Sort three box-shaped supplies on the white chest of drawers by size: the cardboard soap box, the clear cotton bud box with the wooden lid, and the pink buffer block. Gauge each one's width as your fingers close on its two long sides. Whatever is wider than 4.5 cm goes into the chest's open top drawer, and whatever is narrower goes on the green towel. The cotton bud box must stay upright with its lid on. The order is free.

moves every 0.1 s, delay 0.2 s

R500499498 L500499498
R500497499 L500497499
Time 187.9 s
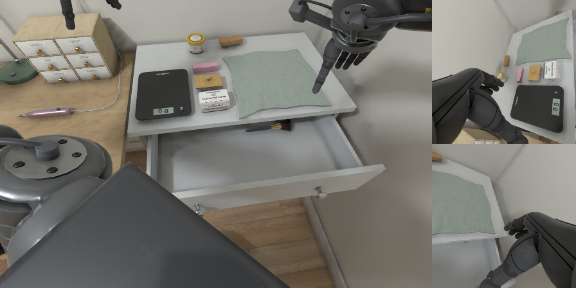C557 R555566335500600500560500580081t513490603i518589604m503590605r489590602l476588586e583504255 L443547355500600500440500420081t513510603i518411604m503410605r489410602l476412586e389525279

R500492499e499493501 L500492499e500493501
R500484499e499485501 L500484499e500485501
R500475498e500477501 L500475498e500476501
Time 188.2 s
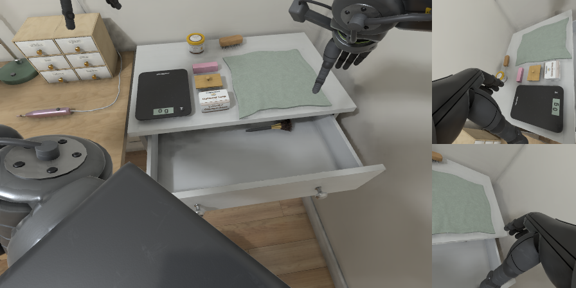C557 R554566335500600500560500580081t513490603i518589604m503590605r489590602l476588586e583504255 L443547355500600500440500420081t513510603i518411604m503410605r489410602l476412586e389525278

R500467498e500471500 L501467498e500471501
R500464498e500468499 L501463498e501469502
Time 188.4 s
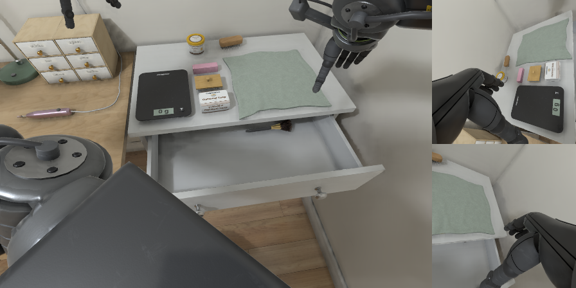C557 R554566335500600500560500580081t513490603i518589604m503590605r489590602l476588586e583504254 L443547355500600499440500420081t513510603i518411604m503410605r489410602l476412586e389525279

R501465499e499468500 L501464498e501469502
R501468499e499469500 L500467499e500469501
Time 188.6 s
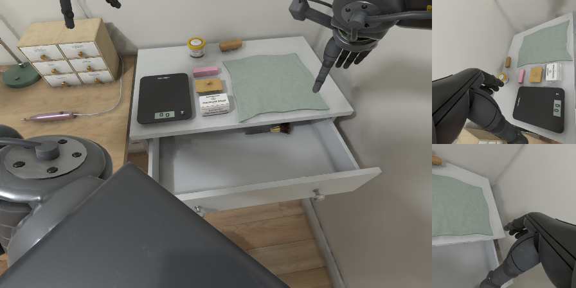C557 R554565335500600500560500580081t513490603i518589604m503590605r489590602l476588586e583504254 L443547355500600500440500420081t513510603i518411604m503410605r489410602l476412586e389525279

R500468499e499470500 L500468499e500470501
R500470498e500471501 L500470499e500471500
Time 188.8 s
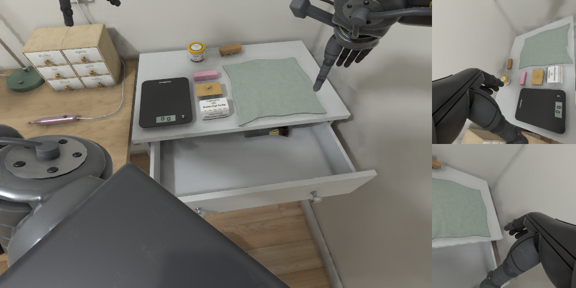C557 R554564335500600500560500580081t513490603i518589604m503590605r489590602l476588586e583503254 L443546355500600500440500420081t513510603i518411604m503410605r489410602l476412586e389525279

R500470498e500471501 L500470498e500471500
R500469498e500470501 L500469498e500470500
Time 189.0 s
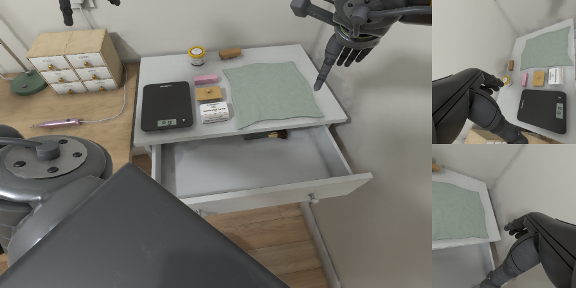C557 R555564335500600500560500580081t513490603i518589604m503590605r489590602l476588586e583503254 L443545355500600499440500420081t513510603i518411604m503410605r489410602l476412586e389525279

R500469498e500470501 L500469498e500469500
R500470498e499470501 L500469498e500469500
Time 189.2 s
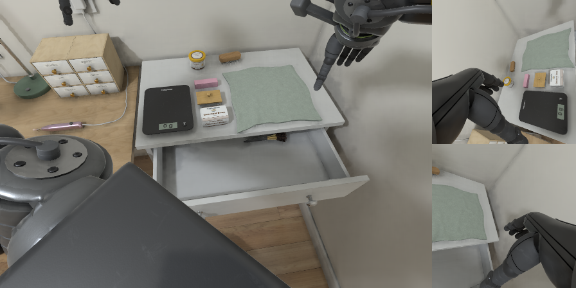C557 R554564335500600500560500580081t513490603i518589604m503590605r489590602l476588586e583503254 L443545355500600499440500420081t513510603i518411604m503410605r489410602l476412586e389525279

R501474498e500472502 L500473498e500471499
R501481499e500477502 L501480498e499476499
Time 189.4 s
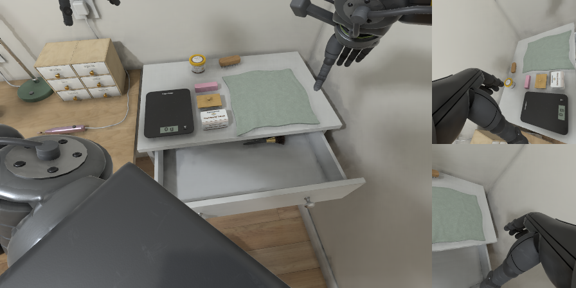C557 R554564335500600500560500580081t513490603i518589604m503590605r489590602l476588586e583503254 L443545355500600500440500420081t513510603i518411604m503410605r489410602l476412586e389525279

hold
R500494499
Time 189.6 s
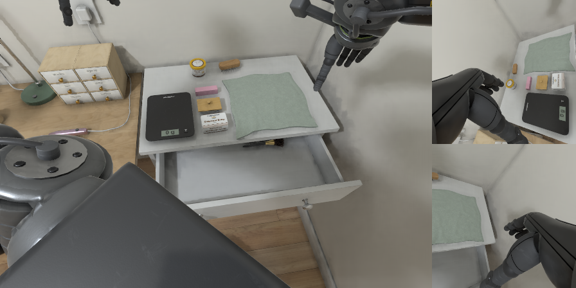C557 R554565335500600500560500580081t513490603i518589604m503590605r489590602l476588586e583504254 L443546355500600500440500420081t513510603i518411604m503410605r489410602l476412586e389525279

hold
hold
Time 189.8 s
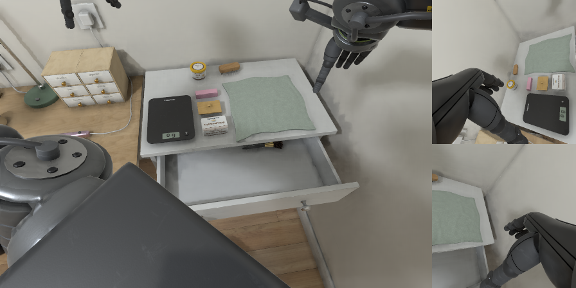C557 R555566335500600500560500580081t513490603i518589604m503590605r489590602l476588586e583504255 L443547355500600499440500420081t513510603i518411604m503410605r489410602l476412586e389525279

hold
hold
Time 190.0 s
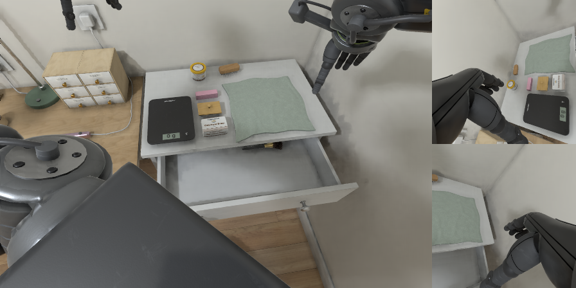C557 R555566335500600500560500580081t513490603i518589604m503590605r489590602l476588586e583504255 L443547355500600499440500420081t513510603i518411604m503410605r489410602l476412586e389525278

hold
hold
Li501500500r500513501l500504502
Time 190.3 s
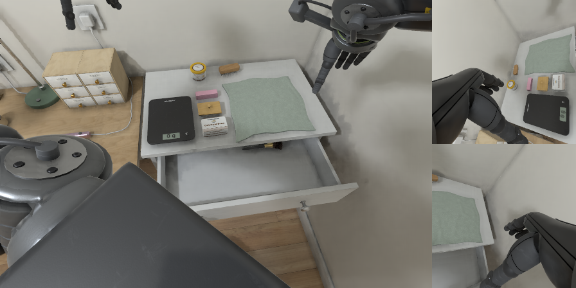C557 R554566335500600500560500580081t513490603i518589604m503590605r489590602l476588586e583504255 L443547355500600499440500420081t513510603i518411604m503410605r489410602l476412586e389525278

Li502500500m501500500r500537494l502524506
Lm502500500r502553471l505549493
Lr502541456l506550469
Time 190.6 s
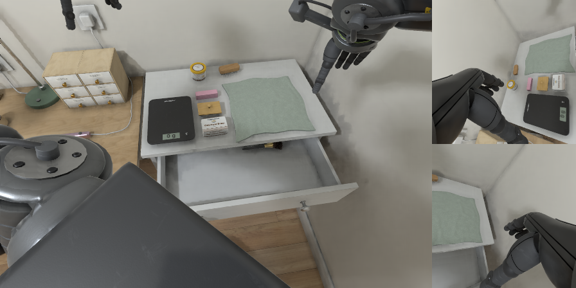C557 R554566335500600500560500580081t513490603i518589604m503590605r489590602l476588586e583504255 L443547355500600499440500420081t513510603i518411604m503410605r489417603l476415587e389525278

Lr502520463l504530460
Lr501504482
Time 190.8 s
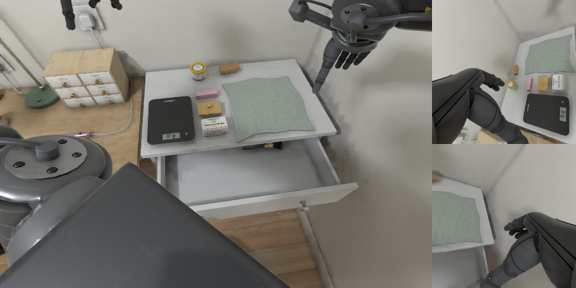C557 R554566335500600500560500580081t513490603i518589604m503590605r489590602l476588586e583504255 L443547355500600499440500420081t513510603i520411604m505410605r490457587l479450588e389525278

Ll500500490
Lt500499500i500504501m500502500r500500496l500499496
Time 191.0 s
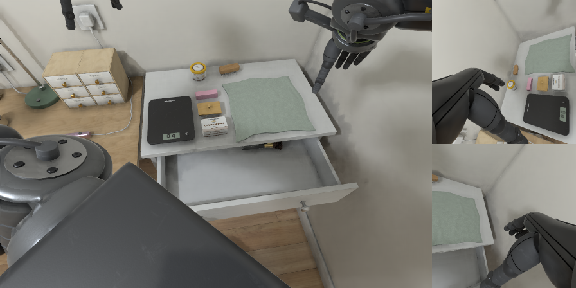C557 R554566335500600500560500580081t513490603i518589604m503590605r489590602l476588586e583504255 L443547355500600499440500420081t513510603i520411604m505410605r491466561l482468557e389525278

L503503499500499500500t500495501i500505501m500505500
L507509500500497499500m500505500
L516521502500494498500t500494501m500501500
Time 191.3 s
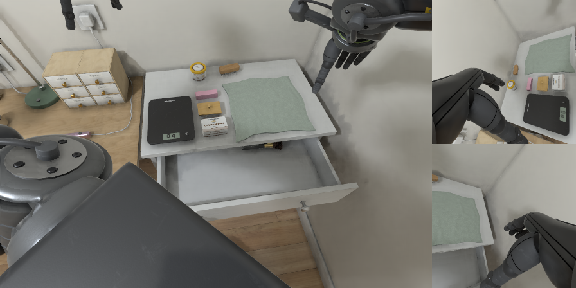C557 R554566335500600500560500580081t513490603i518589604m503590605r489590602l476588586e583504255 L443547355500600499440500420081t513510603i520412605m505411605r492467558l482468552e389525278

L526533504500490497500t500498500m500502500
L535545507500487496500
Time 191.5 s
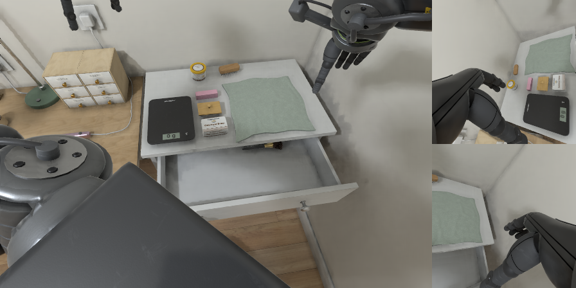C557 R554566335500600500560500580081t513490603i518589604m503590605r489590602l476588586e583504255 L444548356500600499441500419079t513507604i520416605m505415605r492467556l482467550e389525279

L542554508499484495500t500501500
L546559509499483495500
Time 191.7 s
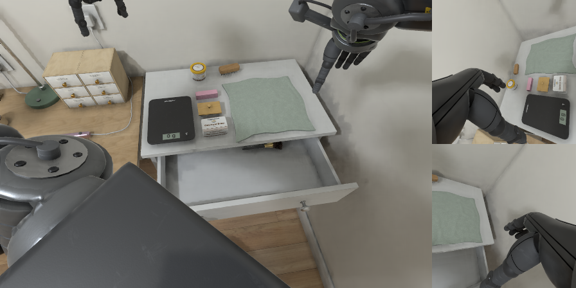C557 R554566335500600500560500580081t513490603i518589604m503590605r489590602l476588586e583504255 L447552356502600499444500417076t513504604i520416605m505415605r492467556l482467550e389525279

L548562509499482494500
L549563508500482494500
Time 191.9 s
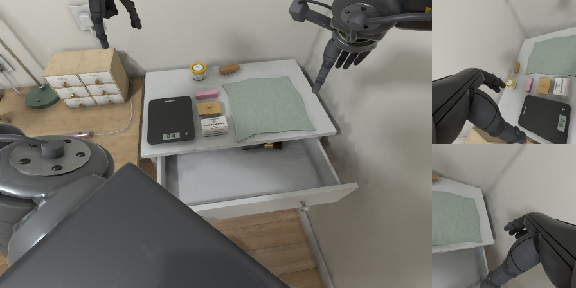C557 R555566335500600500560500580081t513490603i518589604m503590605r489590602l476588586e583504255 L453560358504600499451501413076t513505604i520416605m505416605r492467556l482467550e390524282

L549563508500482493500
L549563508500481493500
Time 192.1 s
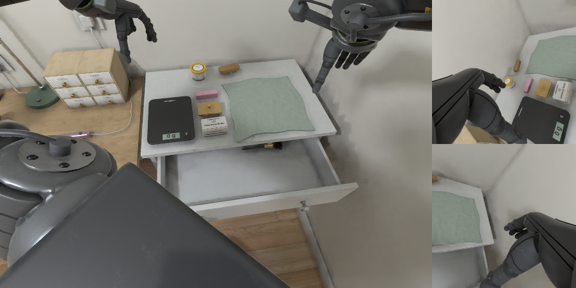C557 R554566335500600500560500580081t513490603i518589604m503590605r489590602l476588586e583504255 L460569360506600498460501409076t513505604i520416605m505416605r492467556l482467550e392523288

L549563509500481493500
L549563509500481494500
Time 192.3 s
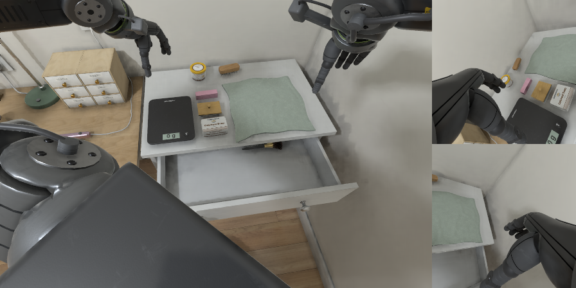C557 R554566335500600500560500580081t513490603i518589604m503590605r489590602l476588586e583504255 L467579361509600498468501405076t513505604i520416605m505416605r492467556l482467550e394525296

L549563510500481494500
L546565509500480494500
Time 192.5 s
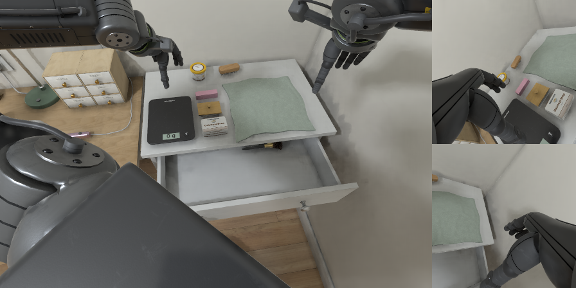C557 R554566335500600500560500580081t513490603i518589604m503590605r489590602l476588586e583504255 L474589362512599498478501403076t513505604i520416605m505416605r492467556l482467550e397532306

L541568508500480494500
L533569505500482495500
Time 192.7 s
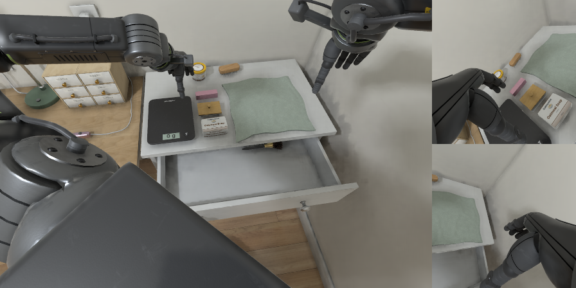C557 R554566335500600500560500580081t513490603i518589604m503590605r489590602l476588586e583504254 L481598364515599499487501401076t513505604i520416605m505416605r492467556l482467550e401544315

L523566503500484496500
L514556500500488497500
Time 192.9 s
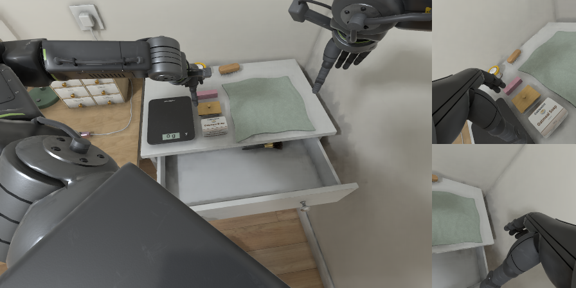C557 R554566335500600500560500580081t513490603i518589604m503590605r489590602l476588586e583504254 L488608366518598500497501400076t513505604i520416605m505416605r492467556l482467550e406556321

L507542499500491498500
L503526498
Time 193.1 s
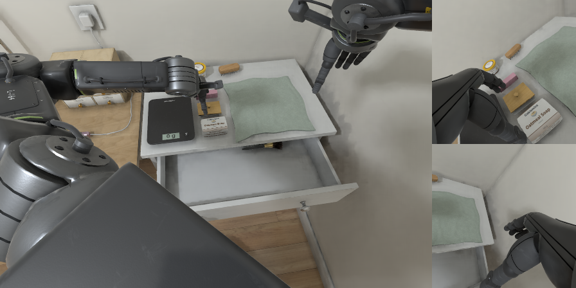C557 R554566335500600500560500580081t513490603i518589604m503590605r489590602l476588586e582504254 L492618367520598501506500400076t513505604i520416605m505416605r492467556l482467550e411565324

L501513499501497499500
hold
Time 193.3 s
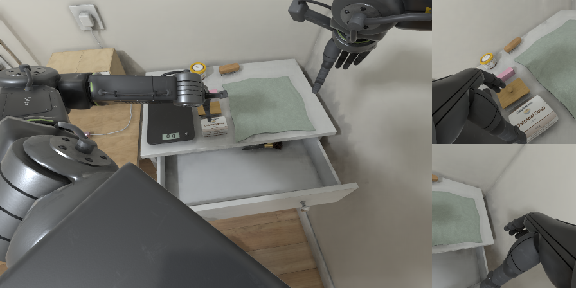C557 R554566335500600500560500580081t513490603i518589604m503590605r489590602l476588586e582504254 L494626367522598502512500401076t513505604i520416605m505416605r492467556l482467550e414571324

hold
hold
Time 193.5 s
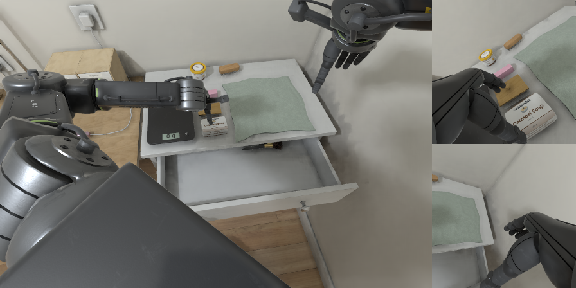C557 R554566335500600500560500580081t513490603i518589604m503590605r489590602l476588586e582504254 L494629367522597503514500401076t513505604i520416605m505416605r492467556l482467550e415573324

hold
hold
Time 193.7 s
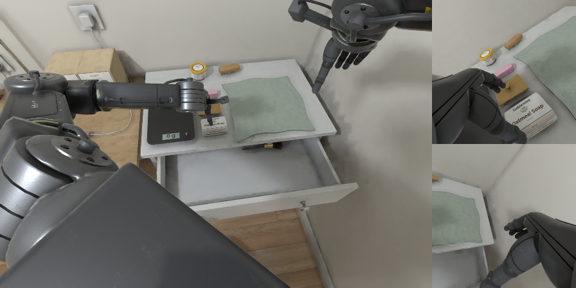C557 R554566335500600500560500580081t513490603i518589604m503590605r489590602l476588586e582504254 L494630367523597503514500401076t513505604i520416605m505416605r492467556l482467550e415573324

hold
L500498498
L500498497
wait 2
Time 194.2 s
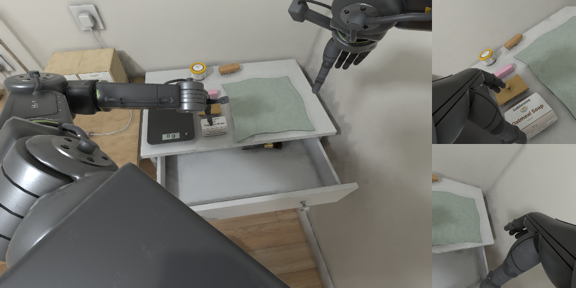C557 R554566335500600500560500580081t513490603i518589604m503590605r489590602l476588586e582504254 L494630367523597503514500401076t513505604i520416605m505416605r492467556l482467550e415573324

hold
L504504499e505502503
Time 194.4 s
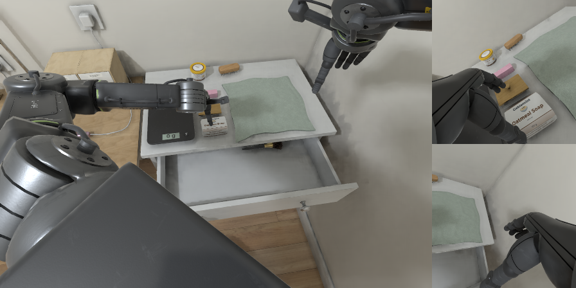C557 R554566335500600500560500580081t513490603i518589604m503590605r489590602l476588586e582504254 L494630367523597504514500401076t513505604i520416605m505416605r492467556l482467550e415573324

L507510500
L512522501
L514533501500500501500
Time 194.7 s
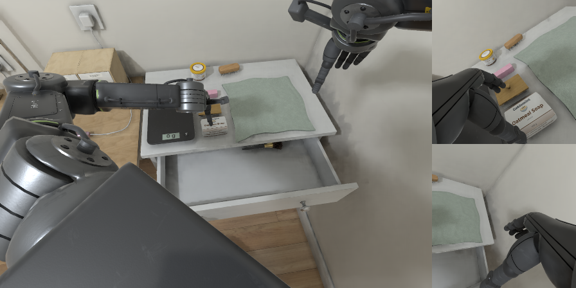C557 R554566335500600500560500580081t513490603i518589604m503590605r489590602l476588586e582504254 L494630367523597503514500401076t513505604i520416605m505416605r492467556l482467550e415573324

L512539500
L507539499t500497500i500503500m500503500
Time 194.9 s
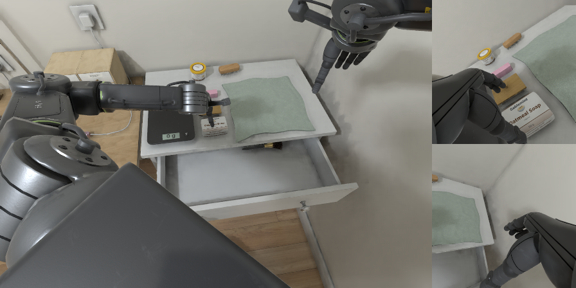C557 R554566335500600500560500580081t513490603i518589604m503590605r489590602l476588586e582504254 L496632367523597503514500401076t513505604i520416605m505416605r492467556l482467550e416574325

L503533498t500491500i500509500m500508500
L501526498t500488500i500512500m500512500
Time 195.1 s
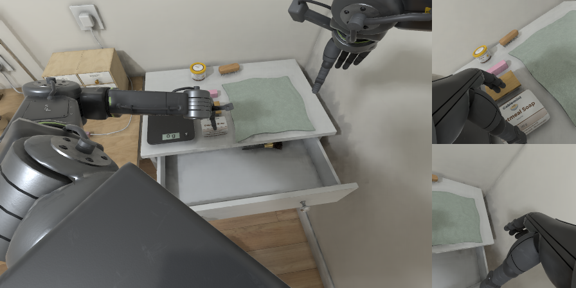C557 R554566335500600500560500580081t513490603i518589604m503590605r489590602l476588586e582504254 L498638367522598503514500401076t513505604i520416605m505416605r492467556l482467550e419579325

L500516498t500488500i500511500m500512500
Li500498500m500512500
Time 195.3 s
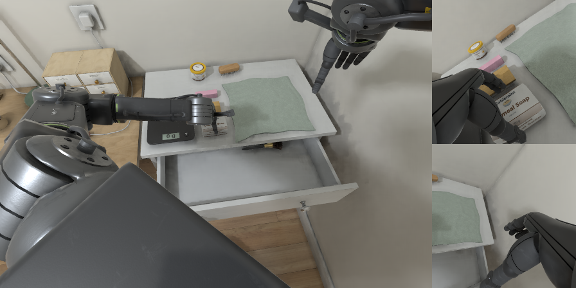C557 R554566335500600500560500580081t513490603i518589604m503590605r489590602l476588586e582504254 L499644367522598503514500401069t513502605i520420605m505419605r492467556l482467550e421582324

Lt500494500i500502500m500502500
Lt500486500i500507500m500505499r500500498l501500498
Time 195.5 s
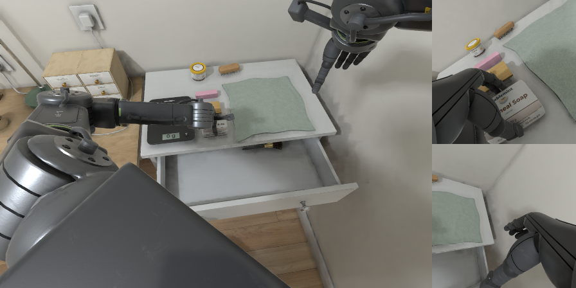C557 R554566335500600500560500580081t513490603i518589604m503590605r489590602l476588586e582504254 L499647367522598503514500401059t513497604i520425605m505425605r492467556l482467550e421583324

Lt500477498i499512500m500510498
Lt500476498m500512498r500500497
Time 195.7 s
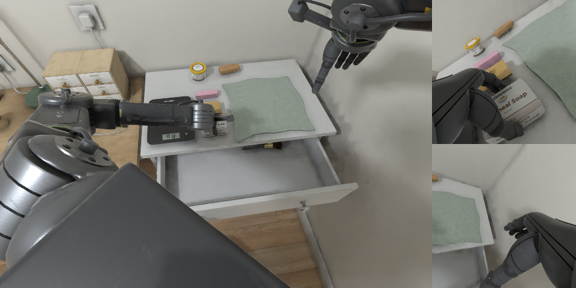C557 R554566335500600500560500580081t513490603i518589604m503590605r489590602l476588586e582504254 L499648367522598503514500401059t513496604i520424605m505426606r492467556l482467550e422584324

Lt501475497i499513500m499513498l500500498
Lr500500497
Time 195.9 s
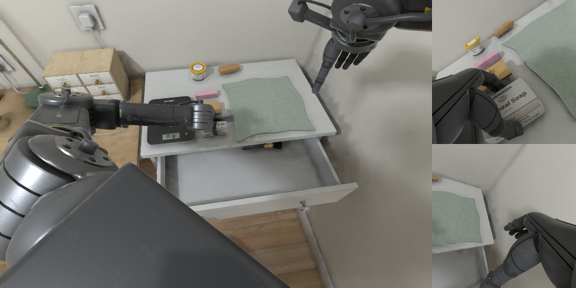C557 R554566335500600500560500580081t513490603i518589604m503590605r489590602l476588586e582504255 L499648367522598503514500401057t513495605i520425605m506426605r492467554l482467548e422584324

Ll500500498
Lr500500498l501499498
Lr500500498
hold
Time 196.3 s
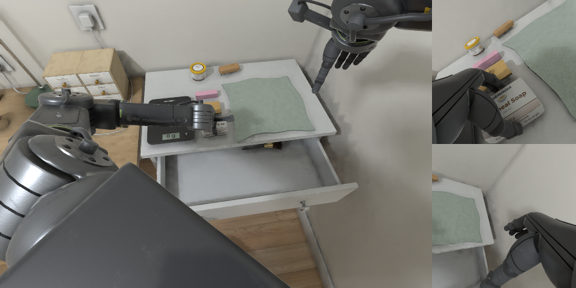C557 R554566335500600500560500580081t513490603i518589604m503590605r489590602l476588586e582504255 L499648367522598503514500401056t513494605i520426605m505426605r492467551l482467546e422584324

L500499499r500499498l500500498
L500494499
L501487498500501500500
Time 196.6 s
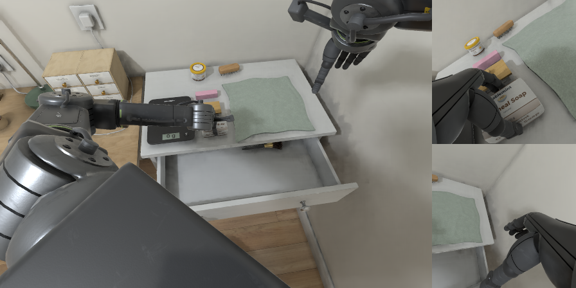C557 R554566335500600500560500580081t513490603i518589604m503590605r489590602l476588586e582504255 L499648367522598503514500401056t513494605i520426605m505426605r492467550l483466545e422584324

L504475493500504500500
L508466485500507500500t500476497r500499499l500499499
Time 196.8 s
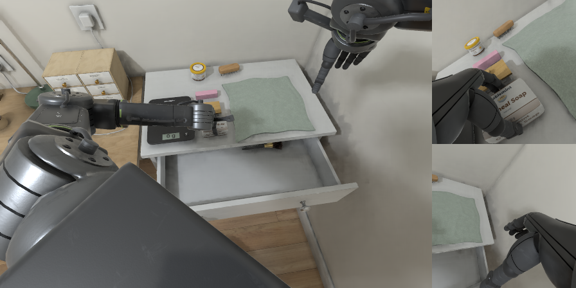C557 R554566335500600500560500580081t513490603i518589604m503590605r489590602l476588586e582504254 L499648367522598503514500401056t513494605i520426605m505426605r492466549l482466544e421584324

L515468471500512500500
L522476457500517500500
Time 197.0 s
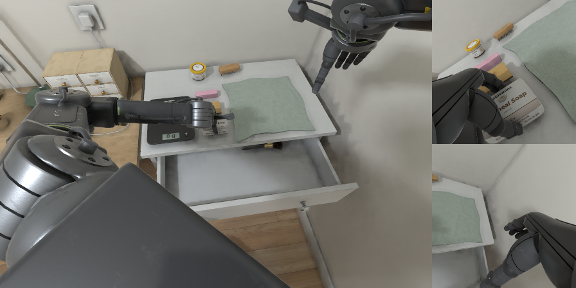C557 R554566335500600500560500580081t513490603i518589604m503590605r489590602l476588586e582504254 L499644366522598503512500401056t513494605i520426605m505426605r492466549l482466543e421583324

L529486445500521500500e503503501
L534494437500523500500r499499499e508509501
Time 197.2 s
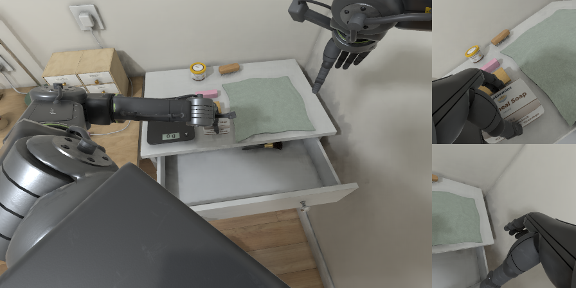C557 R554566335500600500560500580081t513490603i518589604m503590605r489590602l476588586e582504254 L501639362522598502506500400056t512494605i520426605m505426605r492465548l482465543e420581324

L536499433499524500500
L535505434499525499500
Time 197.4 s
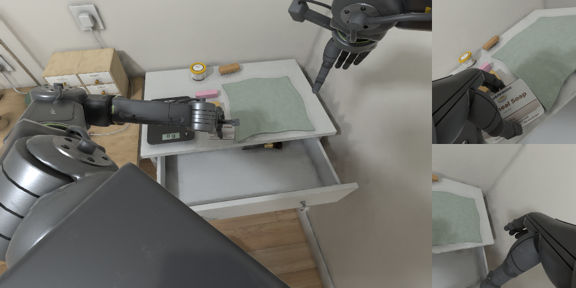C557 R554566335500600500560500580081t513490603i518589604m503590605r489590602l476588586e582504254 L506637354522598499495500400056t512494605i520426605m505426605r492465548l482465543e420581324

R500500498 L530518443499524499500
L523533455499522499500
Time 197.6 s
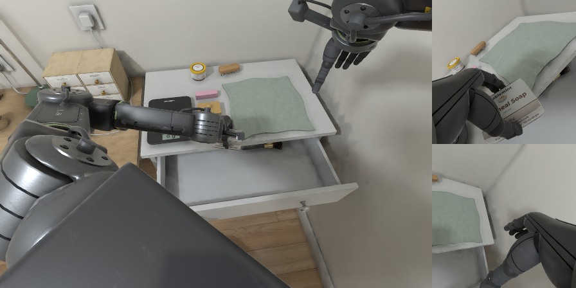C557 R554566335500600500560500580081t513490603i518589604m503590605r489590602l476588586e582504254 L511637344522598497483500401056t512494605i520426605m505426605r491464547l482465543e422582324

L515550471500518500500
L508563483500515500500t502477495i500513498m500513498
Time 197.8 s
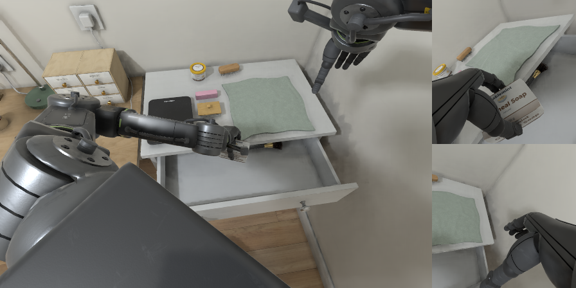C557 R554566335500600500560500580081t513490603i518589604m503590605r489590602l476588586e582504254 L516640336521597493471500404056t512494605i520426606m505426605r491464547l482465543e424586324

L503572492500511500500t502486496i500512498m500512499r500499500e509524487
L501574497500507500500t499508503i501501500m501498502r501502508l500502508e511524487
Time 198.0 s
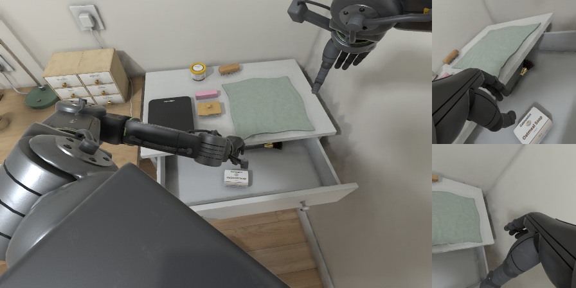C557 R554566335500600500560500580081t513490603i518589604m503590605r489590602l476588586e582504255 L518647331521597491462500408023t513473602i519437605m505438603r491464547l482465543e425589323

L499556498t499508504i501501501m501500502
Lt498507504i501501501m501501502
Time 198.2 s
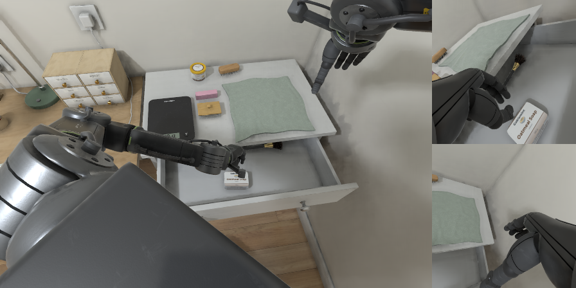C557 R554566335500600500560500580081t513490603i518589604m503590605r489590602l476588586e582504255 L519658330520597490456500410009t514466600i519444604m505444603r491464547l482465543e426593320

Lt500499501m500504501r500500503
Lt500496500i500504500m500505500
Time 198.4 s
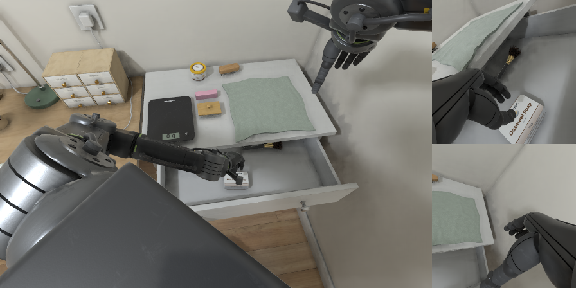C557 R554566335500600500560500580081t513490603i518589604m503590605r489590602l476588586e582504254 L519667330520597489454500411020t513474604i520442605m505441605r492466554l482467549e428596319

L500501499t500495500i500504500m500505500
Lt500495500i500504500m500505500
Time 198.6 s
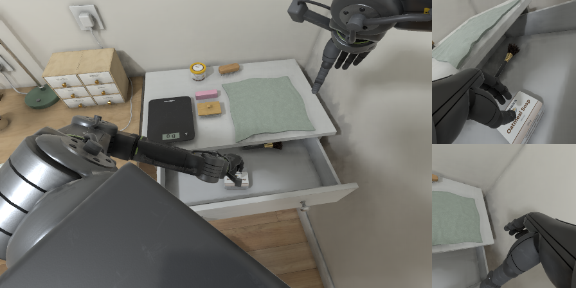C557 R554566335500600500560500580081t513490603i518589604m503590605r489590602l476588586e582504255 L518669330520597489454500411016t513473605i520445605m506444605r492466555l482467550e429598318

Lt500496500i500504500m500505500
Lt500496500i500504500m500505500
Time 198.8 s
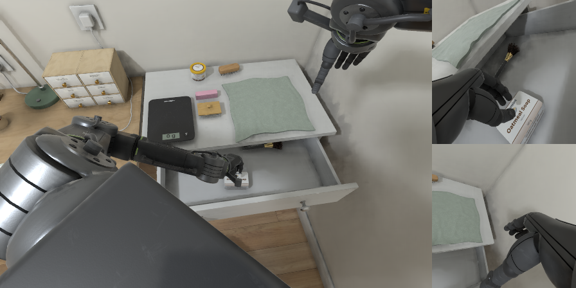C557 R554566335500600500560500580081t513490603i518589604m503590605r489590602l476588586e582504255 L518669330520597489454500411011t513471605i520447605m506447605r492466556l482467550e429598318

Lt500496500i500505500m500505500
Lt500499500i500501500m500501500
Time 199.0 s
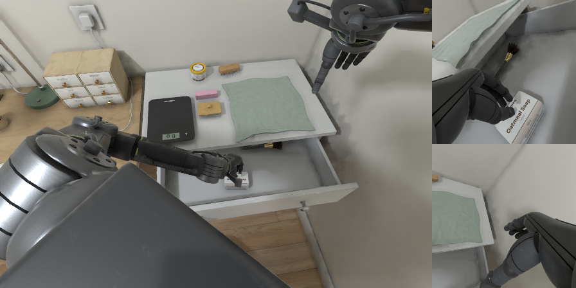C557 R554566335500600500560500580081t513490603i518589604m503590605r489590602l476588586e582504255 L519669330520597489454500411006t513468605i520450605m506450605r492466556l482467550e429598318

L500495499t500510500i500493500m500493500
L500489499500499500500t500516500i500487500m500486500
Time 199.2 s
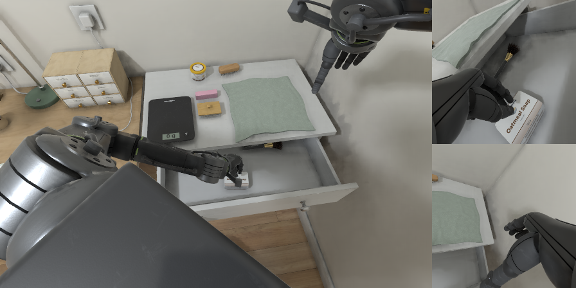C557 R554566335500600500560500580081t513490603i518589604m503590605r489590602l476588586e582504255 L519669330520597489454500411001t513466605i520453605m506453606r492466556l482467550e429598318

L500475499500497500500t500520500i500483500m500482500
L500461499500494500500t500520500i500482500m500482500
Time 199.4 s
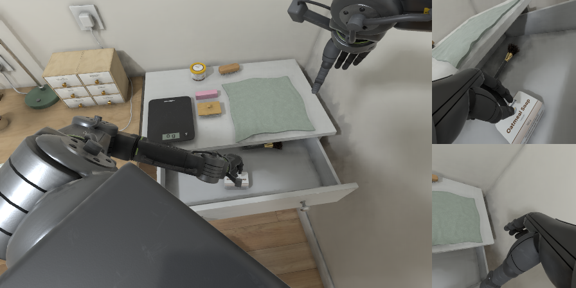C557 R554566335500600500560500580081t513490603i518589604m503590605r489590602l476588586e582504255 L519669330520597489454500411009t513470605i520449605m506449605r492466556l482467550e429598318

L500446500500492500500t500519500i499482500m500482500
L498436501500490500500t500519500i499482500m500482500
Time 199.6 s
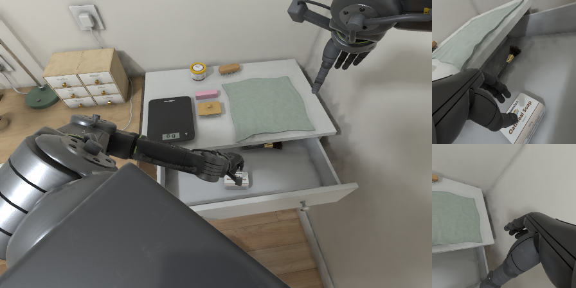C557 R554566335500600500560500580081t513490603i518589604m503590605r489590602l476588586e582504255 L518665330520597490456500410032t513482605i520438605m506438606r492466556l482467550e428597318

L494431509500488500500t500517499i500483500m500483500e493477514
L489432518500486500500e492472516
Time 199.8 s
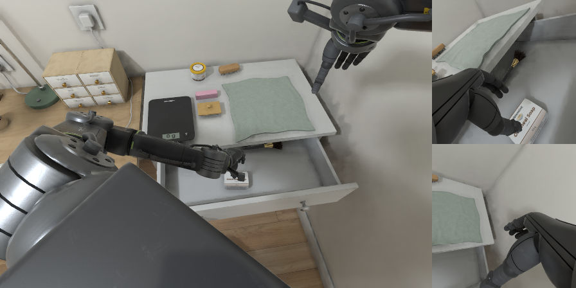C557 R554566335500600500560500580081t513490603i518589604m503590605r489590602l476588586e582504255 L518657330521597491460500408055t513494605i520427606m506427606r492466556l482467550e427595319

L482440532500484500500
L476452545500483500500i500499500
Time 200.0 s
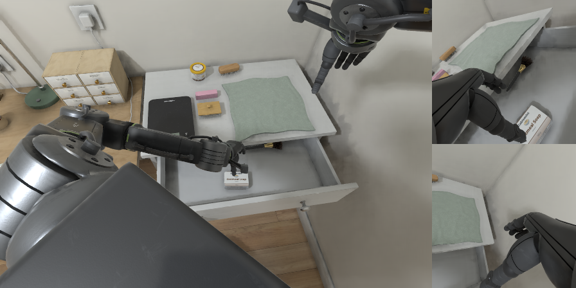C557 R554566335500600500560500580081t513490603i518589604m503590605r489590602l476588586e582504255 L518647332521597492466500406077t513505605i520415605m506416606r492466556l482467550e426592321

L471467555500484501500
L468480561500484500500
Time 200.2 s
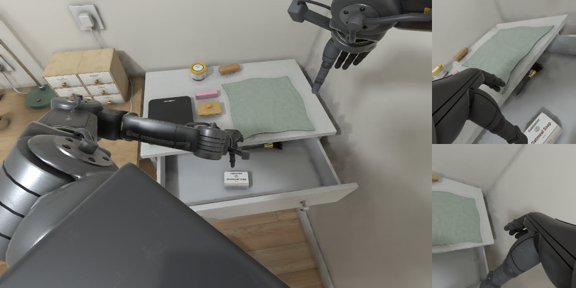C557 R554566335500600500560500580081t513490603i518589604m503590605r489590602l476588586e582504255 L515638337522597494474500404081t513508604i520413605m506413606r492466556l482467550e424587323

L466488564501485500500
L465493566501485500500
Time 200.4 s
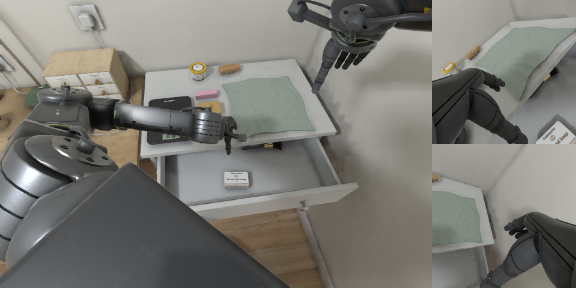C557 R554566335500600500560500580081t513490603i518589604m503590605r489590602l476588586e582504255 L511633345522597495482499402081t513508604i520413605m506413606r492466556l482467550e422582325

L465495566501485500500
L465495567501485500500
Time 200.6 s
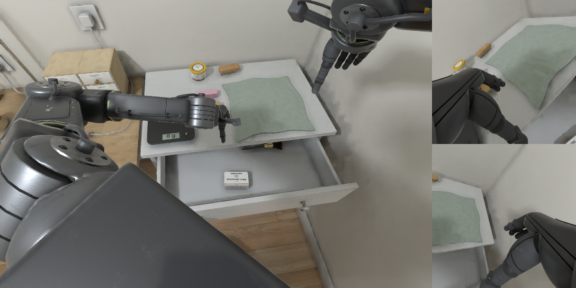C557 R554566335500600500560500580081t513490603i518589604m503590605r489590602l476588586e582504254 L506632355523597497490499401081t513508604i520413605m506413606r492466556l482467550e419578325

L466495564501485500500
L469496559501486500500e501492504
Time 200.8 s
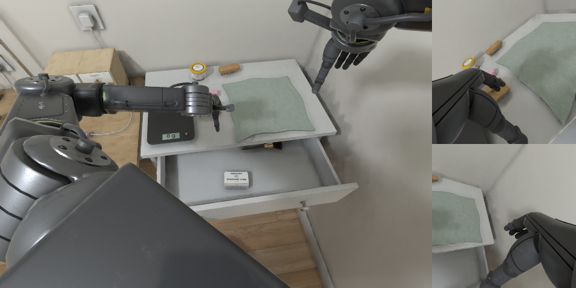C557 R554566335500600500560500580081t513490603i518589604m503590605r489590602l476588586e582504254 L501631365523597499498499400081t513508604i520413605m506413606r492466556l482467550e417575325

L474497547501489500500
L481497534501492501500
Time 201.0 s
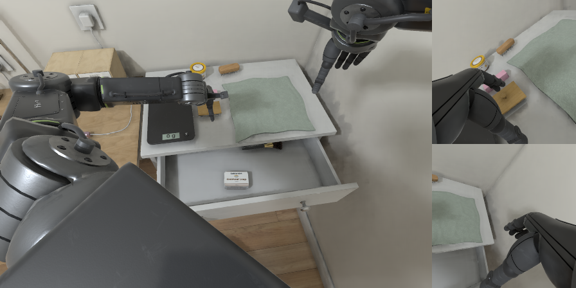C557 R554566335500600500560500580081t513490603i518589604m503590605r489590602l476588586e582504254 L495631375523597501505500400081t513508604i520413605m506413606r492466556l482467550e416573325

L488498521
hold
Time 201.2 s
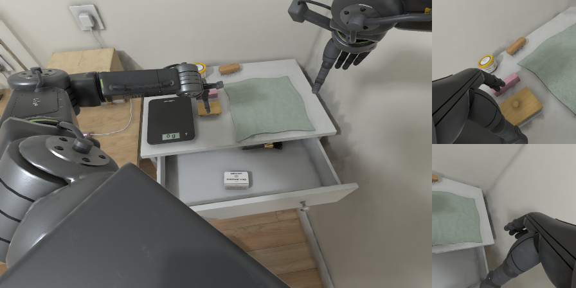C557 R554566335500600500560500580081t513490603i518589604m503590605r489590602l476588586e583504254 L491630383523597502511500401081t513508604i520413605m506413606r492466556l482467550e417572326

hold
L499499500500499500500
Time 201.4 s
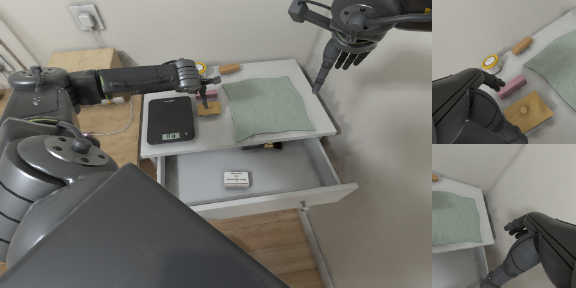C557 R554566335500600500560500580081t513490603i518589604m503590605r489590602l476588586e583504254 L490630386522597503514500401081t513508604i520413605m506413606r492466556l482467550e417572326

L500499499
hold
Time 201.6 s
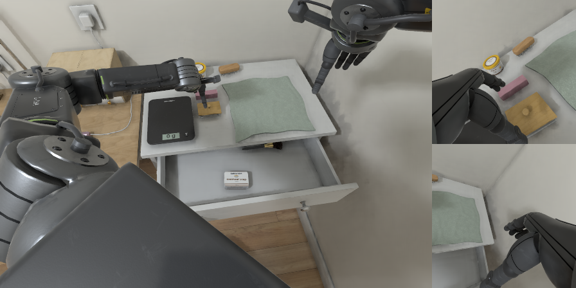C557 R554566335500600500560500580081t513490603i518589604m503590605r489590602l476588586e583504254 L489630387522597503514500401081t513508604i520413605m506413606r492466556l482467550e417572326

hold
L503503499
L506508499
L511520499
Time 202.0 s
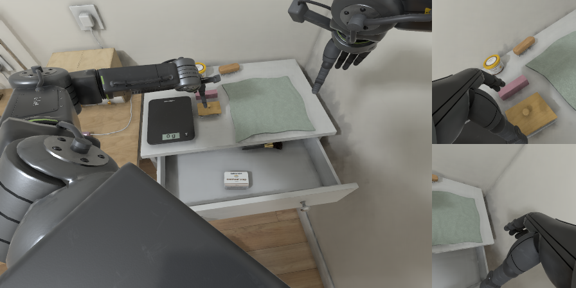C557 R554566335500600500560500580081t513490603i518589604m503590605r489590602l476588586e583504254 L489630387522597503515500401081t513508604i520413605m506413606r492466556l482467550e417572326

L515532500
L514540500
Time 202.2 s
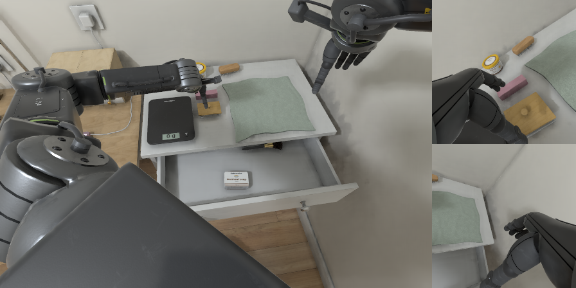C557 R554566335500600500560500580081t513490603i518589604m503590605r489590602l476588586e583504254 L490631387522597503515500401081t513508604i520413605m506413606r492466556l482467550e418573326

L509542500t500497500i500501500
L505537499t500492500i500506500m500506499
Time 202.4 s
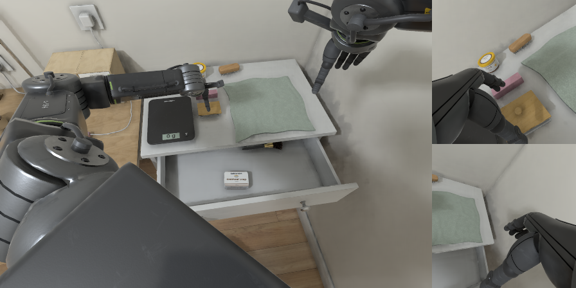C557 R554566335500600500560500580081t513490603i518589604m503590605r489590602l476588586e583504254 L492636388522597503515500401081t513508604i520413605m506413606r492466556l482467550e420576327

L501530499501500500500t500487500i500512500m500511499
L501520498t500487500i500512500m500511500
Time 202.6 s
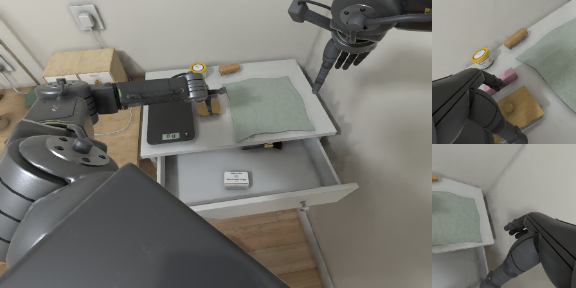C557 R554566335500600500560500580081t513490603i518589604m503590605r489590602l476588586e582504254 L494643388522598503515500401080t513506604i520414605m506413606r492466556l482467550e423580327

L500511498t500487500i500512500m500513500
Lt500487500i500512500m500512500
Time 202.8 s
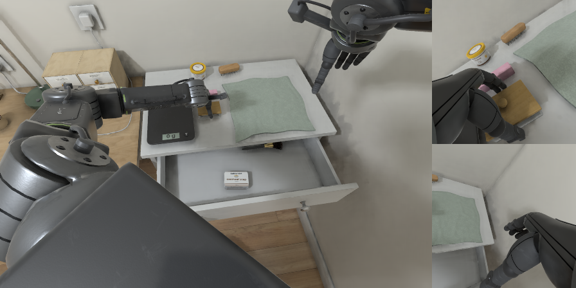C557 R554566335500600500560500580081t513490603i518589604m503590605r489590602l476588586e582504254 L494648388522597503515500401064t513498604i520422605m506420605r492466556l482467550e424582326

Lt500497500i500501500m500501500
Lt500488500i499504501m499503500r500500499l501500499
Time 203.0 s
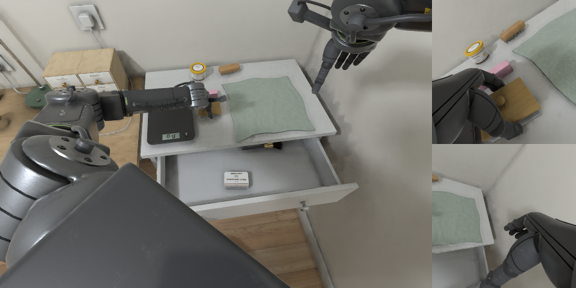C557 R554566335500600500560500580081t513490603i518589604m503590605r489590602l476588586e582504254 L494649388522597503514500401056t513495604i520426605m506425605r492466556l482467550e425584326

Lt501478498i499508500m499507499r500500497l501500498
Lt501474497i499512500m499510499
Lm500511498l501500498
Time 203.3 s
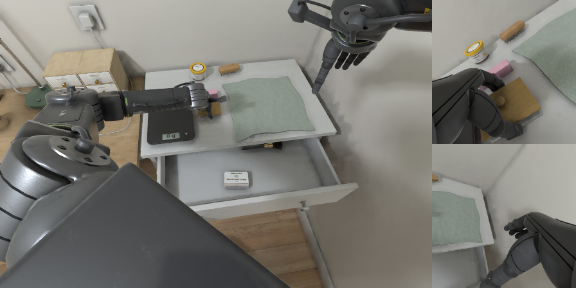C557 R554566335500600500560500580081t513490603i518589604m503590605r489590602l476588586e582504255 L494650388522597504514500401057t513495604i520426605m506425605r492466556l482467550e425584326

Li499512499r500500498l500500498
Lr500500498l500500498
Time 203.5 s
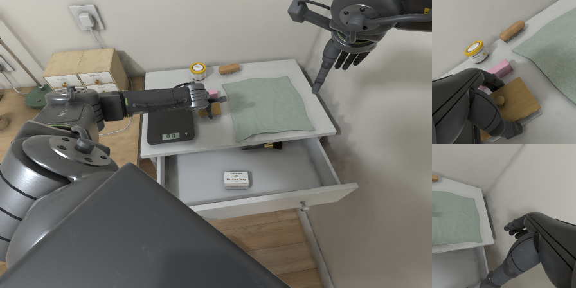C557 R554566335500600500560500580081t513490603i518589604m503590605r489590602l476588586e582504255 L494650388522597504514500401055t513493605i520426606m505426605r492466553l483467549e425584326

Lr500500498l500500498
Lt501475496r500500498l500500498
hold
Lr500500498l500500498
hold
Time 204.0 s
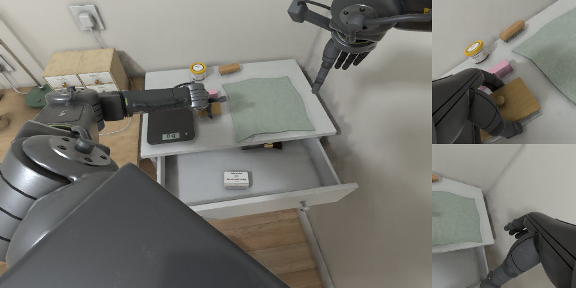C557 R554566335500600500560500580081t513490603i518589604m503590605r489590602l476588586e582504255 L494650388522597503514500401055t513493605i520426605m506426605r492466550l482467546e425584326

L500496499500501500500
L500489499r499499499l500499499
L504479496500504500500
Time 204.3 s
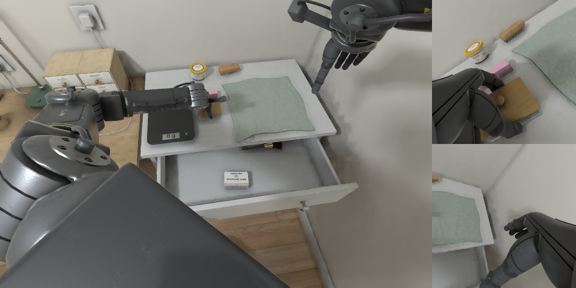C557 R554566335500600500560500580081t513490603i518589604m503590605r489590602l476588586e582504255 L494650388522597503514500401054t513493604i520426605m506426605r492466549l482467544e425584326

L509467491500506500500
L521467480500510500500
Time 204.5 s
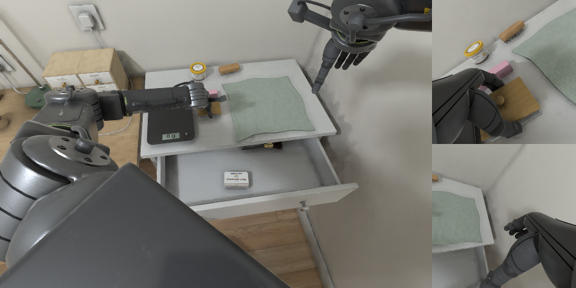C557 R554566335500600500560500580081t513490603i518589604m503590605r489590602l476588586e582504254 L494648388522597503514500401055t513493604i520426605m506426605r492466548l482466544e425583326

L534473469500513500500r500499499l500499499e503495505
L546484459500515500500e512504505
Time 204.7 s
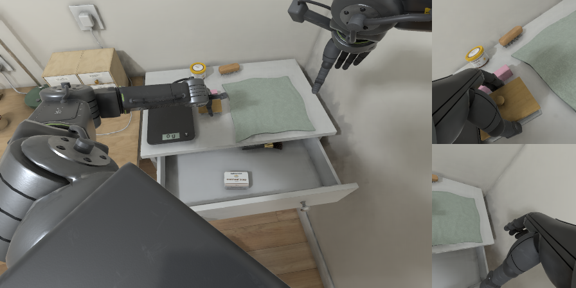C557 R554566335500600500560500580081t513490603i518589604m503590605r489590602l476588586e582504254 L495644386522597502510500401054t513493604i520426605m506426605r491466548l482466544e424582326

L553492452500517500500e518511505
L557496449500518500500e523516504
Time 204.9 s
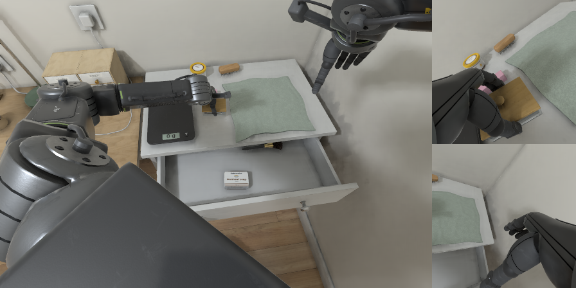C557 R554566335500600500560500580081t513490603i518589604m503590605r489590602l476588586e583504254 L501640382523597501504500400054t513493604i520426605m506426605r491465548l482465543e423580327

L558498447500518500500e527519503
L558498446500518500500e531521503
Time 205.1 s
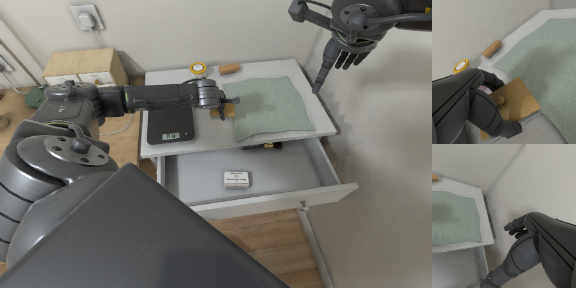C557 R554566335500600500560500580081t513490603i518589604m503590605r489590602l476588586e582504254 L509639375522597499495500400054t513493604i520426605m506426605r492465547l482465543e426581328

L558498446500518500500e535521502
L558499446500518500500e538521502
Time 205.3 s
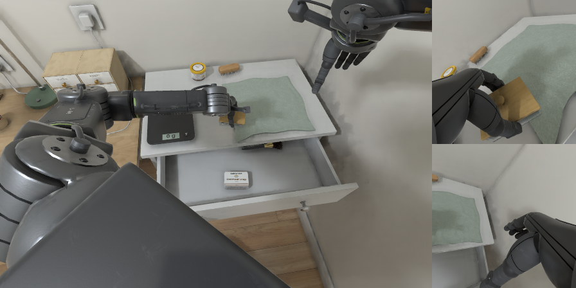C557 R554566335500600500560500580081t513490603i518589604m503590605r489590602l476588586e582504254 L517639367522598497486500401054t513493604i520426605m506426605r492465547l482465543e429584328

L559499446500518500500
L559500447500518499500
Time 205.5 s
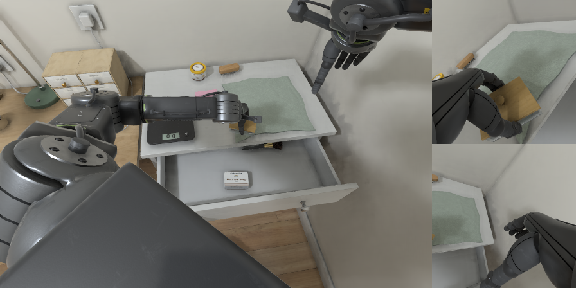C557 R554566335500600500560500580081t513490603i518589604m503590605r489590602l476588586e582504254 L526639359521598495476500403054t513493604i520426605m506426605r492465547l482465543e434587329

L557502448500519500500
L551512453500519499500
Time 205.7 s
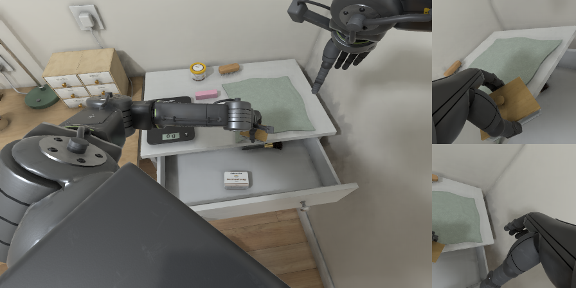C557 R554566335500600500560500580081t513490603i518589604m503590605r489590602l476588586e582504254 L535639351521598493467500405054t513493604i520426605m506426605r492465547l482465543e440591329

L541526462500519500500e533515493
L529544474500518500500e522514491
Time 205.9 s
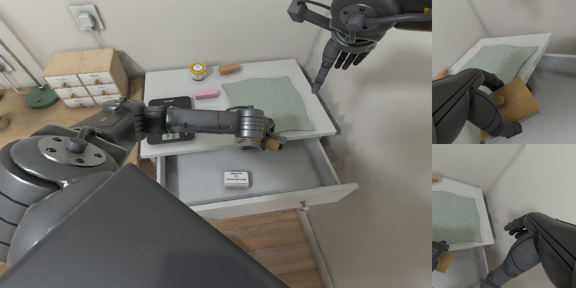C557 R554566335500600500560500580081t513490603i518589604m503590605r489590602l476588586e582504254 L543639343520598491458500409054t513493604i520426605m506426605r492465547l482465543e447594328

L516559485500518500500e514514490
L507570492500515500500e509517487
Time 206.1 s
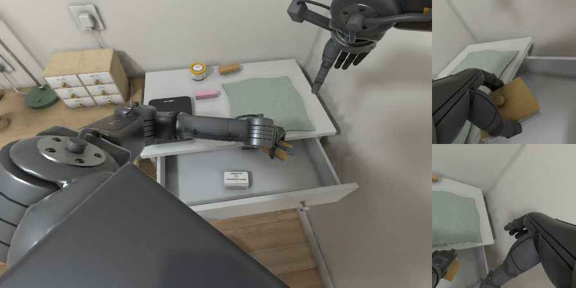C557 R554566335500600500560500580081t513490603i518589604m503590605r489590602l476588586e582504254 L548642339519598490452500412054t513493604i520426605m506426605r492465547l482465543e452597327

L502575497500510499500e510520483
L499573499500506499500e512521481
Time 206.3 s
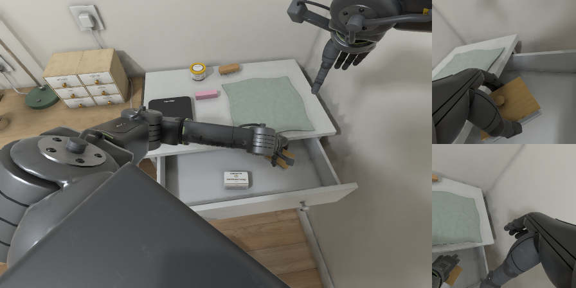C557 R554566335500600500560500580081t513490603i518589604m503590605r489590602l476588586e582504255 L552652335517598487442500419054t513493604i520426605m506426605r492465547l482465543e455599326

L498568499e514520480
L497556499
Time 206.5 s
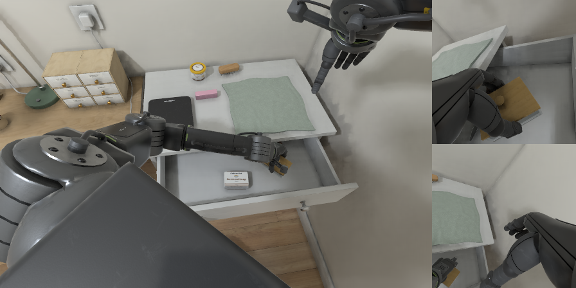C557 R554566335500600500560500580081t513490603i518589604m503590605r489590602l476588586e582504254 L553663335517598486437500422054t513493604i520426605m506426605r492465547l482465543e457601324

L497544500
L498532500
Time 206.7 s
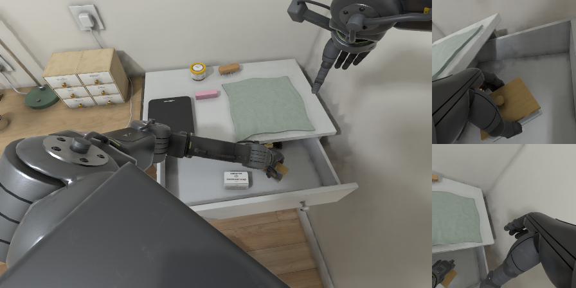C557 R554566335500600500560500580081t513490603i518589604m503590605r489590602l476588586e582504254 L553674335517597485436500423054t513493604i520426605m506426605r492465547l482465543e459604321

L498523500t502478497i499511500m500510499r500499500
L498515499t501490500i500505500m500504500
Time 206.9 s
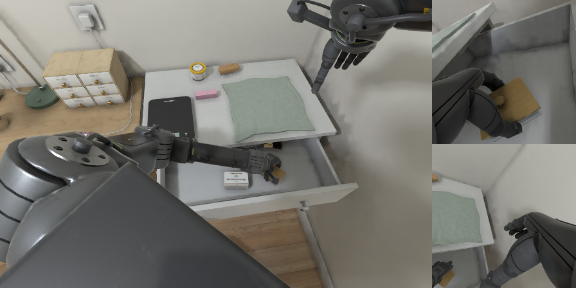C557 R554566335500600500560500580081t513490603i518589604m503590605r489590602l476588586e582504254 L553681335517597485436500423054t513493604i520426605m506426605r492465547l482465543e460607318

L499508499t500501500i500499500m500499500r500501500
Li500499500r500501500
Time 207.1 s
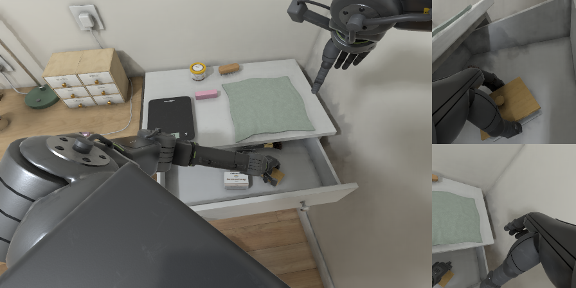C557 R554566335500600500560500580081t513490603i518589604m503590605r489590602l476588586e582504254 L553684335517597485436500423055t513493604i520426605m506425605r492464547l482465543e462608317

Lt500501500i500498500m500498500
Lt500502500i500498500m500498500
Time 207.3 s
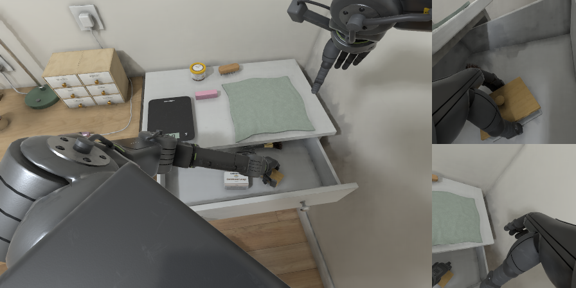C557 R554566335500600500560500580081t513490603i518589604m503590605r489590602l476588586e582504255 L553685335518597486436500423057t513495605i520425605m506424605r492465547l482465543e462609316

Lt500504500i500496500m500496500
Lt500510500i500492500m500491500r500501503l500501503
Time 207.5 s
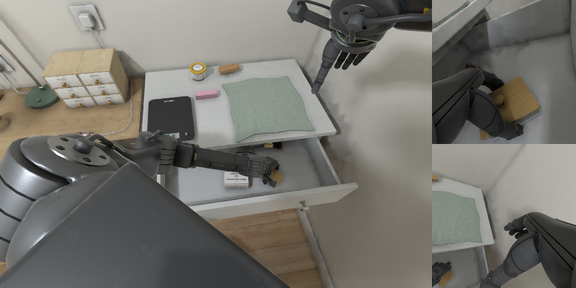C557 R554566335500600500560500580081t513490603i518589604m503590605r489590602l476588586e582504255 L552686335517597486436500423059t513495604i520424605m506423605r492465547l482465543e463609316

Lt500512499i499492500m500489500
Li500494500m500493500r500501506l500502505
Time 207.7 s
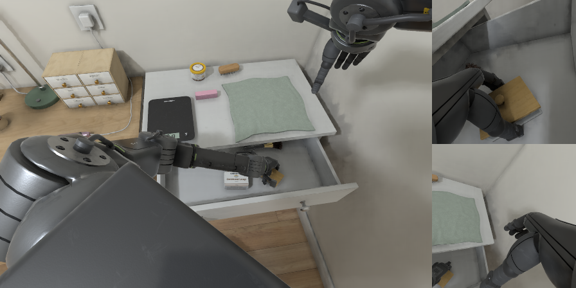C557 R554566335500600500560500580081t513490603i518589604m503590605r489590602l476588586e582504254 L552686335517597486436500423064t513498605i520421605m506421605r492465547l482465543e463609316

Lt500504500m500498500l500500503
hold
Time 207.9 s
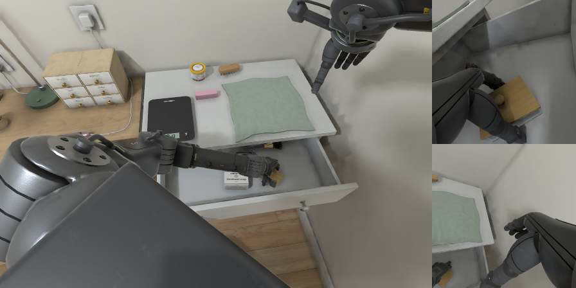C557 R554566335500600500560500580081t513490603i518589604m503590605r489590602l476588586e582504255 L552686335517597486436500423079t513506604i520415605m506414605r492466550l482466545e463609316

Lr500500502l501500501
Ll500500501
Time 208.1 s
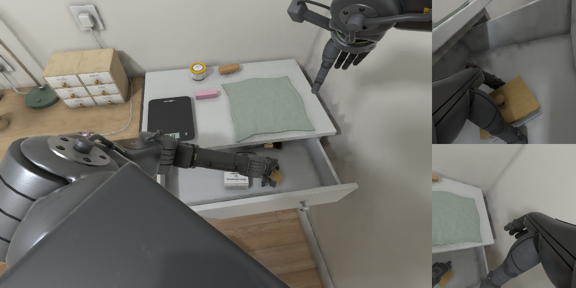C557 R554566335500600500560500580081t513490603i518589604m503590605r489590602l476588586e582504255 L552686335517597486436500423081t513509604i520413605m506413605r492467553l481467548e463609316

Lr500500502l500500501
Ll500500501
Ll501501502
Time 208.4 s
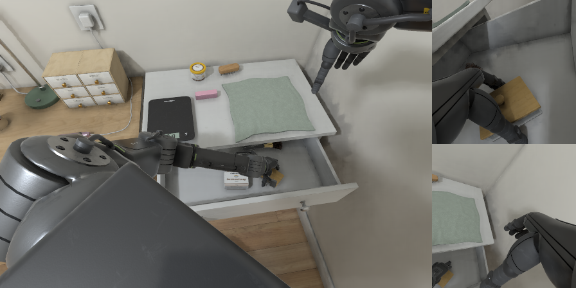C557 R554566335500600500560500580081t513490603i518589604m503590605r489590602l476588586e582504254 L552686335517597486436500423081t513508604i520413605m506413605r492467555l482466549e463609316

Ll501501501
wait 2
L500493499
L500485499
L500469499
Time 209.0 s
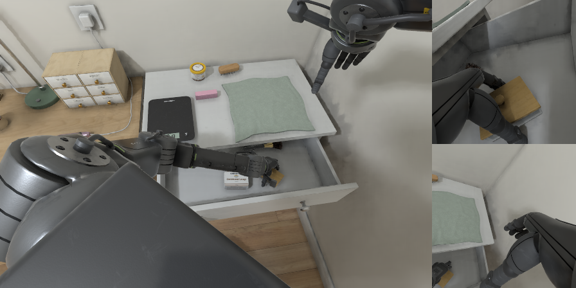C557 R554566335500600500560500580081t513490603i518589604m503590605r489590602l476588586e582504254 L552686335517597486436500423081t513508604i520413605m506413605r492467556l482467550e463609316

L500455499500498501500t500496500i500502500m500503500
L500440499500495501500t500490500i500507500m500509500e487483519
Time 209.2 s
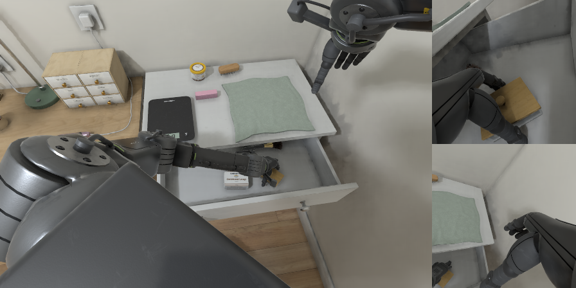C557 R554566335500600500560500580081t513490603i518589604m503590605r489590602l476588586e582504254 L552684335518597486436500423081t513508604i520413605m506413605r492467556l482467550e462609316

L500431498500492502500t500487500i500511500m500512500e490481520
L500424499501489503500t500488500i500511500m500512500
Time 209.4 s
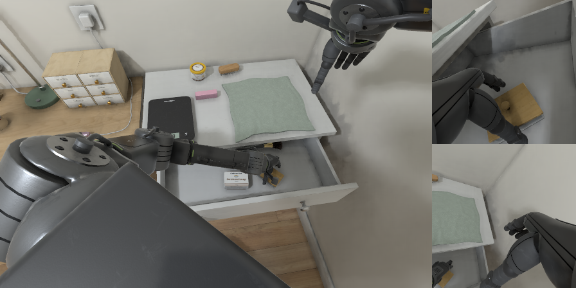C557 R554566335500600500560500580081t513490603i518589604m503590605r489590602l476588586e582504254 L553679335518597486436500423081t513507604i520414605m506414605r492467556l482467550e460607318

L499422499501487504500t500494500i500511500m500511500
L495422504501485505500t500494500i500504500m500505500
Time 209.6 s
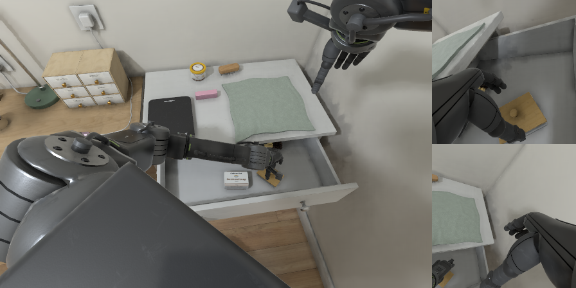C557 R554566335500600500560500580081t513490603i518589604m503590605r489590602l476588586e582504254 L553669335517598487439500421066t513499604i520421606m506421605r492467556l482467550e458604321

L489426511501484505500i500504500m500504500e502479518
L479435523501483505500t500493500i500501500r500500499e496472522
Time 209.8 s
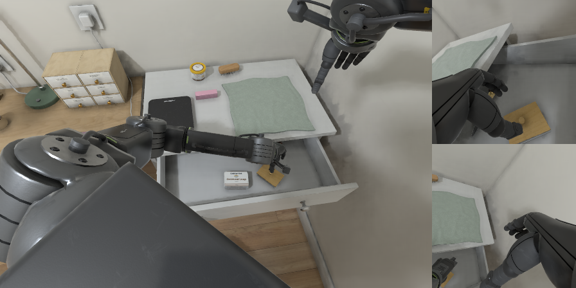C557 R554566335500600500560500580081t513490603i518589604m503590605r489590602l476588586e582504254 L553657335517598488444500417053t513494604i520427606m506428605r492467556l482467550e457602323

L470447535501482505500t500499500i500502500e489461527
L461463546501482505500t500494500i500503500m500503500e480453529
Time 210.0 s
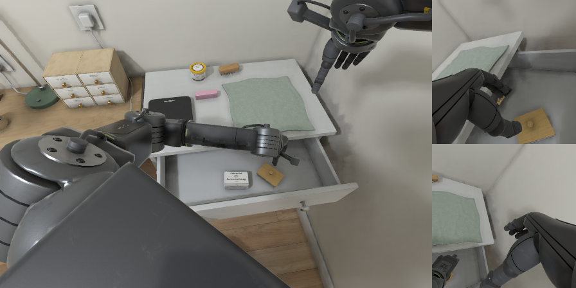C557 R554566335500600500560500580081t513490603i518589604m503590605r489590602l476588586e582504255 L551646337515598490451499413048t513491604i520430606m506430605r492467556l482467550e457599326

L455477553501483505500t500502500i500501500m499500500e474449527
L451487557501484505500e471450522
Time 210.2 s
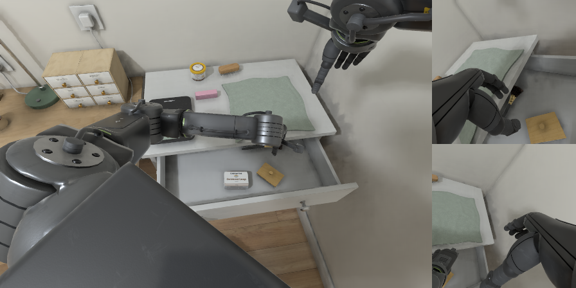C557 R554566335500600500560500580081t513490603i518589604m503590605r489590602l476588586e582504255 L548637341514599492459498409044t513488604i520431606m506431605r492467555l482467550e456594330

L450492559501485504500m500499500e471460514
L449495560501485504500e472471507
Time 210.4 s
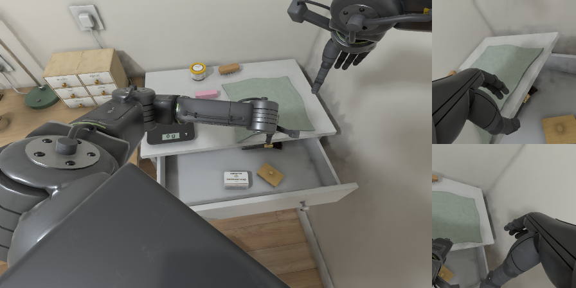C557 R554566335500600500560500580081t513490603i518589604m503590605r489590602l476588586e582504254 L541633349512599494468498405041t513487604i520432606m506433605r492467555l482467550e452587334

L450496559501486504500e474478503
L449497559501486504500
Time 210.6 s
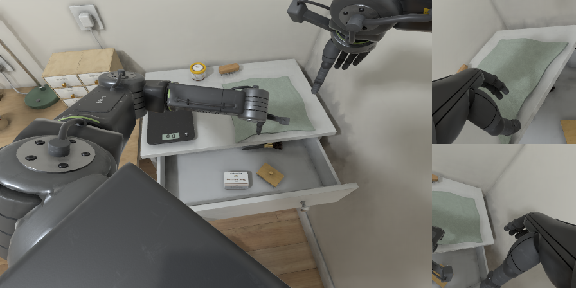C557 R554566335500600500560500580081t513490603i518589604m503590605r489590602l476588586e582504254 L534632358510599495475498403045t513489604i520432606m505432605r492467555l482467550e448580337

L450497559501486504500
L450497559501486504500
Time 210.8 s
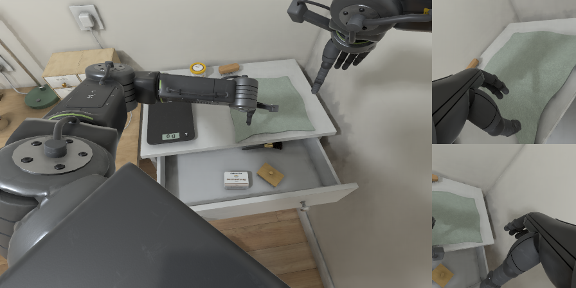C557 R554566335500600500560500580081t513490603i518589604m503590605r489590602l476588586e582504254 L526631367509600496483497402045t513490604i520432606m505432605r492467555l482467550e443576337

L450497559501486504500
L450496559502486504500
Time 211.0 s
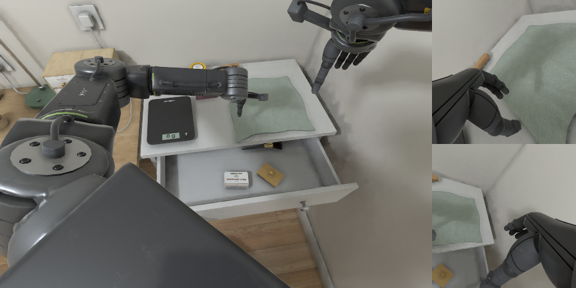C557 R554566335500600500560500580081t513490603i518589604m503590605r489590602l476588586e582504254 L519631376507600497490498401045t513490604i520432606m505432605r492467555l482467550e440574337

L450497558502485504500
L453497554502486504500e501494502
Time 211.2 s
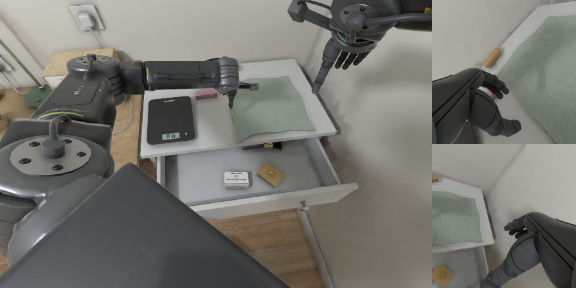C557 R554566335500600500560500580081t513490603i518589604m503590605r489590602l476588586e582504254 L511631385505600497497497400045t513490604i520432606m505432605r492467555l482467550e438572337

L458497549502488503500e504494503
L467497538501491503500
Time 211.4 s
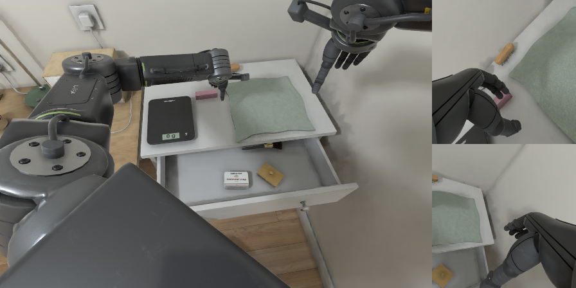C557 R554566335500600500560500580081t513490603i518589604m503590605r489590602l476588586e582504254 L504631394503600498505498400045t513490604i520432606m505432605r492467555l482467550e436572337

L476498527501493502500
L486498515
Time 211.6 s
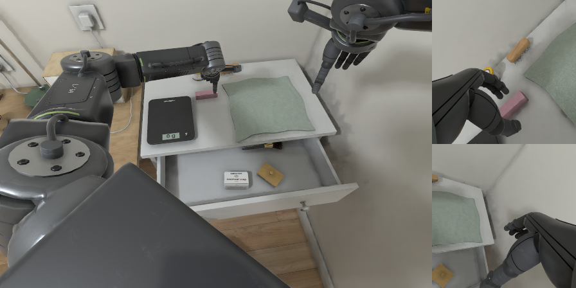C557 R554566335500600500560500580081t513490603i518589604m503590605r489590602l476588586e582504254 L497630402502600499512499401045t513490604i520432606m505432605r492467555l482467550e437571337

hold
hold
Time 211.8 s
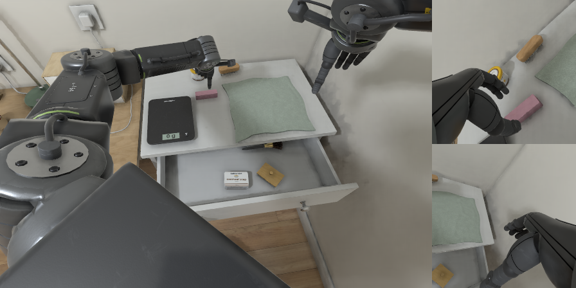C557 R554566335500600500560500580081t513490603i518589604m503590605r489590602l476588586e582504254 L492630408501600499516499401045t513490604i520432606m505432605r492467555l482467550e437570337

hold
hold
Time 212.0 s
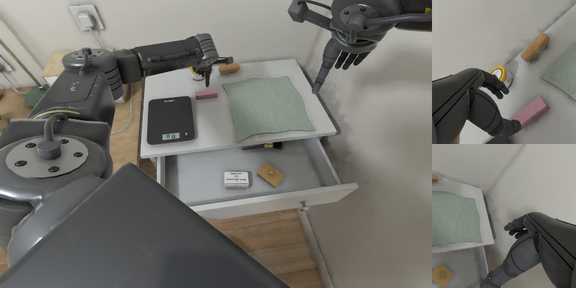C557 R554566335500600500560500580081t513490603i518589604m503590605r489590602l476588586e582504254 L491630410500600499518499402045t513490604i520432606m505432605r492467555l482467550e438570338

L501505499
L501512499
L501526499501500500500
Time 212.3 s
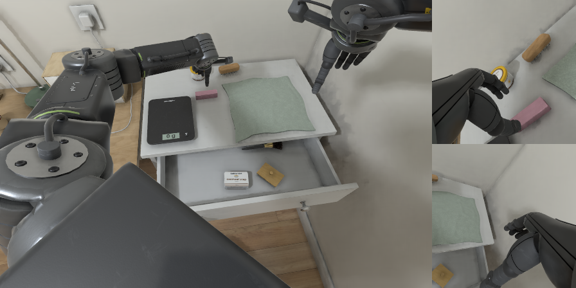C557 R554566335500600500560500580081t513490603i518589604m503590605r489590602l476588586e582504254 L490630410500600499518500402045t513490604i520432606m505432605r492467555l482467550e438570338

L501537498
L502543498
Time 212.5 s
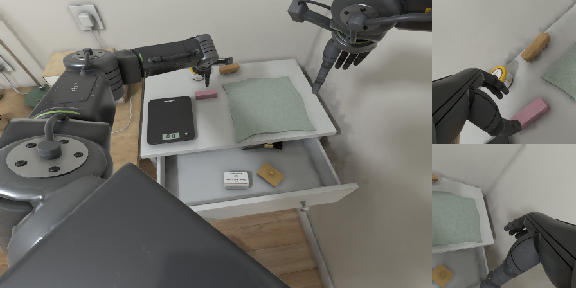C557 R554566335500600500560500580081t513490603i518589604m503590605r489590602l476588586e582504254 L491631410500600500518500402045t513490604i520432606m505432605r492467555l482467550e438570338

L501542498t500497500i500503500m500503500
L501535498t500491500i500508500m500508500
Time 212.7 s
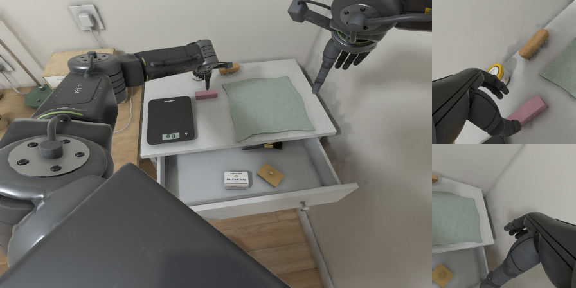C557 R554566335500600500560500580081t513490603i518589604m503590605r489590602l476588586e582504254 L491636410500600500518500402045t513490604i520432606m505432605r492467555l482467550e440572337

L500526498t500490500i500509500m500509500
L500516498t500494500i499502500m500502500
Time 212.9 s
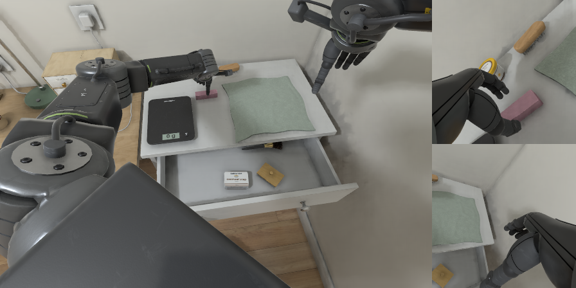C557 R554566335500600500560500580081t513490603i518589604m503590605r489590602l476588586e582504254 L491643410500600500518500402045t513490604i520432606m505432605r492467555l482467550e442576337

Lt499500500i500503500m500501500
Lt500497500i500505500m500505500
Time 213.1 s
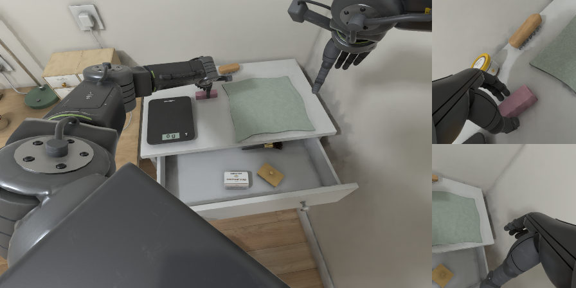C557 R554566335500600500560500580081t513490603i518589604m503590605r489590602l476588586e582504254 L491648410500600500518500402032t513483604i520438606m505438605r492467555l482467550e443578336

Lm500505500
Lt500496500i500506500m500505500
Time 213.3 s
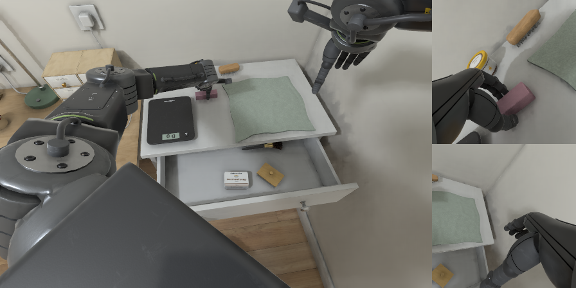C557 R554566335500600500560500580081t513490603i518589604m503590605r489590602l476588586e582504254 L491650410500600500518500402030t513481604i520439606m506438605r492467555l482467550e444579336

Lt500496500m500505500
Lt500495500
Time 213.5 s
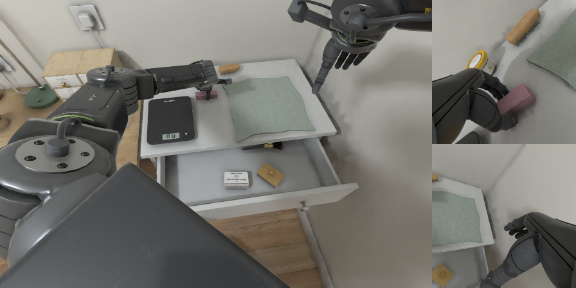C557 R554566335500600500560500580081t513490603i518589604m503590605r489590602l476588586e582504254 L491650410500600500518500402025t513480604i520443606m505442605r492467555l482467550e444579336

Lt500497500m500501500
Lt500494499i499505499m500503499
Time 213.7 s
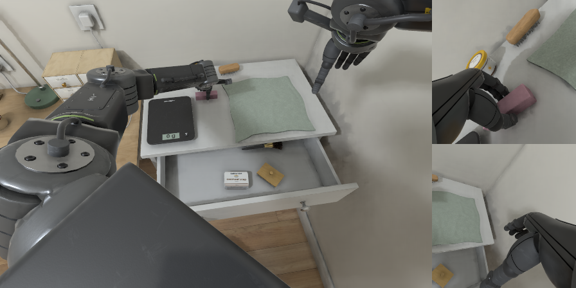C557 R554566335500600500560500580081t513490603i518589604m503590605r489590602l476588586e582504254 L491650410500600500518500402022t513479605i520445606m506444606r492467555l482467550e444579336

Lt501489497i499508498m500506498r500500498l500500498
hold
Lr500500497l501500498
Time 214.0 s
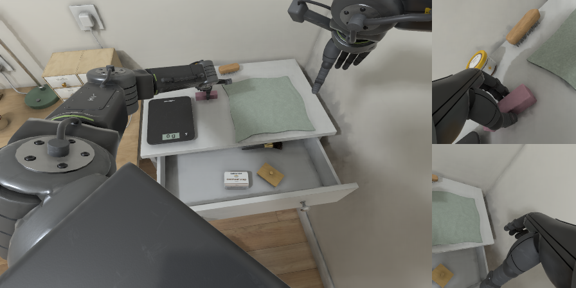C557 R554566335500600500560500580081t513490603i518589604m503590605r489590602l476588586e582504254 L491650410500600500518500402020t513478605i520446606m506445606r492467555l482467550e444579336

Ll501500498
Lr500500498
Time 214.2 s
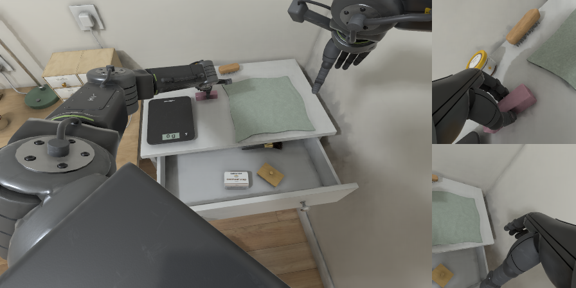C557 R554566335500600500560500580081t513490603i518589604m503590605r489590602l476588586e582504254 L491650410500600500518500402014t513475604i520449605m506448605r492467553l482467548e444579336

Li499505499r500500498l500500498
Lr500500498l500500498
Lr500500498
Lt500494499r500499498l500499498
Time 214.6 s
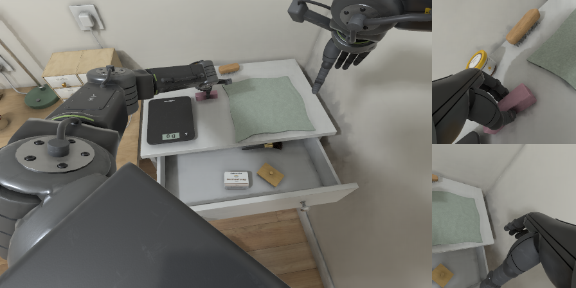C557 R554566335500600500560500580081t513490603i518589604m503590605r489590602l476588586e582504254 L491650410500600500518500402013t513474604i520450605m506448605r492467551l483467546e444579336

Lt500496499i500503499m499502499l500499499
L500493498t500497499r499498500l500499500
L502486498500501501500t500498500m500501500l500500501
L508474498500502500500i500502500r500499502l500500502
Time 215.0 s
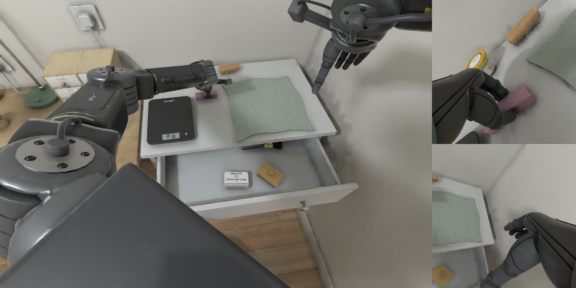C557 R554566335500600500560500580081t513490603i518589604m503590605r489590602l476588586e582504254 L491650410500600500518500402013t513475604i520450605m506448605r492466549l482466544e444579336

L517467496500504500500r500500502
L533469494500506500500r500501502l500500502e512489507
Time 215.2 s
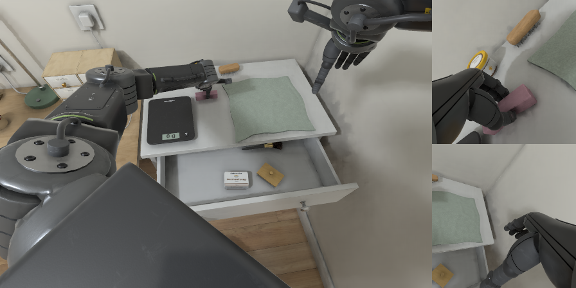C557 R554566335500600500560500580081t513490603i518589604m503590605r489590602l476588586e582504254 L491649410500600500518500402014t513476604i520450605m505448605r491465549l482466545e444578336

L549477491500508500500r500501502
L563486488500510500500l500501502
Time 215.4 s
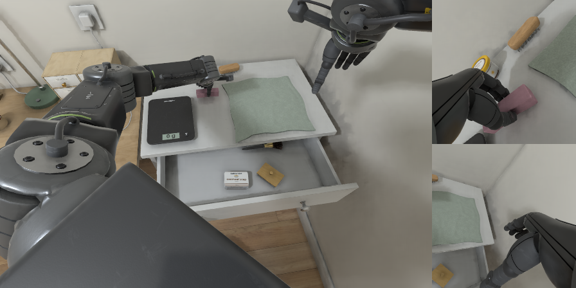C557 R554566335500600500560500580081t513490603i518589604m503590605r489590602l476588586e582504254 L493645410500600500516500401015t513477605i520449606m506448605r492465551l482466546e443577337

L571493487500511500500t500497499
L575497486500512500500r500500501
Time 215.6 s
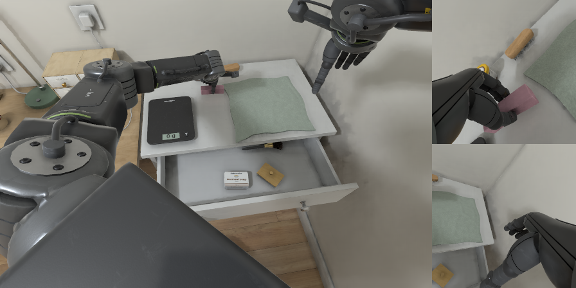C557 R554566335500600500560500580081t513490603i518589604m503590605r489590602l476588586e583504254 L499641409500600500513500401016t513477605i520449606m506448605r492466552l482466547e445575338

L576498486500512500500r500500501
L574499486500512500500
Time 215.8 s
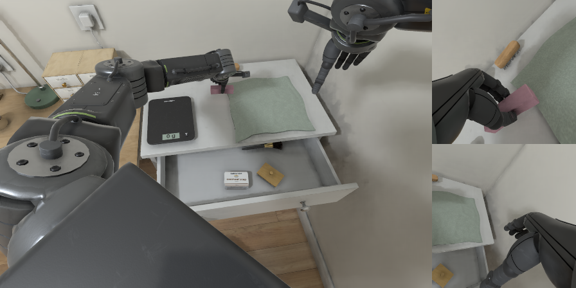C557 R554566335500600500560500580081t513490603i518589604m503590605r489590602l476588586e582504254 L509639407500600500507500400016t513477605i520449606m506448605r492466553l482467548e451576339

L570500487500511500500r500500501l501500501
L557504489501509500500
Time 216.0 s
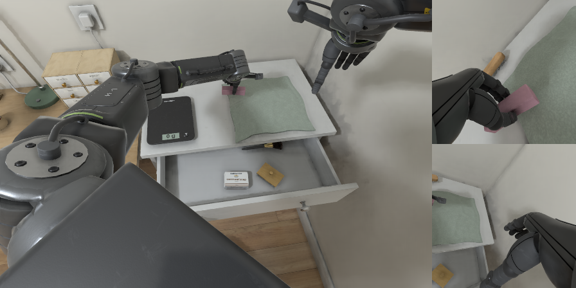C557 R554566335500600500560500580081t513490603i518589604m503590605r489590602l476588586e582504254 L520639405500600500501500400016t513477605i520449606m506448605r492466553l482467548e460577339

L543511491501507500500
L525518494
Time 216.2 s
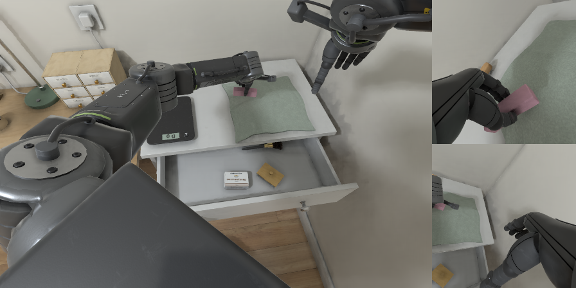C557 R554566335500600500560500580081t513490603i518589604m503590605r489590602l476588586e582504254 L531639404499600500495499400016t513478605i520449606m506448605r492466553l482467548e468578338

L513523496
L504523497
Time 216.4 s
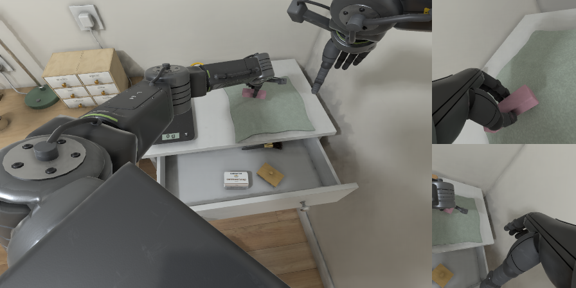C557 R554566335500600500560500580081t513490603i518589604m503590605r489590602l476588586e582504254 L539641402499600500491500400016t513478605i520449606m506448605r492466554l482467549e475578337

L501520498
L500513498t500499500i500498500m500497500r500500501
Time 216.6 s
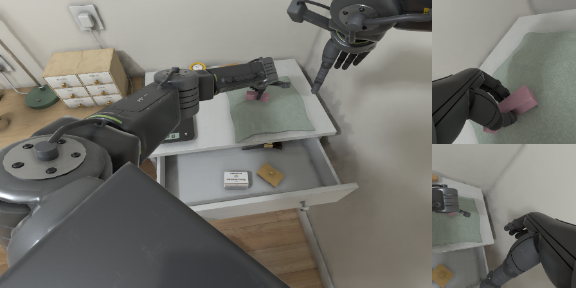C557 R554566335500600500560500580081t513490603i518589604m503590605r489590602l476588586e582504254 L542644402499600500489500401016t513478605i520449606m506448605r492466554l482467549e479580335

Lt500506500i500490500m500490500l500500501
Lt500510500i500485499m500486500r500500501
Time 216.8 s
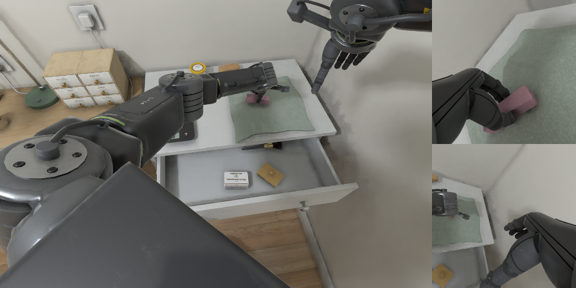C557 R554566335500600500560500580081t513490603i518589604m503590605r489590602l476588586e582504254 L542648402499600500489500401016t513478605i520449606m506448605r492466554l482467549e481581334

Lt500511500i499486499
Lt500507500
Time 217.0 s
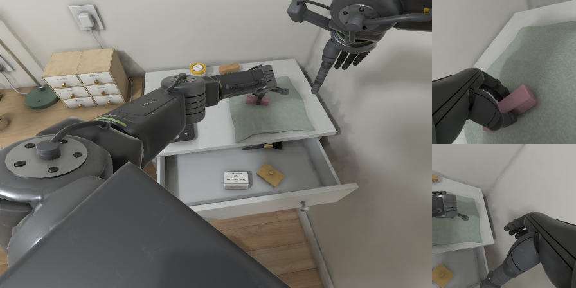C557 R554566335500600500560500580081t513490603i518589604m503590605r489590602l476588586e582504254 L542649402499600500489500401021t512479605i520446606m506444606r492466555l482467549e482582333

Li500497500
hold
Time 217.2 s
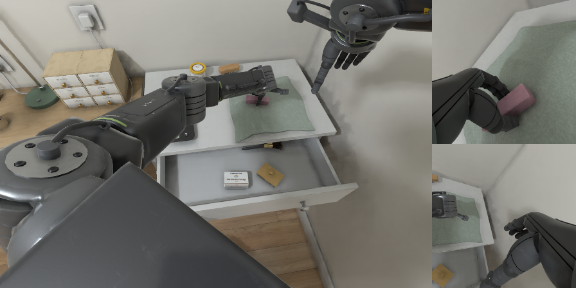C557 R554566335500600500560500580081t513490603i518589604m503590605r489590602l476588586e582504254 L542650402499600500489500401038t513486605i520436605m506435606r492466555l482467550e482582333

hold
hold
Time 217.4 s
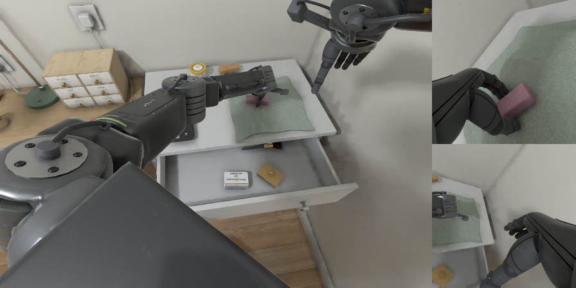C557 R554566335500600500560500580081t513490603i518589604m503590605r489590602l476588586e582504254 L542650402499600500489500401043t512489605i520433605m506433606r492466555l482467550e482582333

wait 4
L499498498
hold
hold
hold
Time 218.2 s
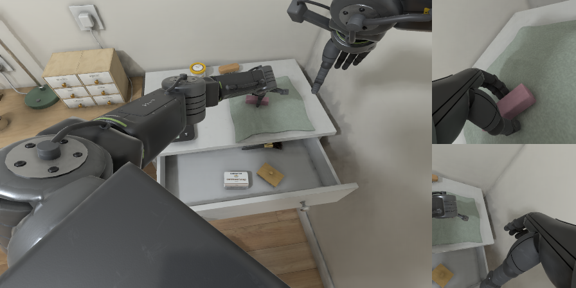C557 R554566335500600500560500580081t513490603i518589604m503590605r489590602l476588586e582504254 L542650402499600500489500401043t512489605i520433605m506433606r492466555l482467550e482582333

L500493498e500494503
L500486498
L500473498
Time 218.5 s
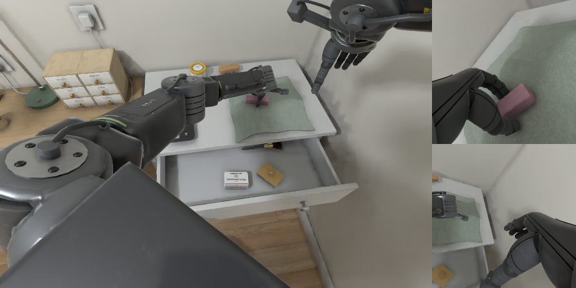C557 R554566335500600500560500580081t513490603i518589604m503590605r489590602l476588586e582504254 L542649402499600500489500401043t512489605i520433605m506433606r492466555l482467550e482582333

L499460498t500502500i500498500m500497500
L499448497t500507500i500492500m500492500
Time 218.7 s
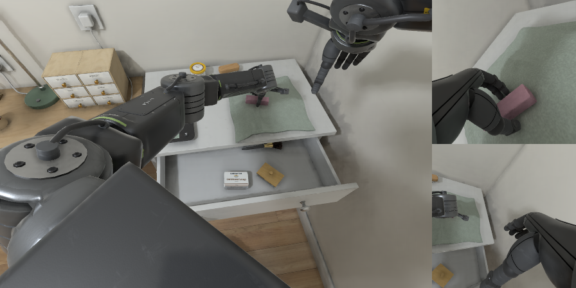C557 R554566335500600500560500580081t513490603i518589604m503590605r489590602l476588586e582504254 L542648402499600500489500401043t512489605i520433605m506433606r492466555l482467550e481581334

L497440495t500513500i500487500m500487500
L491443485t500516500i500483500m500483500
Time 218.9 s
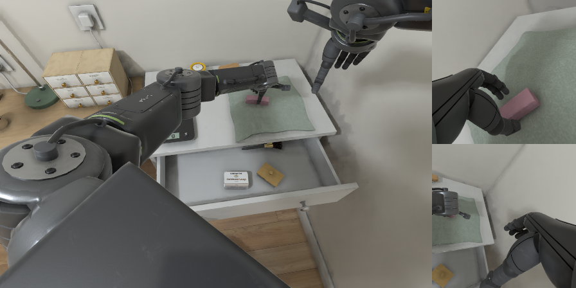C557 R554566335500600500560500580081t513490603i518589604m503590605r489590602l476588586e582504254 L542643402500600501489501401044t512489605i520433605m506433606r492466555l482467550e479579336

L485450474t500515498i500486499m500484499
L479462465i500491498e458486509
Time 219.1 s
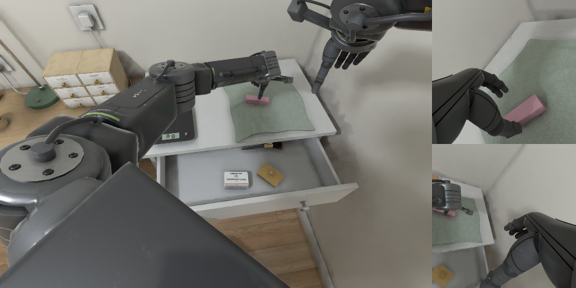C557 R554566335500600500560500580081t513490603i518589604m503590605r489590602l476588586e582504254 L542635401500600501489501401057t512495605i520426606m506426606r492466555l482467550e476576338

L476470461e459485507
L479479465e467485505
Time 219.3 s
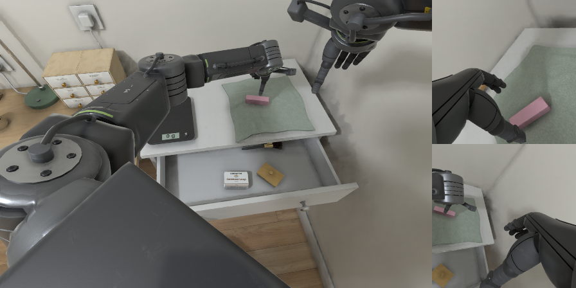C557 R554566335500600500560500580081t513490603i518589604m503590605r489590602l476588586e582504254 L540627399500600501489501401078t512506604i520414605m506415606r492466555l482467550e470573340

L484486473e477487503
L491493483i500497499
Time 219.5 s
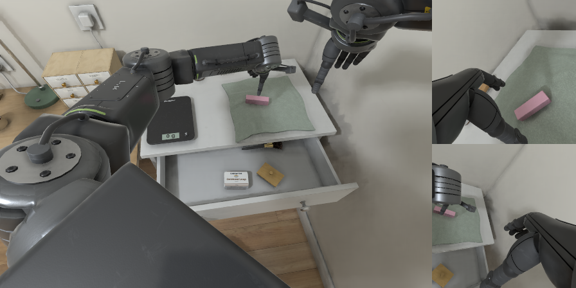C557 R554566335500600500560500580081t513490603i518589604m503590605r489590602l476588586e582504254 L537622393500600501489501401081t512509603i520413605m506410605r492466555l482467550e463571341

L496496490
hold
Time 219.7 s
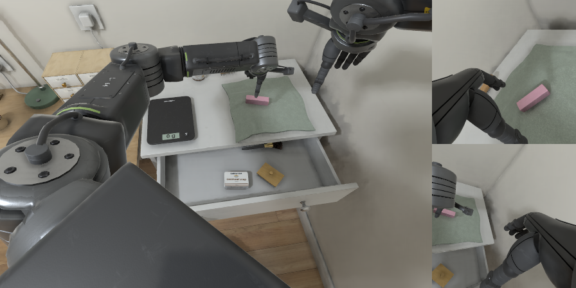C557 R554566335500600500560500580081t513490603i518589604m503590605r489590602l476588586e582504254 L534619389500600501489501401081t512510603i520414605m506410605r492466555l482467550e459569342

L499499497
hold
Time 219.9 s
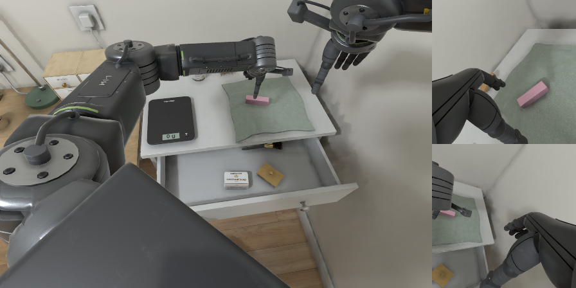C557 R554566335500600500560500580081t513490603i518589604m503590605r489590602l476588586e582504254 L533619387500600501489501401081t512510603i520413605m506410605r492466555l482467550e457568342

hold
hold
hold
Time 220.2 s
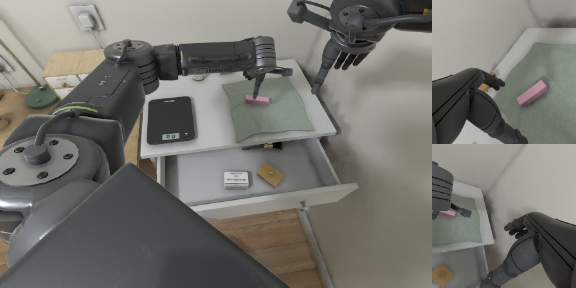C557 R554566335500600500560500580081t513490603i518589604m503590605r489590602l476588586e582504254 L533619387499600500489500401081t512510603i520412605m506410605r492466555l482467550e457568342

L501499499
L501500499
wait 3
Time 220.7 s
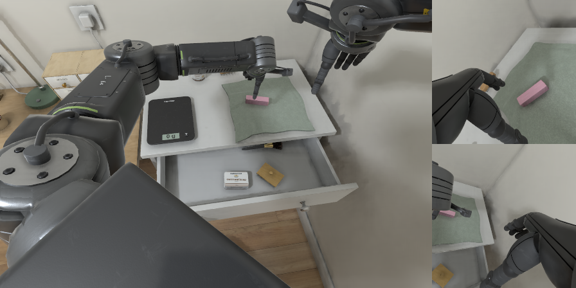C557 R554566335500600500560500580081t513490603i518589604m503590605r489590602l476588586e582504254 L533619387499600500489500401081t512510603i520412605m506410605r492466555l482467550e457568342

hold
hold
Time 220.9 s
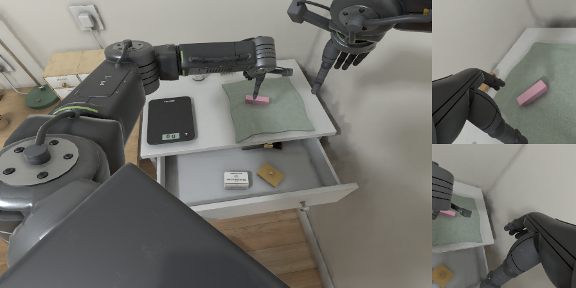C557 R554566335500600500560500580081t513490603i518589604m503590605r489590602l476588586e582504254 L533619387499600500489500401081t512510603i520412605m506410605r492466555l482467550e457568342

hold
hold
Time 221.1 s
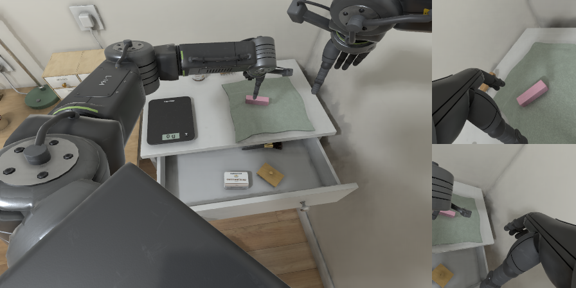C557 R554566335500600500560500580081t513490603i518589604m503590605r489590602l476588586e582504254 L533619387499600500489500401081t512510603i520412605m506410605r492466555l482467550e457568342

hold
hold
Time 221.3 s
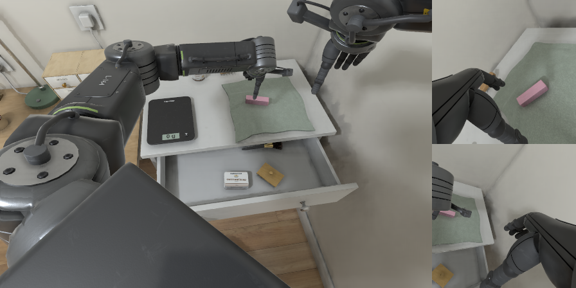C557 R554566335500600500560500580081t513490603i518589604m503590605r489590602l476588586e582504254 L533619387499600500489500401081t512510603i520412605m506410605r492466555l482467550e457568342

hold
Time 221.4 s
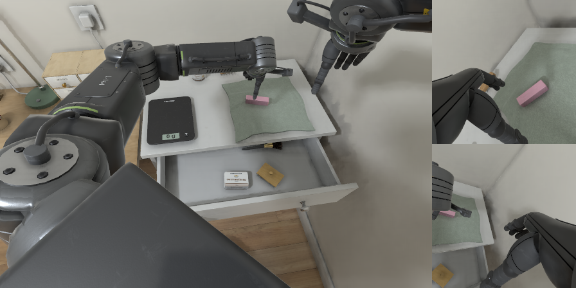C557 R554566335500600500560500580081t513490603i518589604m503590605r489590602l476588586e582504254 L533619387499600500489500401081t512510603i520412605m506410605r492466555l482467550e457568342

hold
hold
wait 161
done
